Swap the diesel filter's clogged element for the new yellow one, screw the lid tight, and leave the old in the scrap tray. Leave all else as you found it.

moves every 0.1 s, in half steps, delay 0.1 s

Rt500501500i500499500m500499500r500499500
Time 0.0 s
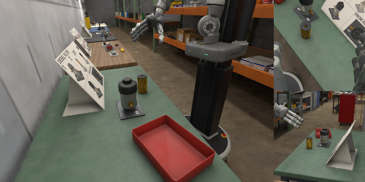C528 R514538488457565437412488547152t500408676i530590678m500590678r470590678e618431512

R495500486t500509500i500491500m500491500r500491500
R489502467502498499500t500512500i500488500m500488500r500488500
R481506442505498495500t500511499i500489499m500489499r500489499
R472508419506496493500t500508499i500490499m500490499r500490499
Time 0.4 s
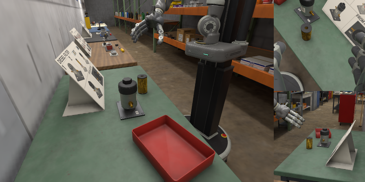C528 R513538483459566437412488546139t500418677i530579679m500579679r470579679e617431512

R468508404506496493500t500507500i500489500m500489500r500489500
R465508399508496494500t500506500i500488500m500488500r500488500
R467508399508496494500t500507500i500495500m500495500r500495500
R467508399508496494500t500507499i500495500m500495500r500495500
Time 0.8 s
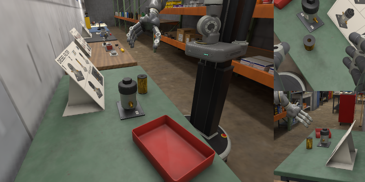C528 R506541462465572440410491542117t500426676i530566678m500566678r470566678e609431512

R465508399506496493500t500508499i500496500m500496500r500496500
R465508397505496495500t500499500i500499500m500499500r500499500
R465508399505496495500t500505501i500494500m500494500r500494500
R467508399506496493500t500502500i500499500m500499500r500499500
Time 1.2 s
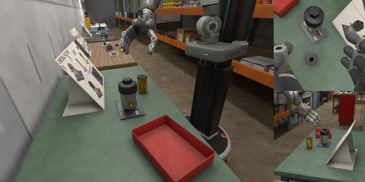C528 R498543439471576442408494538109t500431676i530563678m500563678r470563678e595433510

R466510401508496494500t500505500i500499500m500499500r500499500
R466512403507496496500t500508500i500497500m500497500r500497500
R469512408505496495500t500502500i500501500m500501500r500501500
R470516412503496495500i500501500m500501500r500501500
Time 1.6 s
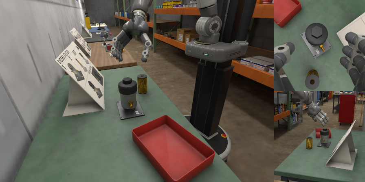C528 R491545417478581445406498535099t500437676i530560678m500560678r470560678e579438503

R476518430503496495500
R483520453
R492514475500500500500
hold
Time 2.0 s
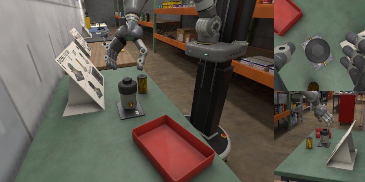C528 R486550404482583447405500532101t500437676i530561678m500561678r470561678e568444494

hold
hold
R500500500500502498500
R500504500503518488500
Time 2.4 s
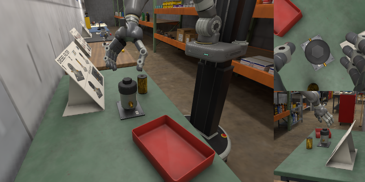C528 R486550404482583447406500533101t500436676i530561678m500561678r470561678e567445493

R500508498504536474500
R501514496506552465500
R500518498509564461500
R500518498511572462500
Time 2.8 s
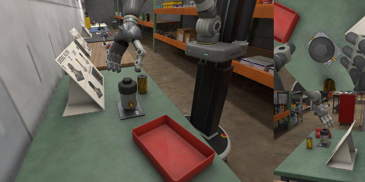C528 R486552403485588455422517561101t500436676i530561678m500561678r470561678e568446487

R501516496513574462500
R501518496513576464500
R500520498514578468500
R500520498515580473500
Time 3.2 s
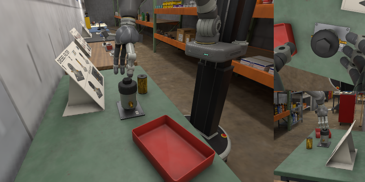C528 R486556403490595471475526593101t500436676i530561678m500561678r470561678e569451474

R501520496516580475500
R501520496518580478500
R500520498519580482500
R501520496520582486500
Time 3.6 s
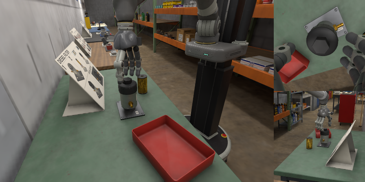C528 R487561403496599488539513591102t500436676i530561678m500561678r470561678e570458461

R501524496519584490500
R500534498512582493500
R500540500505580497500e500530473
R500534502500566500500e505520479
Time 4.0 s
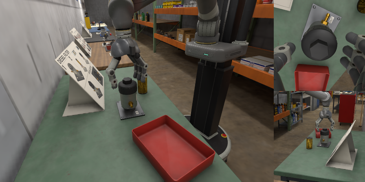C528 R487567403500600500587500550102t500436676i530561678m500561678r470561678e570469450

R500524502500548500500e515520473
R500512500500526500500e513516479
hold
hold
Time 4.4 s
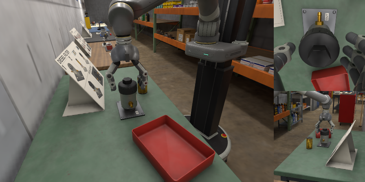C528 R487572403500600500598499521102t500436676i530561678m500561678r470561678e571473444

hold
Rt500503500i500497500m500497500r500497500
Rt500512500i500488500m500488500r500488500
R500500500i500488500m500488500r500488500
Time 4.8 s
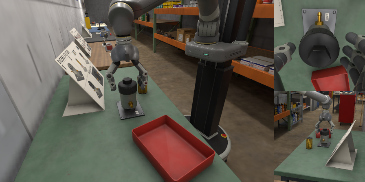C528 R487572403500600500598500522099t500438676i530560678m500560678r470560678e572473444

Ri500488500m500488500r500488500
Rt500505499i500488500m500488500r500488500
Rt500498500i500488500m500499500r500488500
Rt500492500i500488500m500501500r500488500
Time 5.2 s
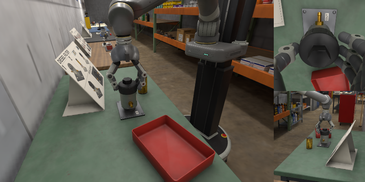C528 R487572403501600500598499522078t500447676i530544678m500549678r470544678e572473444

Ri500488500r500488500
Rt500505500i500499500m500497500r500500499
Rt500518498i500496498m500492499r500497498
Rt500528496i500492497m500487498r500492497
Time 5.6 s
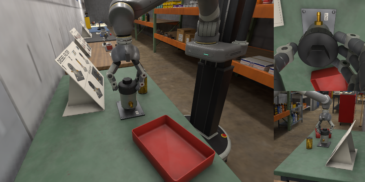C528 R487572403501600500598499522081t500444676i530538679m500548678r470537678e572473444

Rt500526496i500488497m500486498r500489498
Rt500526496i500485497m500483498r500486498
hold
hold
R500498500500478502500
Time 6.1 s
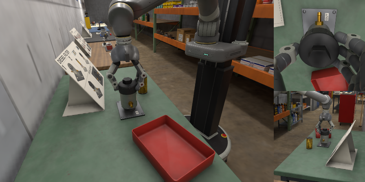C528 R487572403501600500598499522076t500449676i530538678m500548678r470537678e571474444

R502496500500452502500
R501496502500426500500
R501494502500406500500
R500494502500398502500
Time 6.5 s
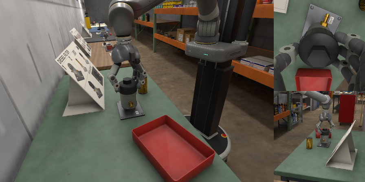C528 R487572403501600500580499560076t500448676i530537678m500547678r470536678e570472447

R500494502500396500500
R500494502500396500500
R500494502498398500500
R500494502498398500500
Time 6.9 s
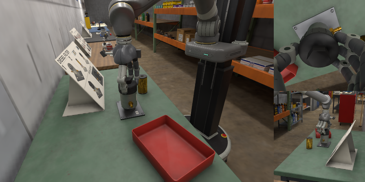C528 R487572403500600501512499599076t500448676i530537678m500547678r470536678e566469452

R498494501500398500500
R498494501500398502500
R498494501498398500500
R498494501498398500500
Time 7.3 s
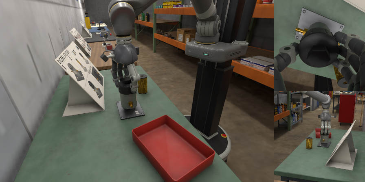C528 R487571403500600501438499578076t500448676i530537678m500547678r470536678e562467457

R498494500500398500500
R498494500500398500500
R498494500498398500500
R498494500498400500500
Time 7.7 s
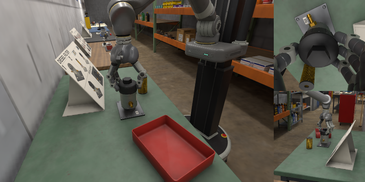C528 R486571403500600500401500510076t500448676i530537678m500547678r470536678e558467462

R498494500500398500500i500488498m500485498r500488497
R499494498500398500500
R500494498500398498500
R500494498500398498500
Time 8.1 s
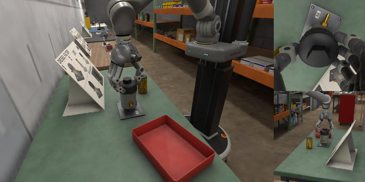C528 R486571403499600500423500437076t500448676i530537678m500547678r470536678e554467466

R500496498500398500500
R500496500500398500500
R500494500500398498500
R500496500500398498500
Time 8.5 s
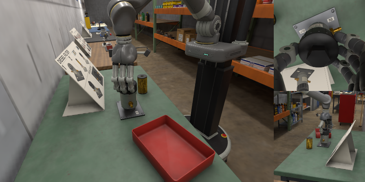C528 R487571403500600500491500400076t500448676i530537678m500547678r470536678e551467470

R502496500500398500500
R502496500502398500500
R502496500502398500500
R502496500500398500500e481508520
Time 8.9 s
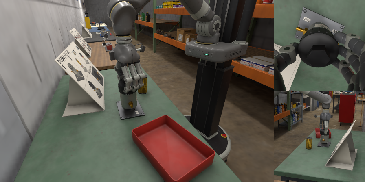C528 R487571402500600500565500424076t500448676i530537678m500547678r470536678e547468474

R502496500500398500500
R501496502500398500500
R501496502502402500500
R501496502502422500500
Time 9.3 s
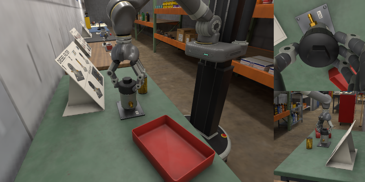C528 R487571403500600500600500492076t500448676i530537678m500547678r470536678e543470478

R500496502500446500500
R500496500500472500500
hold
hold
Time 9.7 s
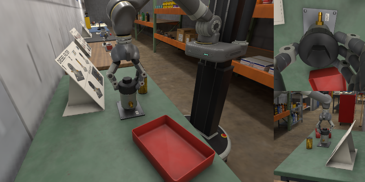C528 R487571403501600501596499527076t500448676i530537678m500547678r470536678e542471479

Rt500520497i500490498m500488499r500491498
Rt500507500i500497500m500496500r500497500
Rt500499500i500501500m500501500r500501500
Rt500498500i500502500m500502500r500502500
Rt500497500i500503500m500503500r500503500
Rt500496500i500504500m500504500r500504500
Rt500491500i500517500m500508500r500517500
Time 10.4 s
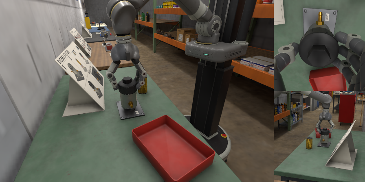C528 R487570403500600500597499526081t500446676i530540678m500550678r470539678e542471479

Rt500494500i500515500m500505500
Rt500498500m500502500r500511500
Rt500502500
R501500502500504500500t500503500i500501500
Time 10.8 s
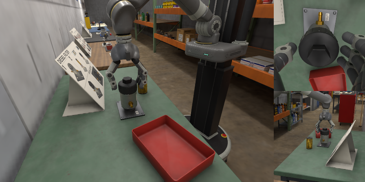C528 R487570403500600501597500526093t500440676i530555679m500556678r470555678e542471479

R500502502500522500500
R496504501500544502500
R496504499500572502500
R500500500500592500500
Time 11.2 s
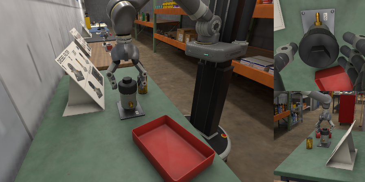C528 R487571403500600500600500509091t500442676i530556678m500556678r470555678e542471478

R500498500500600500500
R500500500500602500500
R500500500500602500500
R500500500500602500500
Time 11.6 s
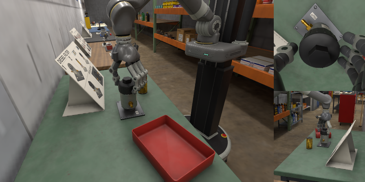C528 R487571403500600500579500438090t500442676i530556678m500556678r470555678e545469475

R500498500500602502500
R500498502500602502500
R502500500500602500500
R502500500500602500500
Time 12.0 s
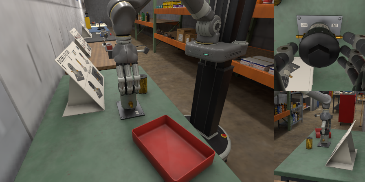C528 R487571403500600500511500401090t500442676i530556678m500556678r470555678e549468472

R500500500500602500500
R500500500500602500500e511498488
R500500500500602500500
R500500502500602500500
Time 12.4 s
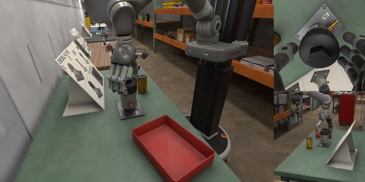C528 R487571403500600500437500423090t500442676i530556678m500556678r470555678e552467468

R500498500500602502500
R500498500500600502500
R500500500500602500500
R500500500500602500500
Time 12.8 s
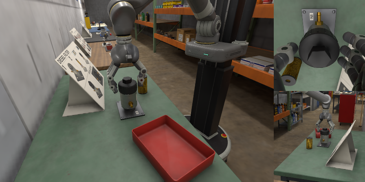C528 R487571403500600500400500490090t500442676i530556678m500556678r470555678e556466464

R500500500500602500500
R502498500500602500500
R500500500500600502500
R500500500500602502500
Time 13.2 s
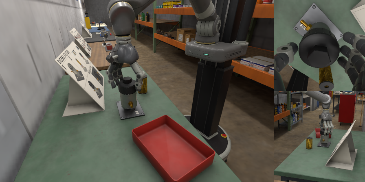C528 R487571403500600500424500565090t500442676i530556678m500556678r470555678e560467459

R500500500500602500500
R500500500500602500500
R500502500500600500500
R500500500500600500500
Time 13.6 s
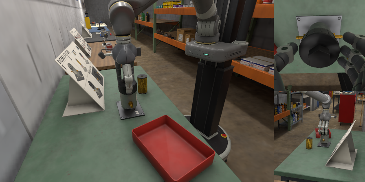C528 R487571403500600500493500600090t500442676i530556678m500556678r470555678e564468454

R500498500500602500500
R500500500502602500500
R500502500502602500500
R500500500500598502500
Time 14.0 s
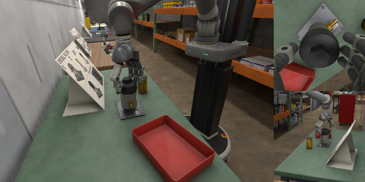C528 R487571403501600500566500575090t500442676i530556678m500556678r470555678e568471449

R500500502500578502500
R500500500500552500500
R500500500500526500500
hold
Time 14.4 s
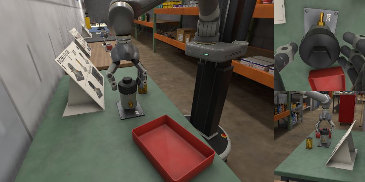C528 R487571403500600500597500525090t500442676i530556678m500556678r470555678e572473444

hold
hold
hold
Rt500508500i500492500m500492500r500492500
Rt500511500i500489500m500488500r500488500
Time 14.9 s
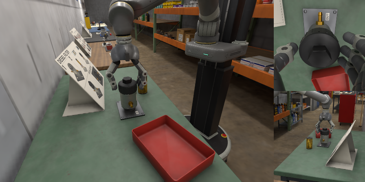C528 R487571403500600500598500522090t500442676i530556678m500556678r470555678e572473444

Rt500511500i500489500m500488500r500488500
Rt500506500i500488500m500501500r500488500
Rt500498500i500488500r500488500
Ri500488500r500488500
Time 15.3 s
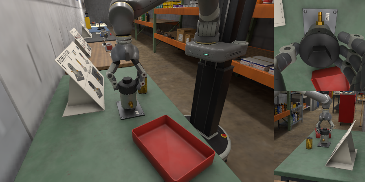C528 R487571403500600500598500522078t500449676i530543679m500550679r470542678e572473444

Rt500505499i500499499m500497499r500499499
Rt500517497i500497498m500492499r500496498
Rt500527495i500492497m500488498r500492497
Rt500527495i500488498m500487499r500488498
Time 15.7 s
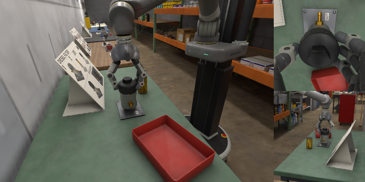C528 R487571403500600500598500522077t500449676i530540678m500549678r470539678e572473444

R502498500500488500500t500527496i500487498m500485499r500486498
R502496500500468500500
R502494500500442500500
R502494500500416500500t500527495
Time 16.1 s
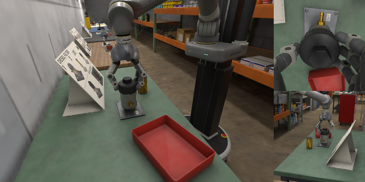C528 R487571403500600500594500533076t500450676i530539678m500549678r470539678e571473445

R501492502500402500500
R500492502500396500500
R500492502500398500500
R500492502500398500500
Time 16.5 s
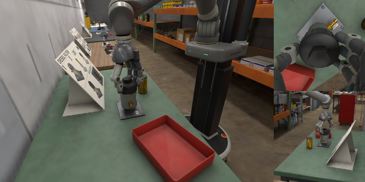C528 R487571403500600500550500587076t500450676i530539678m500549678r470538678e568470450

R500494502500398500500
R500494502500398500500
R500494502500398500500
R500494502500398500500
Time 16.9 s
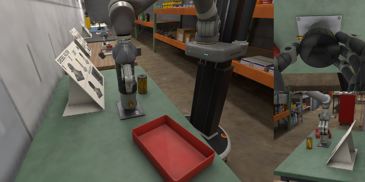C528 R487571403500600500473500596076t500450676i530539678m500549678r470539678e564468455

R500494502500398500500
R498494500500398500500
R498494500500398500500
R498494500500398500500
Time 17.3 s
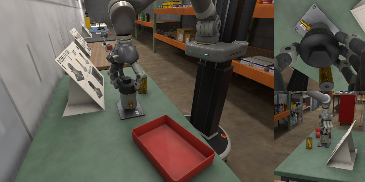C528 R487571403500600500413500548076t500450676i530539678m500549678r470539678e560467460

R498494500498398500500
R498494500498398500500
R498494500500398500500
R500494500500398500500
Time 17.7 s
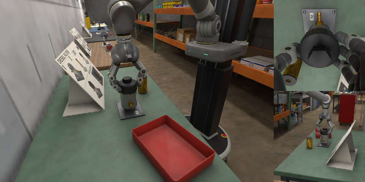C528 R487571403500600500404500472076t500450676i530539678m500549678r470538678e556466465

R500494500500398500500
R500494500500398500500
R500494498500398498500
R500494498500398498500
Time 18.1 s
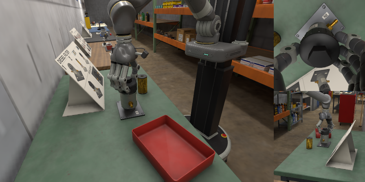C528 R487571403499600500453500412076t500450676i530539678m500549678r470538678e553466469

R500494500500398500500
R500494500500396500500
R500494500500398500500
R500494500500398500500
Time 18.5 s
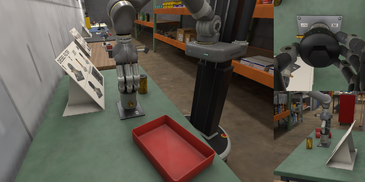C528 R487570403500600500530500405076t500450676i530539678m500549678r470538678e549467473

R502494499502398500500
R502494500502398500500
R502494500500398500500
R502494500500398500500
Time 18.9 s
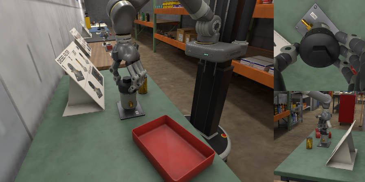C528 R487570403500600500589500455076t500450676i530539678m500549678r470539678e545469476

R502494500500410500500
R502494500502434500500
R502494500502460500500
R502494500500484500500
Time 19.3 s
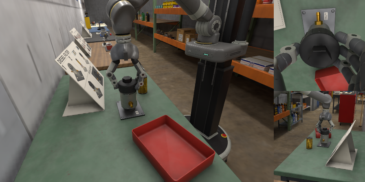C528 R487570403500600500598500519076t500450676i530539678m500549678r470539678e543470478

hold
hold
Rt500514499i500494499m500493500r500493499
Rt500499500i500500501m500499500r500499500
Rt500499500i500502500m500501500r500501500
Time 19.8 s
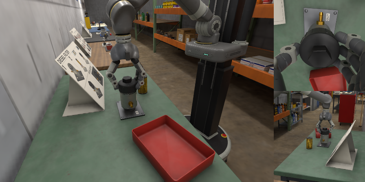C528 R487570403500600500596500526076t500450676i530539678m500549678r470539679e543471478

Rt500498500i500503500m500503500r500503500
Rt500497500i500504500m500504500r500504500
R500500502t500493500i500511500m500508500r500512500
Rt500491500i500513500m500506500r500514500
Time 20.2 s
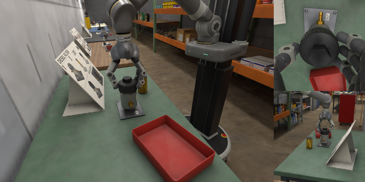C528 R487569403500600500597500526082t500447676i530543679m500552678r470541679e543470478

Rt500495499i500510499m500502499r500511499
Rt500500499m500499500
Rt500502500
R500502500500512500500m500499500
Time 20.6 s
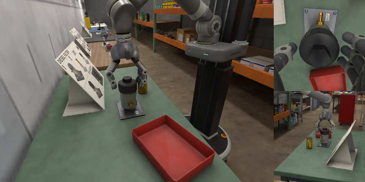C528 R487570403500600500597500526093t500441676i530555678m500557678r470555678e543470479

R500504500500532500500
R500504500500558500500
R500502500500584500500
R500500500500598500500e511494490
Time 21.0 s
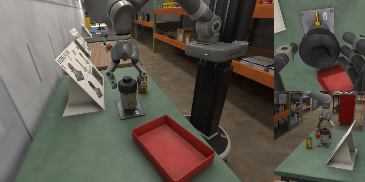C528 R487570403500600500600500501090t500442676i530555678m500556678r470555678e543470477

R500498500500602500500
R500500500500602500500
R500500500500602500500
R502500500500602500500
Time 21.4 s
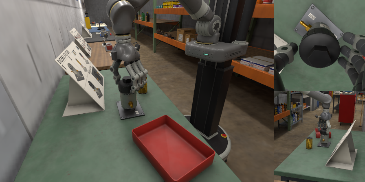C528 R487570403501600500572499431090t500442676i530555678m500555678r470555678e546469475

R502498500500602500500
R500498500500602500500
R500500500502602500500
R500500500502602500500
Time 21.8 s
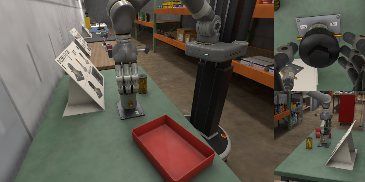C528 R487570403500600499501499400090t500442676i530555678m500555678r470555678e550467471

R500500500500602502500
R500498502500602502500
R500498502500602500500
R500500500500600500500
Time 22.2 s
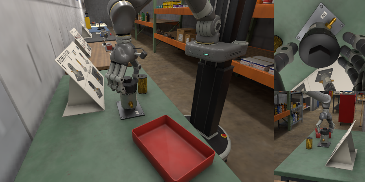C528 R487570403500600500429500429090t500442676i530555678m500555678r470555678e554466467

R500502500500602500500
R502500500500602500500
R500498500500602500500
R500498500500600502500
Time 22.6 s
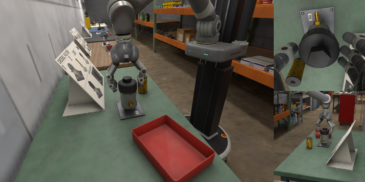C528 R487570403500600500400500501090t500442676i530555678m500555678r470555678e558466462

R500500500500602502500
R500500500500602500500e514504485
R500500500500602500500
R500500500500602500500
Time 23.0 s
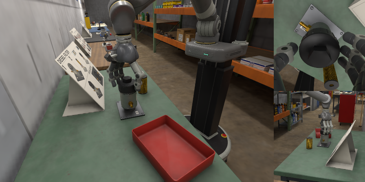C528 R487570403500600500430500572090t500442676i530555678m500555678r470555678e561467458

R502500500500600500500
R500500500500600500500
R500500500500602500500
R500500500502602500500
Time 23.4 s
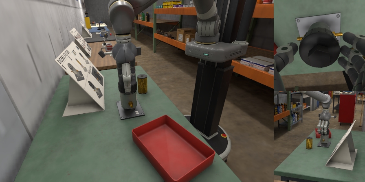C528 R487570403501600500502500600090t500442676i530555678m500555678r470555678e565468453

R500500500502602500500
R500500500500602502500
R500500500500602502500
R500500500500588500500
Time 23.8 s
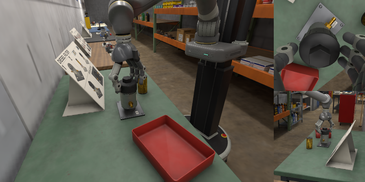C528 R487570403500600500573500569090t500442676i530555678m500555678r470555678e570471448

R500502500500566500500
R500500500500540500500
hold
hold
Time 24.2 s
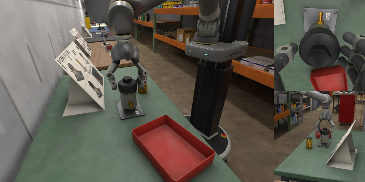C528 R487570403500600500597500522090t500442676i530555678m500555678r470555678e573473444

hold
R500500502500500500500t500508500i500491500m500492500r500491500
Rt500512500i500488500m500488500r500488500
Rt500512500i500488500m500488500r500488500
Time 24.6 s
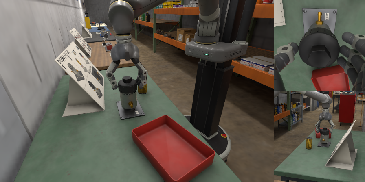C528 R487570403500600500598500522083t500445676i530551678m500552678r470551678e573473444

Rt500499500i500488500m500501500r500488500
R500500500i500488500m500501500r500488500
Ri500488500r500488500
Rt500506500i500500499m500497500r500501500
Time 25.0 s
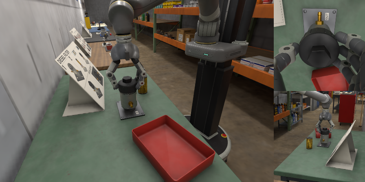C528 R487570403500600500598500522081t500447676i530539678m500550678r470538678e573473444

Rt500517498i500497499m500492499r500498499
Rt500527496i500492498m500488499r500493498
Rt500527495i500488497m500487498r500489497
R500498500500488500500t500526495i500486497m500484498r500487497
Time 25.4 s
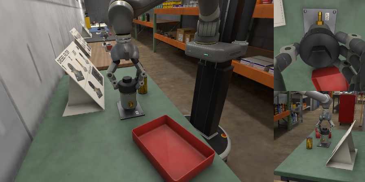C528 R487570403500600500598500522076t500450676i530540678m500549678r470539678e573474444

R502496500500468500500t500526495
R502496500500442500500
R502494500500416500500
R500494502500400500500
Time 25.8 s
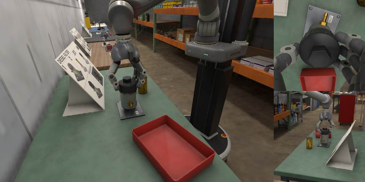C528 R487570403500600500585500553076t500450676i530539678m500549678r470538678e571472446

R500494502500398500500
R500494502500398500500
R500494502500398500500
R500494502500398500500
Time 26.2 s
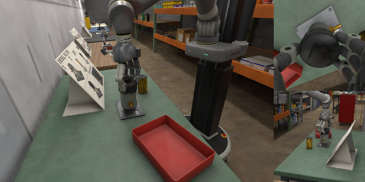C528 R487570403500600500522500597076t500450676i530539678m500549678r470539678e567469451

R500494502500398500500
R500494502500398500500
R500494500500398500500
R498494500500398500500
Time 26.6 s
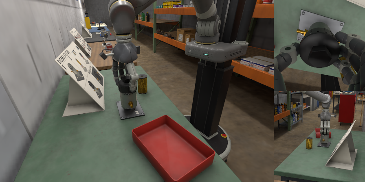C528 R487570403500600500446500584076t500450676i530539678m500549678r470539678e564467456

R498494500500398500500
R498494500500398500500
R498494500500398500500
R498494500500398500500
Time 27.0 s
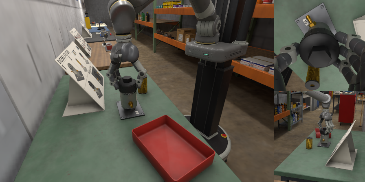C528 R487570403500600500402500521076t500450676i530539678m500549678r470538678e560466461

R498494500500398500500
R500494500500398500500
R500494498500398500500
R500494498500398500500
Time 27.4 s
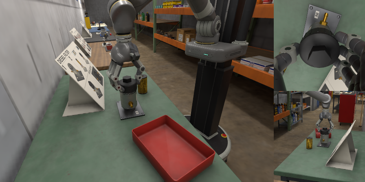C528 R487570403500600500417500445076t500450676i530539678m500549678r470538678e556466465

R500494498500398498500
R500494498500398498500
R500494498498398500500
R500494498500398500500
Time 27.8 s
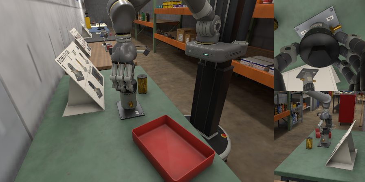C528 R487570403500600500481500402076t500450676i530539678m500549678r470538678e552467469

R500494498500398500500
R500494498500398500500
R502494500500398500500
R502494500500398500500
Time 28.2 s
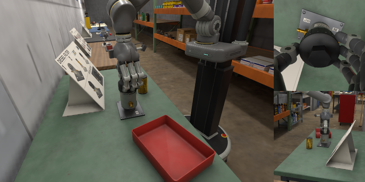C528 R487570403500600500557500418076t500450676i530539678m500549678r470538678e549467473

R502494500500398500500
R502494500500398500500
R502494500502398500500
R502494500502410500500
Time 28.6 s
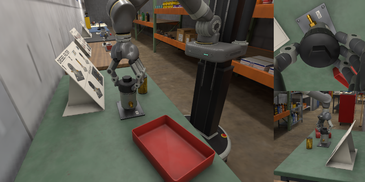C528 R487570403500600500598500482076t500450676i530539678m500549678r470538678e545469477

R502494500500434500500
R502494500500460500500
R501498502500484500500
hold
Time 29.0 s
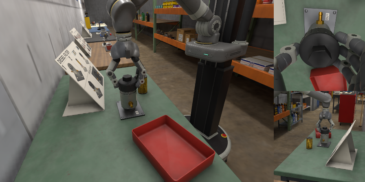C528 R487568403500600500596500526076t500450676i530539678m500549678r470538678e543470478

hold
hold
hold
R500478500500510500500
R499456504500524500500
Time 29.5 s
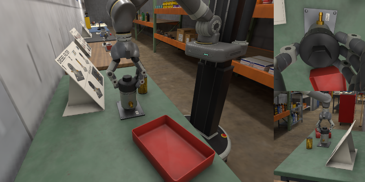C528 R487569403500600500597500526076t500450676i530539678m500549678r470538678e543470478

R493448519500540500500
R488456540500552500500
R480478565500560498500
R474498582500562498500
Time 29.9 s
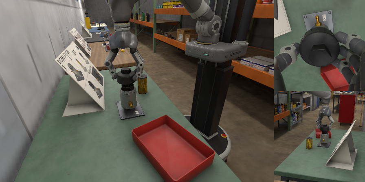C528 R486559407500600500600500498076t500450676i530539678m500549678r470538677e547465481

R470512590500560500500
R469520593500560500500
R470526598500560500500
R474528599500560500500
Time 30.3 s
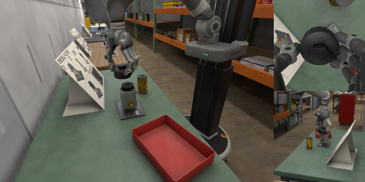C528 R479561427500600500588500452075t500450676i530539678m500549678r470538677e548460490

R478528600500560500500
R484528601500560500500
R492528601500560500500
R502530601500560498500
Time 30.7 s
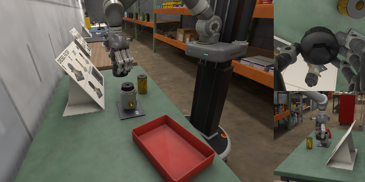C528 R474568449500600499556500417075t500450676i530539678m500549678r470538677e549456498

R515528600500560500500
R528528597502556500500
R536532591502552500500
R536542581500548500500
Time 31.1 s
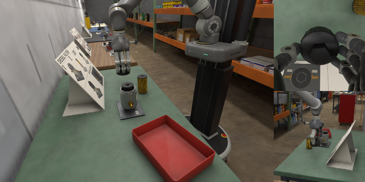C528 R477575471500600500514500401075t500450676i530539678m500549678r470538677e553452504

R529560560500536498500
R519572540500522498500
R508568518500510500500
R503554505
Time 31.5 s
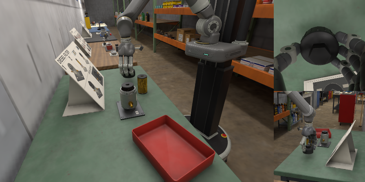C528 R483588485500600499485499401075t500450676i530539678m500549678r470538677e553452507

R502538500
R500522500
R500514500502500500500
hold
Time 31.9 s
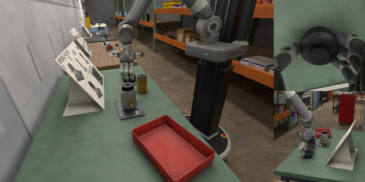C528 R484595486500600499484499401075t500450676i530539677m500549678r470537677e549455507

R500514500
hold
Rt500522496i500493499m500486499r500494499
Rt500514500i500499501m500494501r500500501
Rt500495506i500531505m500512505r500537504
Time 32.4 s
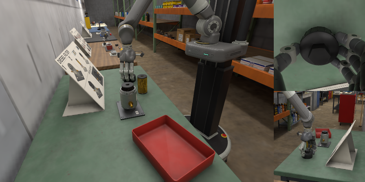C528 R484595486499600499484499401076t500450676i530539677m500549678r470537677e549455507

Rt500471505i500568492m500525504r500561496
Rt500459500i500569484m500537499r500574481
Rt500465495i500552477m500529496r500546482
Rm500517496r500523487
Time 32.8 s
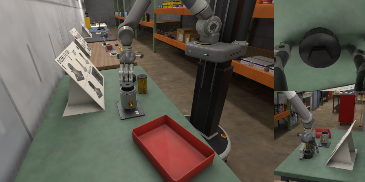C528 R484597485500600500484500401136t500421680i530606670m500580681r470606670e548456506

R500500500t500493497i500512490r500512491
Rt500496498r500509493
R500496500t500502499m500496500
R500478500t500510500m500488500
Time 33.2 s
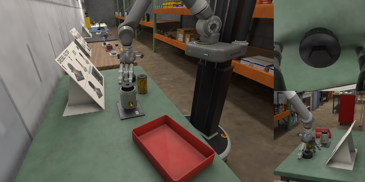C528 R484597485500600500484500401152t500410676i530620661m500590678r470623658e548456506

R500458500t500512500r500501499
R499436496500504500500t500510499m500490499
R495420488498510501500t500507499m500490499
R484424463493528504500t500506500m500489500
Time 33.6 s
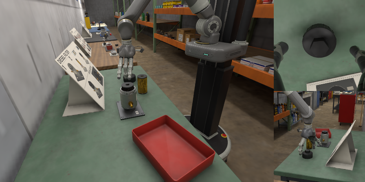C528 R483586485499600500482499402130t500422676i530619662m500576678r470624657e553452507

R473438440490546508500t500506500m500488500
R465454424486558509500t500507500m500488500
R465464415481566510500t500507500m500488500
R474468410479570509500t500508500m500488500
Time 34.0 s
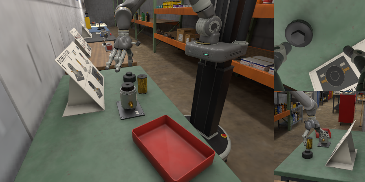C528 R477573471491599492447489416108t500429676i530619662m500561678r470624657e559448503

R487470406475572508500t500508499m500490500
R499468403472574506500t500509500m500495500
R508468405470572505500t500509500m500496500
R516468407467570502500t500510500m500498500
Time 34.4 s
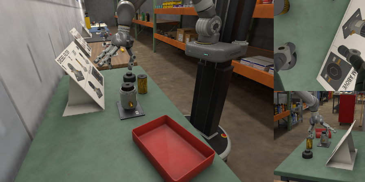C528 R474566450479596482412474461089t500438676i530619662m500551678r470624657e564446496

R524470409465570500500t500510500
R528470408463568499500t500503500i500505496m500490499r500498501
R532472409462566497500t500501500i500506495m500499500r500501500
R532474411460566495500t500504500i500505496m500495500r500501500
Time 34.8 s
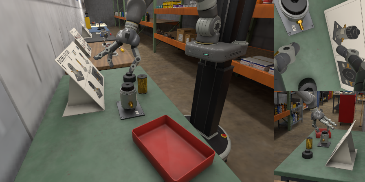C528 R479559429467590471406472519075t500446676i530620661m500545678r470623658e573443490

R532480411459562492500t500503500i500503497m500504501
R531492413457558492500
R527502422461552493500i500502498m500504500
R518516449473534493500i500504496r500501499
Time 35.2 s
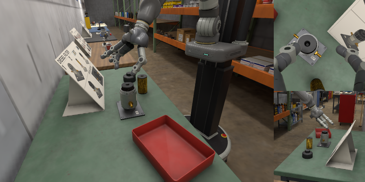C528 R486556409457582462426491566075t500449676i530622660m500547679r470623658e582442483

R510524474486516497500r500502498
R501518494494506501500i500504496
Ri500504496
R502500500r500503497
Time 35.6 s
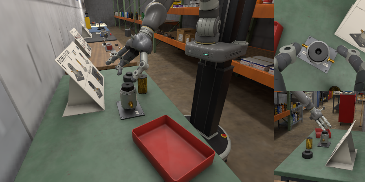C528 R488559404453579460435500576076t500449676i530622659m500548678r470623659e582443478

Ri500503497
R500502500
R500514500
R500528500
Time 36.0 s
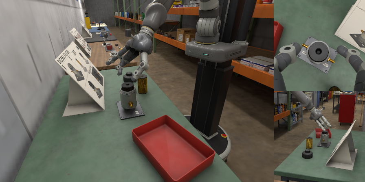C528 R488560404453578459434500575076t500449676i530621660m500549678r470623659e582443478

R500536500
R500538502i500503497
R500534500
R500526500
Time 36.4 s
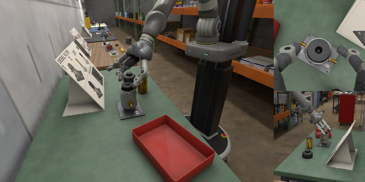C528 R488568404453579460434500575076t500449676i530621661m500549678r470622659e577445477

R502516500i500503497
hold
hold
Ri500503497
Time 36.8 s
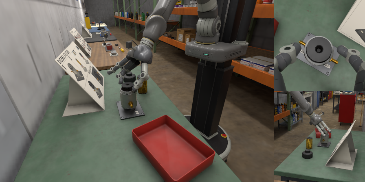C528 R488571404453579460434500575076t500449676i530619662m500549678r470622659e574447477

Rt500504500i500506495m500496500r500502498
Rt500512500m500488500
Rm500488500
Rt500512500m500488500
Rt500513500m500488500
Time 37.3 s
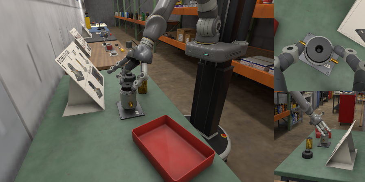C528 R488570404453579460434500575059t500457676i530623658m500540678r470622660e574447477

Rt500513500m500488500
Rt500504499m500492498
Rt500512496i500497502m500477493r500499500
Rt500521492i500493506m500464486r500496503
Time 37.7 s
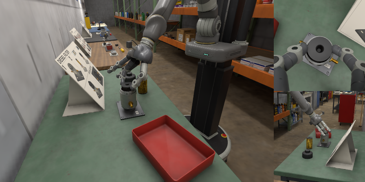C528 R488570404453579459434500575049t500464677i530624658m500536680r470621660e574447477

Rt500524492i500491508m500463485r500493505
R500496500t500526492i500493506m500461485r500494504
R500478500i500494504r500497502
R498456500i500495503r500499500
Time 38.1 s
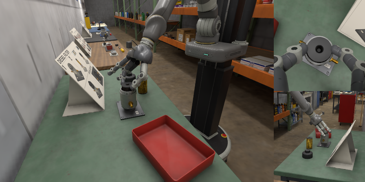C528 R488570404453579460434500575047t500464676i530614666m500534678r470609669e574447477

R500436500i500497502
R500426500
R500424500
R503428497
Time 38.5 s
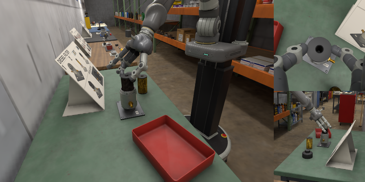C528 R488558404453578459434500575047t500464676i530605672m500534678r470603674e583443479

R514440477500496498500
R526456451502492499500
R535478430502488500500
R542496420500486500500
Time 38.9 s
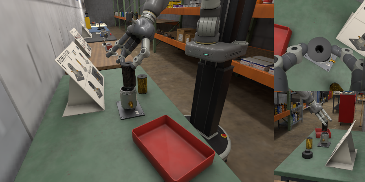C528 R491544399455579458432500573047t500464676i530606672m500534678r470602674e590440479

R544506418500486500500
R547512417500486498500
R550514411500486498500
R550516411500484500500
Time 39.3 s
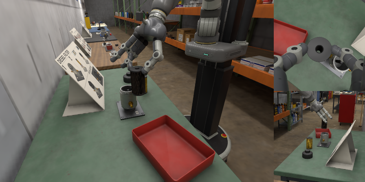C528 R501545380460580454424500565047t500464676i530606672m500534678r470602674e591443472

R550520413498484501500
R548522413498484501500
R547524415498486500500e491528461
R546528419498486500500e488528462
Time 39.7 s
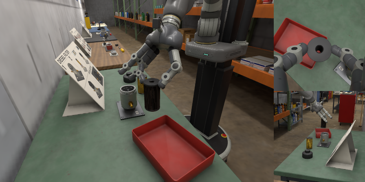C528 R512550360466580450417500556047t500464676i530606672m500534678r470602674e591448462

R541534425498486501500
R536540435498488501500
R525540455498492501500
R511532478
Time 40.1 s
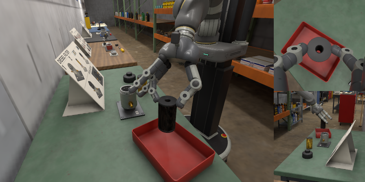C528 R522557343471579447412500547047t500464676i530606672m500534678r470602674e590455453

R505518495
hold
hold
hold
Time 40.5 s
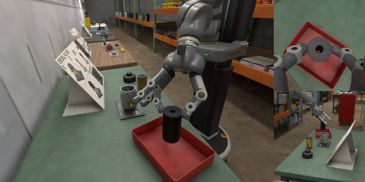C528 R524562340471579445411500546047t500464676i530606672m500534678r470602674e589458450

hold
hold
R500514502
R500532502
R498548500
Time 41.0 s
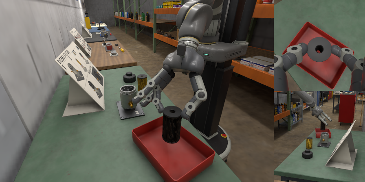C528 R523563341471579445411500546047t500464676i530606672m500534678r470602674e589458450

R500552500
R500544500
R500532502
R500522500
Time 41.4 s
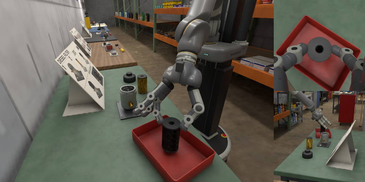C528 R523574340471579446411500546047t500464676i530606672m500534678r470602674e586462447

R502516500
hold
R500502502
hold
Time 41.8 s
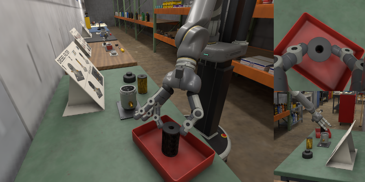C528 R523577340471579445411500546047t500464676i530606672m500534678r470602674e584464446

hold
Rt500519495i500501499m500470490r500505497
Rt500506499i500501500m500489498r500502499
Rt500499500i500501500m500501500r500500501
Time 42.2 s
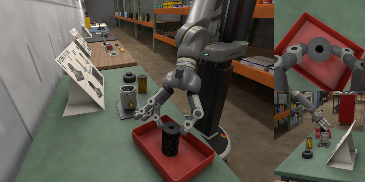C528 R523577340471578445411500546047t500464676i530605672m500534678r470603673e584464446

Rt500498500m500502500
Rt500497500m500503500
Rt500496500m500503500
Rt500488500i500509494m500511500r500511493
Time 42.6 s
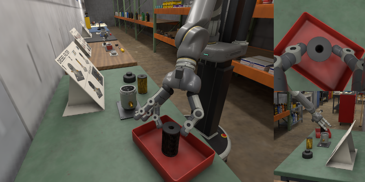C528 R523578340471579445411500546053t500461676i530605672m500537679r470602674e584464446

Rt500488500i500514489m500511500r500512492
Rt500492500i500511492r500516488
Rr500509493
Ri500505496
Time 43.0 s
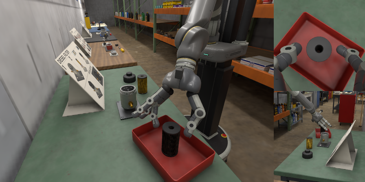C528 R523578340471579445411500546074t500450676i530614666m500548679r470614666e584464446

Ri500505496r500505496
Ri500505496r500505496
Ri500505496r500505496
Ri500505495r500505496
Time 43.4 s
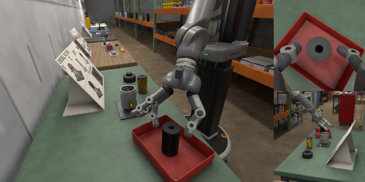C528 R523577340471579445411500546075t500450676i530619662m500548679r470619662e584464446

R500496500i500505495r500505495
R500480500
R499460506500498500500i500503497r500504496
R496446526502496499500r500503497
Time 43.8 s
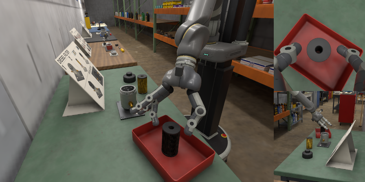C528 R523574340471579445411500546075t500450676i530620661m500548679r470620661e585463447

R490442549502494499500i500503497r500503497
R487454573502490499500i500503497
R483470588502486499500i500503497r500503497
R481482594502486499500r500503497
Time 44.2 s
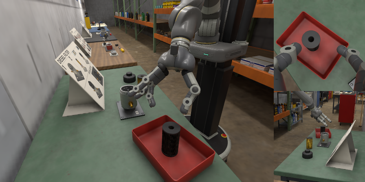C528 R521564353475579445409499541075t500450676i530617664m500548679r470619662e583454458

R481488594505486497500r500506495
R483492595505486497500e474474574
R483494597502486499500i500506495r500507493e483476570
R483496599502484499500r500503497e486480569
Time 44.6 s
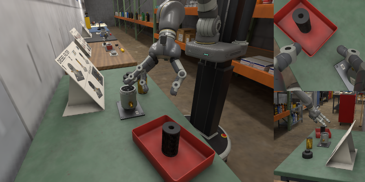C528 R517561374481581444405498531075t500450676i530615665m500548679r470623659e576447476

R480496600503484497500r500502498e486482569
R480496600501486496500i500505496
R480496600500486498500i500505496r500504496
R480498602502484499500i500505496
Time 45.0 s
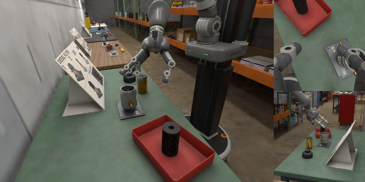C528 R513560396487581443402499520075t500450676i530620662m500548679r470622659e573442491

R480498602502484499500i500504496
R482500601501484496500r500503497
R483500599501484496500r500503497
R481502598500486498500
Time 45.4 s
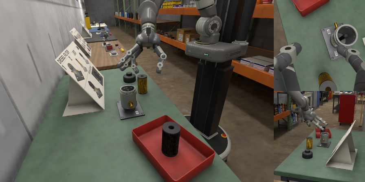C528 R509559418494582443400499509075t500450676i530624658m500548679r470621660e573440503

R481508596500486498500
R482516590500486498500r500503497
R485524581500488498500
R488530559500492498500
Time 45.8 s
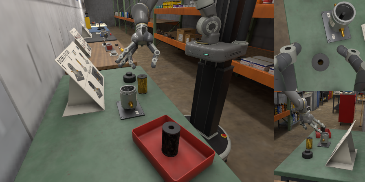C528 R506561438500582443400499498075t500450676i530624657m500548679r470620661e572440511

R493530531500496498500r500503497
R497522512
Rr500503497
Rr500503497
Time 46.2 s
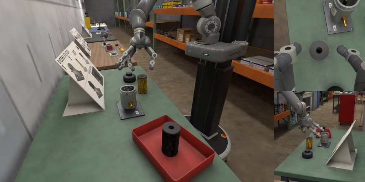C528 R504567445503582442400500495075t500450676i530624657m500548679r470619662e568442514

Rr500503497
Rr500503497
R500512500
R498526500
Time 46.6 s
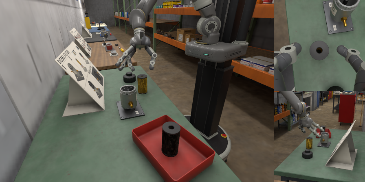C528 R504567445503582443400500495075t500450676i530624657m500548679r470616664e568442514

R496536499
R496538499r500506495
R500536500
R502528500
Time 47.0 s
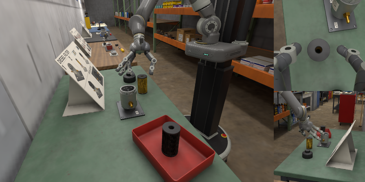C528 R504575445503582443400500495075t500450676i530624657m500548679r470617664e562445515

R500516500r500505496
Rr500505496
Rr500505496
Rr500504496
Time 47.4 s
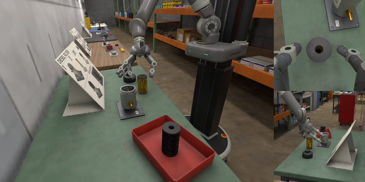C528 R504578445503582443400500495075t500450676i530624657m500548679r470622660e559447515

Rt500503500m500497500
Rt500511500m500489500r500502498
Rt500512500m500488500
Rt500512500m500488500
Rt500513500m500487500
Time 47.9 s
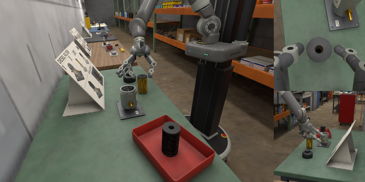C528 R504578445503582443400500495060t500457676i530624657m500540679r470621660e559447515

Rt500513499m500487499
Rt500506498i500498502m500489497r500502498
Rt500514495i500494505m500474491r500499501
Rt500523492i500493506m500461484r500495504
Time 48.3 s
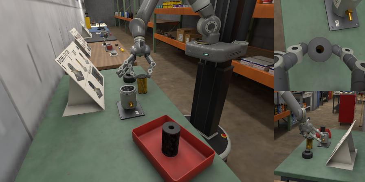C528 R504578445503582443400500495049t500464677i530624657m500536680r470621660e559447515

R500484500t500524492i500492506m500463485r500492506
R500462500t500526492i500492506m500462485r500492506
R496444489500504500500i500492506r500492506
R490436473502512500500i500492505r500492505
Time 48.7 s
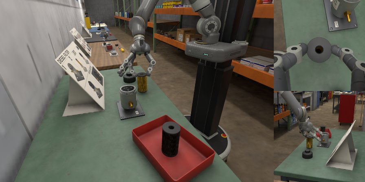C528 R504574445503582443400500495047t500464676i530615664m500534678r470614666e562445515

R482438455504520499500i500492505r500494504
R478442439504526499500i500492505
R474444430502530500500i500492505r500496502
R471448423502534500500i500492504r500497501
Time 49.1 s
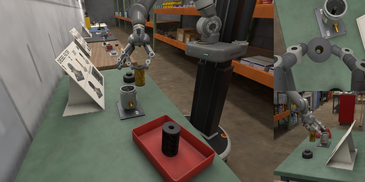C528 R500561435495583445400500510047t500464676i530605671m500534678r470606671e571440509

R470450419501538502500
R469452416500538502500i500495502r500496502
R470460419497538503500i500496502r500494503
R469470423495536503500
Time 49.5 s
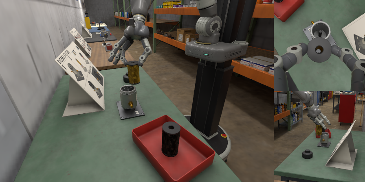C528 R493550418480584449407500536047t500464676i530597675m500534678r470602673e576439500

R478490439495526503500
R486510464497516503500r500497501
R493514486499508504500
R497504497500504502500
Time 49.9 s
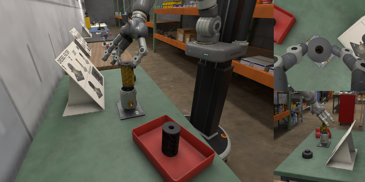C528 R488547404469582452416500554047t500464676i530594677m500534678r470597676e577441491

hold
hold
R500508502
R500516502
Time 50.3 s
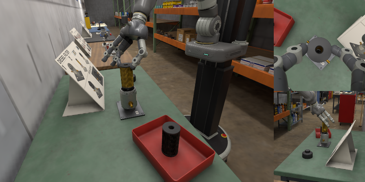C528 R488548404468582453417500556047t500464676i530594677m500534678r470595676e577441490

R500520500
R500522500
R500522502
R500524502
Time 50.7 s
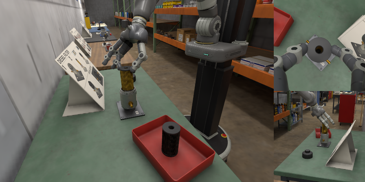C528 R487552404468582453417500556047t500464676i530594677m500534678r470595676e575442489

R502534500
R500544500
R500548500
R500550500
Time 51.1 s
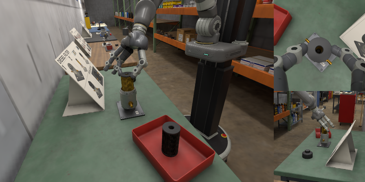C528 R487559404468582453417500556047t500464676i530594677m500534678r470595676e571444488

R502542500
R502532500
R500522500
R500516502
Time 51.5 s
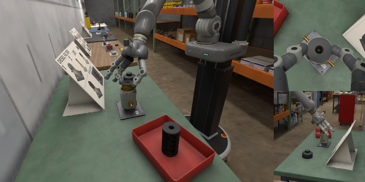C528 R488569404468582453417500556047t500464676i530594677m500534678r470595676e565448487

R500508500
hold
hold
R500504500t500520494m500468489r500499500
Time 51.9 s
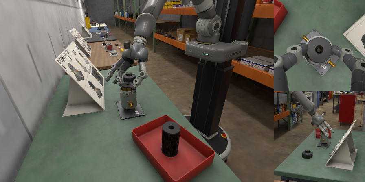C528 R487571404468582452417500556047t500464676i530594677m500534678r470595676e564448487

Rt500512499m500476495
Rt500490506i500498500m500503504r500498501
Rt500461505i500497501m500531505r500497501
Rt500449500m500545503r500497502
Rt500456495i500498501m500541498
Rm500525495
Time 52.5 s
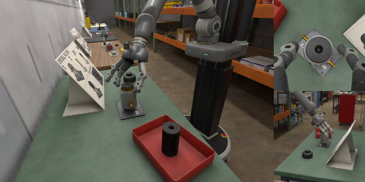C528 R487571404468582453417500556103t500433682i530592677m500560684r470592677e563449487

Rt500488496m500517495
hold
R500496500t500502499i500495500m500500498r500495500
R502478500t500511499i500487500m500490499r500488500
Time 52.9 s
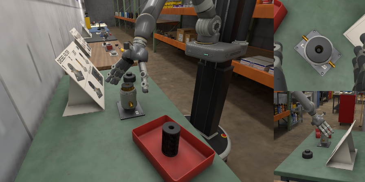C528 R487571404468582453417500556152t500408677i530591678m500589679r470591678e563449487

R501458504502498500500i500488500m500489499
R499446522509486506500t500509499i500489500m500490500r500490500
R497444547518470510500t500508500i500489500m500489500r500489500
R494464575530454513500t500507500i500488500m500488500r500489500
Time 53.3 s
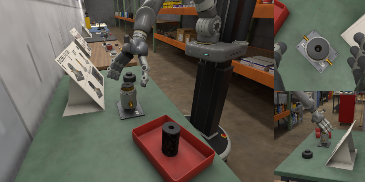C528 R488563406468583453415496552134t500419676i530576678m500577678r470578679e569445489

R492488593537440517500t500507500i500489500m500489500r500490500
R493506597537434517500t500507500i500495500m500496500r500491500
R494514601537432515500t500507500i500496500m500496500r500496500
R494516601536430511500t500508500r500497500
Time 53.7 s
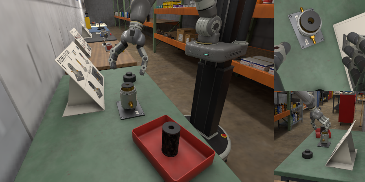C528 R486559425475589463403477509113t500428677i530564678m500564678r470565679e571442496

R495518599535428508500t500500499i500497500
R494520601534428506500t500508501i500493500m500493500r500493500
R494522601532428506500t500504500i500499500m500499500r500499500
R494522601528428503500t500509500i500497500m500496500r500497500
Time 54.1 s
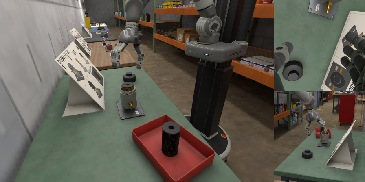C528 R486563447484596476417474451105t500433676i530560678m500561678r470561678e569442503

R495524598527426498500t500501499i500503500m500503500r500502500
R494528595526428496500m500502500
R495532591524432495500
R496538583520438494500
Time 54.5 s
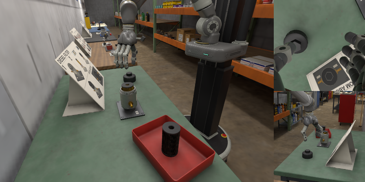C528 R484568469493599489457487411100t500438676i530560678m500560678r470560679e564444509

R495544571516446494500
R497542547512464495500
R498534524507482498500
R500518508
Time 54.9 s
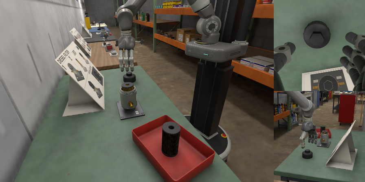C528 R484577484500600499495499400101t500437676i530561678m500561678r470561679e558448513

hold
R500500500500500500500
hold
hold
R500520498
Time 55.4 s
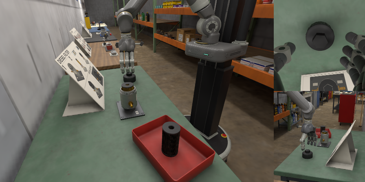C528 R484579486500600500498500400101t500437676i530561678m500561678r470561679e556449513

R501542496
R499554496
R499554498
R500546500
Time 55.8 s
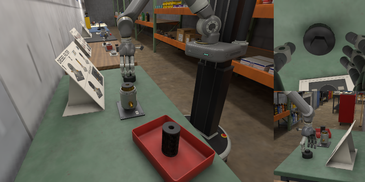C528 R483587485500600500498500400101t500437676i530561678m500561678r470561679e552452513

R500536500
R502520500
hold
hold
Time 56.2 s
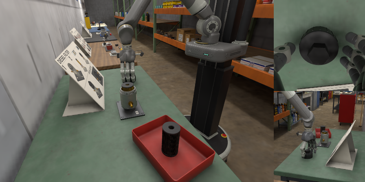C528 R483595485500600500498500400101t500437676i530561678m500561678r470561679e548456512

hold
Rt500505500i500496500m500496500r500497500
Rt500513500i500488500m500488500r500489500
hold
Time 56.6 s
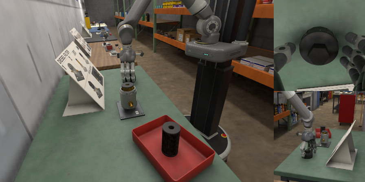C528 R484595485500600500498500400097t500439676i530559678m500559678r470560678e548456512

Ri500488500m500488500r500489500
Rt500505500i500488500m500488500r500488500
Rt500492500i500488500m500501500r500488500
Ri500488500r500488500
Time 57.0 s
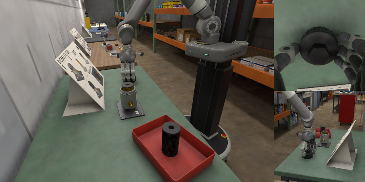C528 R484595485500600500498500400078t500447676i530543678m500548678r470545679e548456512

Rt500493500i500488500r500487500
Rt500507499i500500499m500496499r500499499
Rt500519498i500498498m500491499r500498498
Rt500529497i500495498m500486499r500495498
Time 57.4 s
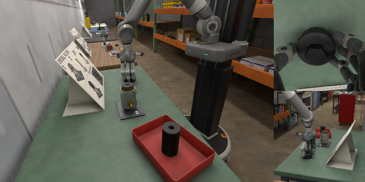C528 R484595485500600500498500400082t500443676i530535678m500548678r470536678e548456512

Rt500525497i500488497m500488499r500488497
Rt500526496i500484497m500484498r500484497
Rm500483498
Ri500485497
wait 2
R500478500
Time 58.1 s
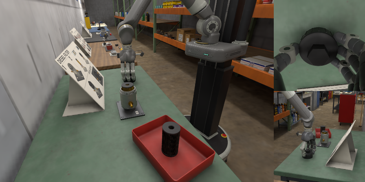C528 R484595485500600500498500400076t500448676i530536678m500547678r470537678e548456512

R499454496500498500500
R501436478500486500500
R502432457500470500500
R503436435500454498500
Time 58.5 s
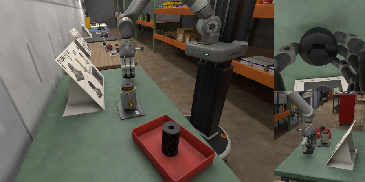C528 R484584482500600500506500400076t500448676i530536678m500547678r470537678e552452512

R503446420500444498500
R503454412500438500500
R503458408500434500500e493506486
R504460404500432500500
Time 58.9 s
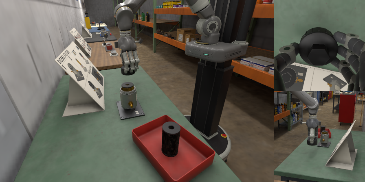C528 R484573464500600500548500412076t500448676i530536678m500547678r470537678e555450509

R505464402500432500500
R504464398500430500500
R504464398500430500500
R503466402500432500500
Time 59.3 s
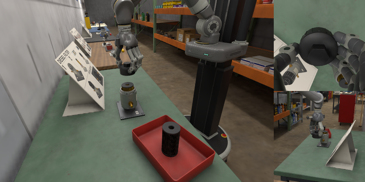C528 R485564442500600500587500450076t500448676i530536678m500547678r470537678e552453504

R504468406500434500500
R503472408500434500500
R505476411498436500500
R504484415498440500500
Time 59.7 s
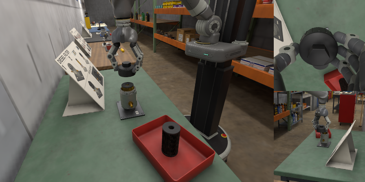C528 R486558421500600500600500500076t500448676i530536678m500547678r470537678e547459495

R503492420500444500500
R503512437500456502500
R503530453500468502500
R501536478500482502500
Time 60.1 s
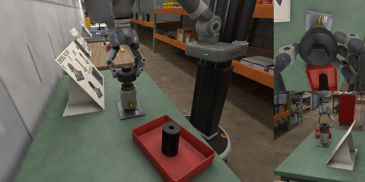C528 R487558405500600501593499537076t500448676i530536678m500547678r470537678e543467484

R499534494
R500520502
R500506502498502500500
hold
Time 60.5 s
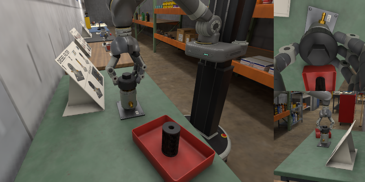C528 R487564403500600501591500542076t500448676i530536678m500547678r470537678e541470482

hold
R500506502
R500512502
R500514500
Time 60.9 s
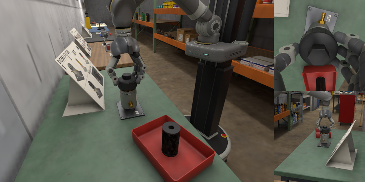C528 R487565403500600500591500542076t500448676i530536678m500547678r470537678e541471482

R500512500
R500510500
R500508500
R500506500
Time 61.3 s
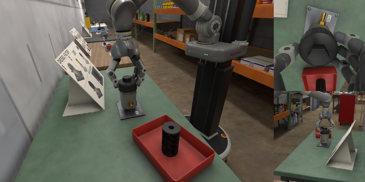C528 R487568403500600500591500541076t500448676i530536678m500547678r470537678e540471482

hold
hold
R500502500500522502500
R500502500500546502500
R500504500500572502500
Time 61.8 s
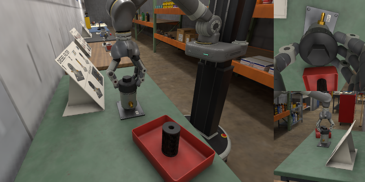C528 R487568403501600500594499535076t500448676i530536678m500547678r470537678e540472482

R500504498500590502500
R500504498500598502500e508494492
R500504498500600502500
R500504498500600500500
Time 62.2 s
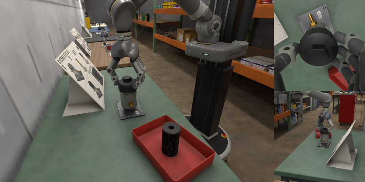C528 R487568403501600500596499473076t500448676i530536678m500547678r470536678e542470480

R499504498502598500500
R498506500501600502500
R498506500501602502500
R498504500500604500500
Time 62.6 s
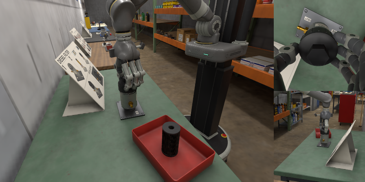C528 R487568402501600500551499414076t500448676i530536678m500547678r470536678e545469476

R498504500500604500500
R498504500502604500500
R498504500502604500500
R500504500502604500500
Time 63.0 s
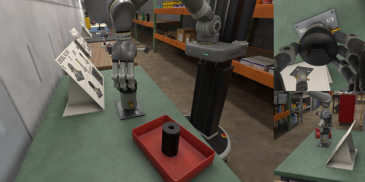C528 R487568402500600499474499404076t500448676i530536678m500547678r470536678e549467473

R500504502502604500500
R500504502500604500500
R500504502500604500500e510500486
R500504502500604498500
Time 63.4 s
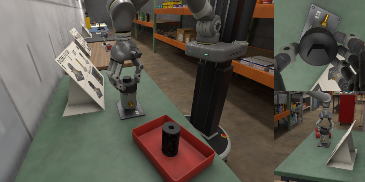C528 R486568403499600499412499452076t500448676i530535678m500546678r470536678e553466469

R500504502500604498500
R501504502500604500500
R502504500500604498500
R502504500500604498500
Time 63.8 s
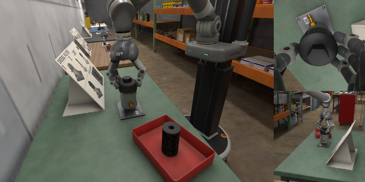C528 R486568403499600499404499529076t500448676i530535678m500546678r470536678e556466466

R502504500500604498500
R502504500500604500500
R502504500500604500500
R502504500498602500500
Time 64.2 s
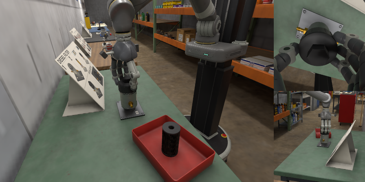C528 R487569403499600500454499589076t500448676i530535678m500547678r470536678e560466461

R502504500498604500500
R502504499500604500500
R502504499500604500500
R502504499498604500500
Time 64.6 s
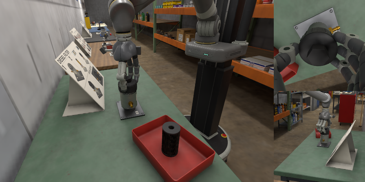C528 R487569403500600501532499595076t500448676i530535678m500547678r470536678e564467455

R500504498498602500500e514506483
R500504498500586500500
R500504498500562502500
R500504500500536502500
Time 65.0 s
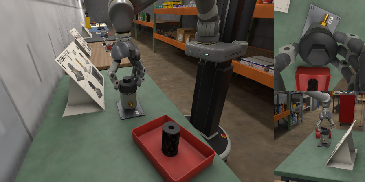C528 R487569403501600500588499548076t500448676i530535678m500547678r470536678e567469451

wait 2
R500504500t500523497i500488498m500485498r500488498
Rt500511499i500495499m500493499r500494499
Rt500499500i500501500m500501500r500501500
Rt500498500i500502500m500502500r500502500
Rt500498500i500503500m500503500r500503500
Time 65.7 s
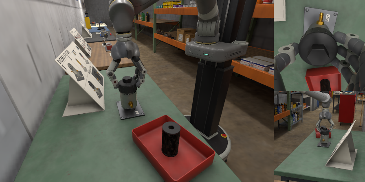C528 R487569403500600500594500533077t500446676i530536678m500547678r470537678e569469450

Rt500497500i500504500m500504500r500504500
Rt500491500i500516500m500509500r500515500
Rt500493500i500517500m500506500r500517500
Rt500497500i500513500r500513500
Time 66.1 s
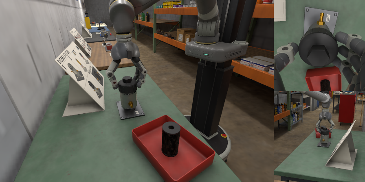C528 R487569403500600500594500534087t500442676i530543678m500552678r470543678e569469450

Rt500503500r500505500
hold
R498498500500484500500
R496496499500462500500
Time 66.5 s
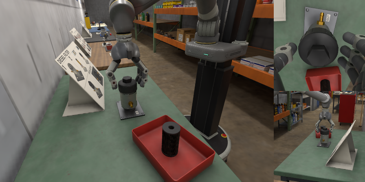C528 R487569403500600500594500534092t500441676i530555678m500556678r470555678e569469450

R496496499500436500500
R500498500500412500500
R500498500500400500500
R500498500500396500500
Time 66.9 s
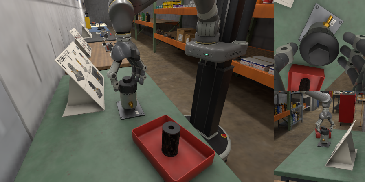C528 R487569403500600500568500573091t500442676i530555678m500556678r470555678e566468453

R500500500500396500500
R500500500500398498500
R500500500500398498500
R500500500498398500500
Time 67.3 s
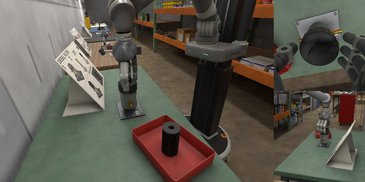C528 R487569403500600501495499600091t500442676i530555678m500556678r470555678e562467458

R500500500498398500500
R500498500500398500500
R500500500500398500500e477500525
R500500500500398500500
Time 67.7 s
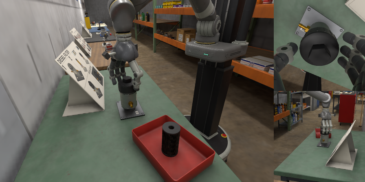C528 R487569403500600500425500566091t500442676i530555678m500556678r470555678e559466462

R500500502500398498500
R500500502500398498500
R500502500500398500500
R500500500500398500500
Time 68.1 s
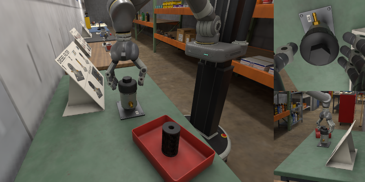C528 R487569403500600500400500493091t500442676i530555678m500556678r470555678e554466467

R500500500500398500500
R500500502500396500500
R500500502500396500500
R500498500500398500500
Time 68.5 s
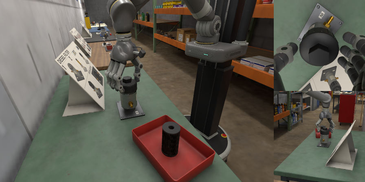C528 R487569403500600500436500423091t500442676i530555678m500556678r470555678e551467471

R500500500500398500500
R500500500500398498500
R500500500502398499500
R500500500500398500500
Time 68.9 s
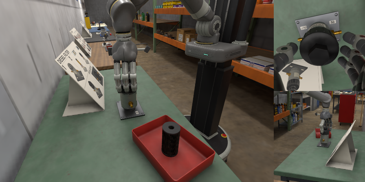C528 R487569403500600500510500401091t500442676i530555678m500556678r470555678e547468475

R502500499500400500500
R500500502500402500500e481510518
R500500500500402500500
R498502500500402500500
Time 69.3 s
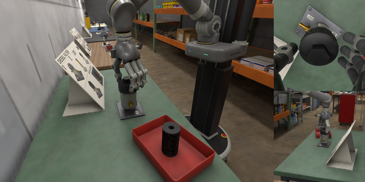C528 R487569403500600500578500437091t500442676i530556678m500556678r470555678e544470478

R500500500500402500500
R500500500500402500500
R500500502500412500500
R500500500500434500500
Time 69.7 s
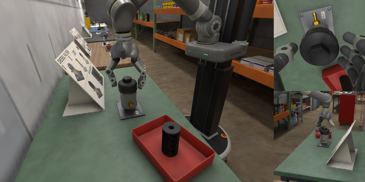C528 R487569403500600500600500508091t500442676i530556678m500556678r470555678e541471481

R500500498500460500500
R500500500500482500500
hold
hold
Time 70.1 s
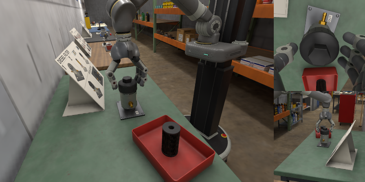C528 R487569403500600500591500542091t500442676i530556678m500556678r470555678e540472482

hold
Rt500508500i500492500m500492500r500493500
Rt500513500i500488500m500487500r500488500
Rt500512500i500488500m500488500r500488500
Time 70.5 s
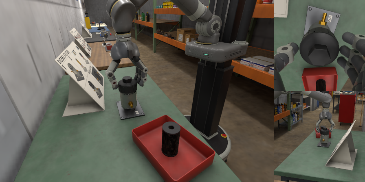C528 R487569403500600500591500542083t500445676i530552678m500552678r470552678e540472482

Rt500501500i500488500m500501500r500488500
Rt500498500i500488500m500501500r500488500
Ri500488500r500488500
Rt500505500i500501500m500498500r500499500
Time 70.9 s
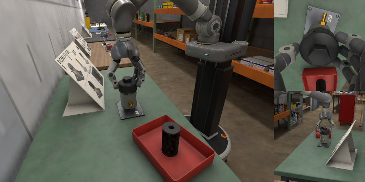C528 R487569403500600500591500542080t500447676i530539678m500551678r470539679e540472482

Rt500517498i500498499m500493499r500497498
Rt500526496i500493498m500488499r500493497
Rt500527495i500489498m500487499r500488497
R502500500500510500500t500526495i500487498m500485499r500486498
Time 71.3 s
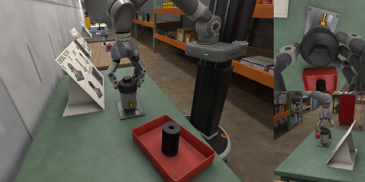C528 R487569403500600500591500542076t500450676i530539678m500550678r470540678e540472482

R502500500500532500500t500526495
R502502500500556500500
R502504500500578500500
R502504500500594500500
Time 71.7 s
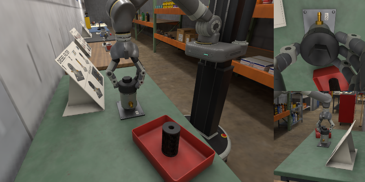C528 R487569403500600500599500511076t500450676i530539678m500549678r470539678e541472481

R502504500500598500500e508494492
R502504499500598500500
R500504498500598500500
R500504498500600500500
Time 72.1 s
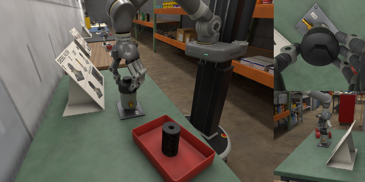C528 R487569403501600500580499440076t500450676i530539678m500549678r470539678e543470479

R500504498500600500500
R500504498500602500500
R500504498502604500500
R500504498502602500500
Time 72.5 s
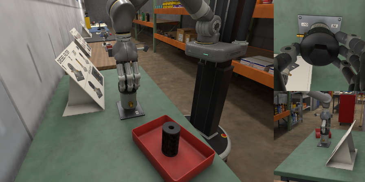C528 R487569403500600500514500401075t500450676i530539678m500549678r470539678e546468475

R500504498500602500500
R500504500500604500500e511496488
R498504500500604500500
R498504500502602500500
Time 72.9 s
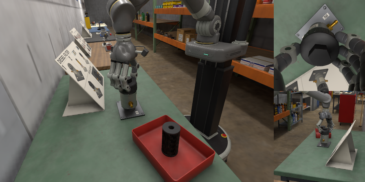C528 R487569403500600499439500421075t500450676i530539678m500549678r470539678e550467472

R498504500502602500500
R498504500500604500500
R498504500500602500500
R498504500500602500500
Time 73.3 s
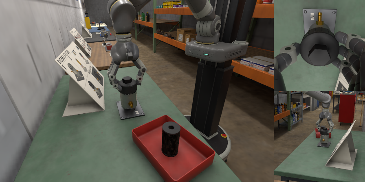C528 R487569403500600499401500488075t500450676i530539678m500549678r470539678e553466468

R500504500500604500500
R500504500500604500500
R500504502500602498500
R500504502500602498500
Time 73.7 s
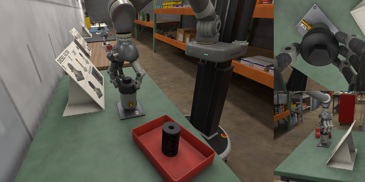C528 R487569403500600500422500563075t500450676i530539678m500549678r470539678e558466463

R500504502500604500500
R500504502500604500500e512504482
R500504502500602500500
R500504502500602500500
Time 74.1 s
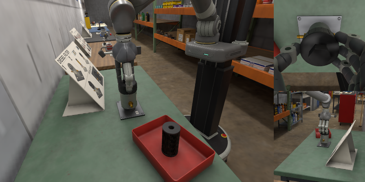C528 R487570403500600500491500600075t500450676i530539678m500549678r470539678e561466459

R501504502500604500500
R502504500500604500500
R502504500500602500500
R502504500500596500500
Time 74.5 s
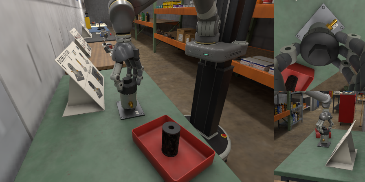C528 R487570403500600500565500576075t500450676i530539678m500549678r470539678e565468454

R502504500500576500500
R502502500500552500500
R502502500500526500500
hold
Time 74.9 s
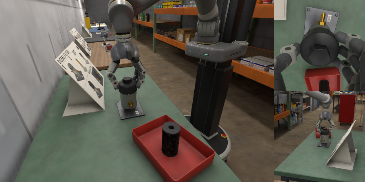C528 R487570403500600500594500534075t500450676i530539678m500549678r470539678e568470450

hold
Rt500519497i500491498m500490499r500491498
Rt500505500i500497500m500497500r500497500
Rt500499500i500501500m500501500r500501500
Rt500498500i500502500m500502500r500502500
Rt500498500i500504500m500504500r500504500
Rt500497500i500506500m500505500r500506500
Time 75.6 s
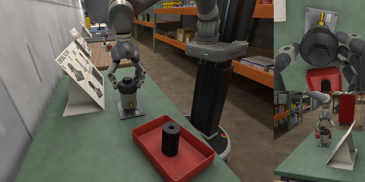C528 R487570403500600500594500533079t500448676i530540678m500551678r470540678e568470449

Rt500491500i500515500m500508500r500514500
Rt500491500m500504500
Rt500496500i500509500m500501500
Rt500501500m500498500
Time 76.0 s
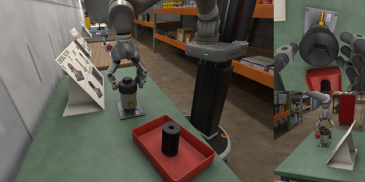C528 R487570403500600500594500534093t500441676i530552678m500557678r470552678e568470449

R500500500500494500500
R500498500500476500500m500499500
R498496501500452500500
R498496501500426500500
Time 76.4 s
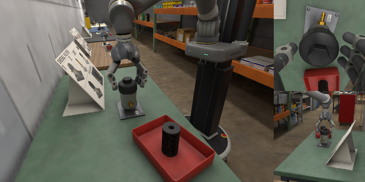C528 R487570403500600500591500541091t500441676i530555678m500556678r470555678e568470450

R500498500500406500500
R500500500500398500500e478488530
R500500500498396500500
R500500502499398498500
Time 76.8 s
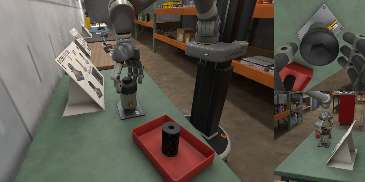C528 R487570403500600501545500589091t500441676i530555678m500556678r470555678e564468455

R500500500500398500500
R500498498500398500500
R502498500500398500500
R500500502500398500500
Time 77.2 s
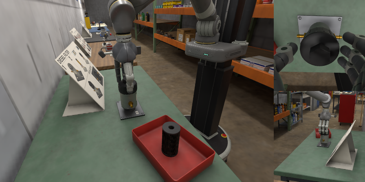C528 R487569403500600500468500595091t500442676i530555678m500556678r470555678e560466460

R500500500500396500500
R500500500500398498500
R500500500500398498500
R500502502500398500500
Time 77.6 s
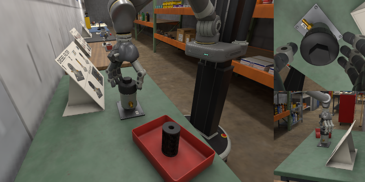C528 R487569403500600500410500543091t500442676i530555678m500556678r470555678e557466464

R500500500500398500500
R500498500500398498500
R500500500500398498500
R500500500500396500500
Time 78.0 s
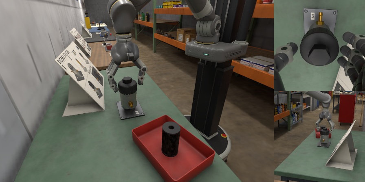C528 R487569403500600500406500466091t500442676i530555678m500556678r470555678e553466468

R500500502500396500500
R500500502500398500500
R500500500500398500500e478508522
R500500500500398500500
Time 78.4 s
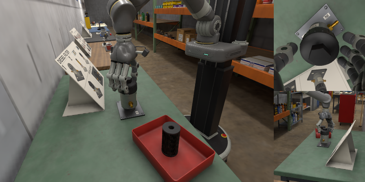C528 R487569403500600500460500409091t500442676i530555678m500556678r470555678e550467472

R500500500500398498500
R500500500500398498500
R500500500500398500500
R500500500500400500500
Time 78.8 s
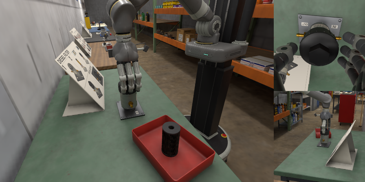C528 R487569403500600500537500407091t500442676i530555678m500556678r470555678e545469476

R500500500500402500500
R500502500500402500500
R500500500500402500500
R500498500500402500500
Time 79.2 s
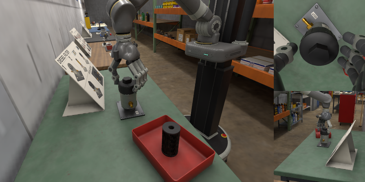C528 R487570403500600500591500460091t500442676i530555678m500556678r470555678e543471479

R500500500500404500500
R500502502500422500500
R500500500500442500500
R500498500500468500500
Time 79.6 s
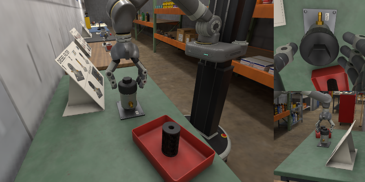C528 R487570403500600500596500528091t500442676i530555678m500556678r470555678e540472481

R500500500500490500500
hold
hold
Rt500503500i500498500m500497500r500498500
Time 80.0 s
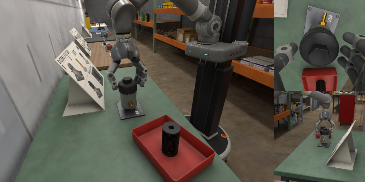C528 R487570403500600500591500542091t500442676i530555678m500556678r470555678e540473482

Rt500511500i500489500m500489500r500489500
Rt500512500i500488500m500488500r500488500
Rt500512500i500488500m500488500r500488500
Rt500499500i500488500m500501500r500488500
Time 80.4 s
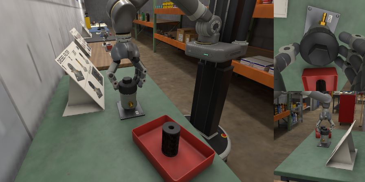C528 R487570403500600500591500542078t500448676i530546678m500549678r470545678e540473482

Ri500488500r500488500
Rt500502500i500497500m500499500r500498500
Rt500514499i500497499m500493500r500498499
Rt500525497i500493498m500488499r500494498
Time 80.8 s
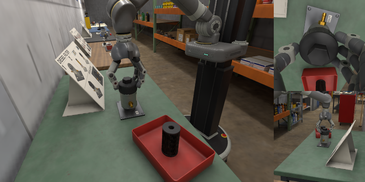C528 R487569403500600500591500542080t500447676i530539679m500550678r470539679e540472482

Rt500528495i500489497m500486498r500489497
Ri500488497
R502500500500518500500t500527494i500487497m500484498r500487497
R502500500500542500500e500500500
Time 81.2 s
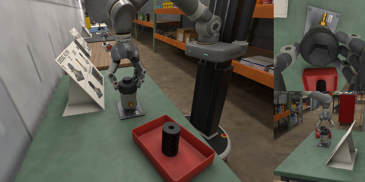C528 R487570403500600500592500540076t500450676i530539678m500549678r470539678e540473482

R502502500500566500500
R502502500500586500500
R502502500500598500500
R502502500500600500500
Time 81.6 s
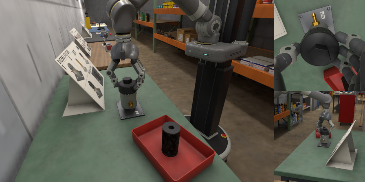C528 R487570403500600500599500485076t500450676i530539678m500549678r470539678e541472480

R502502500500598500500
R500502500500598500500
R500502500500600500500
R500502498500600500500
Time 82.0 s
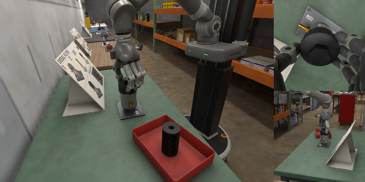C528 R487570403500600500561500420076t500450676i530539678m500549678r470539678e544470478

R500502498500598500500
R500502498500598500500
R500502498500600500500
R500502498500602500500e511496488
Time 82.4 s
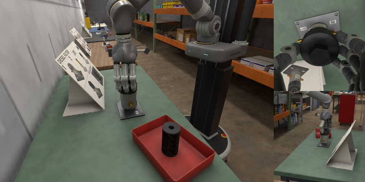C528 R487570403500600500488500401076t500450676i530539678m500549678r470539678e547468474

R500502498500602500500
R500502500500604500500
R498502500502604500500
R498502500502604500500
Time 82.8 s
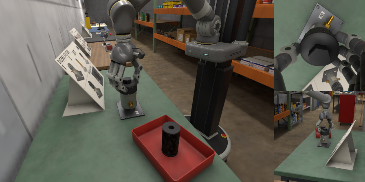C528 R487570403500600500420500440076t500450676i530539678m500549678r470539678e551467471

R498502500500604500500
R500502500500604500500
R500502500500602500500
R500502500500604500500
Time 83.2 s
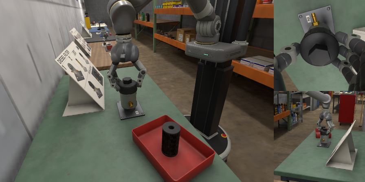C528 R487570403500600500401500516076t500450676i530539678m500549678r470539678e554466466

R500502500500604500500
R500502500500604500500
R500502502500604500500
R500502502500604500500e512502482
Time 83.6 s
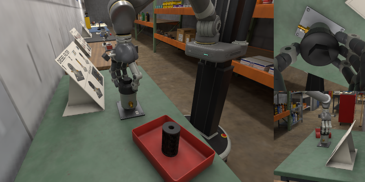C528 R487570403500600500443500582076t500450676i530539678m500549678r470539678e559466462

R500502502500604500500
R500502502500604500500
R500502500500604500500
R500502500500604500500
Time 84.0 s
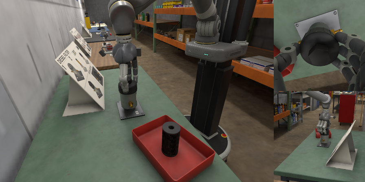C528 R487570403500600500520500598076t500450676i530539678m500549678r470539678e562467457

R500502500500602500500
R502502500500602500500
R502502500500592500500
R502502500500564500500
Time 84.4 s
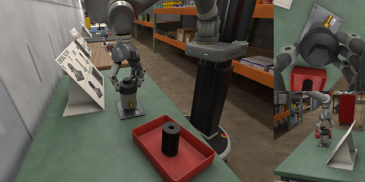C528 R487571403500600500583500555076t500450676i530539678m500549678r470539678e566469452

R502500500500538500500
R502500499i500490498r500487498
R503500497500508500500
hold
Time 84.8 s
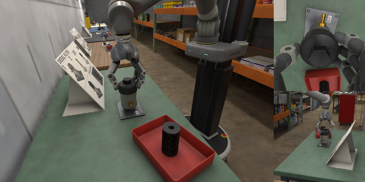C528 R487571404500600500593500536075t500450676i530536677m500549678r470541678e568470450

hold
Rt500516498i500495499m500490499r500491499
Rt500503500i500499500m500498500r500498500
Rt500499500i500501500m500501500r500501500
Rt500498500i500503500m500502500r500502500
Rt500497500i500504500m500504500r500504500
Rt500495500i500508500m500506500r500509500
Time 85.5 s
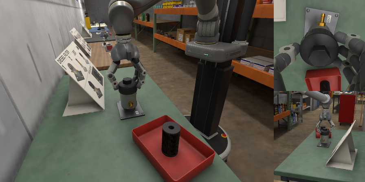C528 R487571403500600500594500535080t500448676i530538678m500551678r470542678e568470449

Rt500485500i500523500m500514500r500518500
R500500500t500487500i500522500m500510500r500516500
Rt500493500i500514500m500504500
Rt500499500
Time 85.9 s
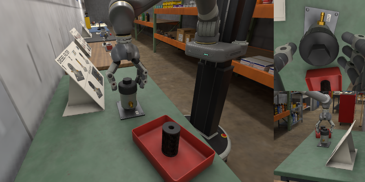C528 R487571403500600500594500534102t500437676i530557678m500562678r470557678e568470449

hold
Rt500501500
R500492500
R500472500
R500448500
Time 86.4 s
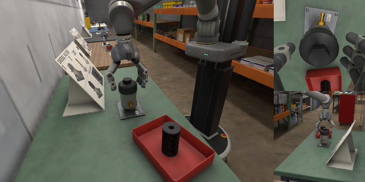C528 R487570403500600500594500534102t500436676i530561678m500562678r470561678e568470449

R500428502
R503418503500496500500e505474524
R509416506500486500500e508468529
R513422515500476500500
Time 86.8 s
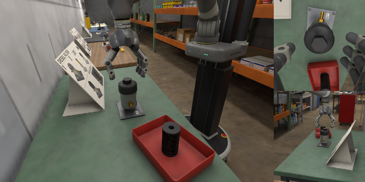C528 R487556403500600500594500535102t500436676i530561678m500562678r470561678e570465453

R521438517500468498500
R521454517502468499500
R517466514502474499500
R512476509500482498500
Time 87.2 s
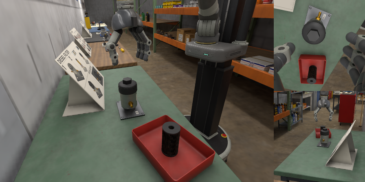C528 R491541407500600500584500554102t500436676i530561678m500562678r470561678e574458459

R505488505500492500500
hold
hold
hold
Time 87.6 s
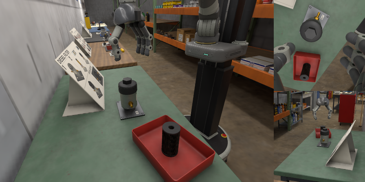C528 R493538408500600500579500561102t500436676i530561678m500562678r470561678e575455461

hold
hold
hold
hold
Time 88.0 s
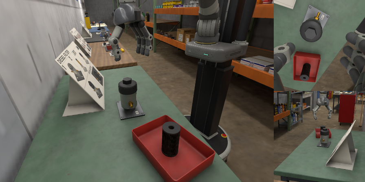C528 R493538408500600500579500561102t500436676i530561678m500562678r470561678e575456461

hold
hold
hold
hold
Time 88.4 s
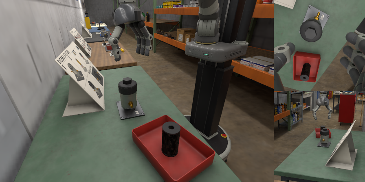C528 R493538408500600500579500561102t500436676i530561678m500562678r470561678e575456461

done
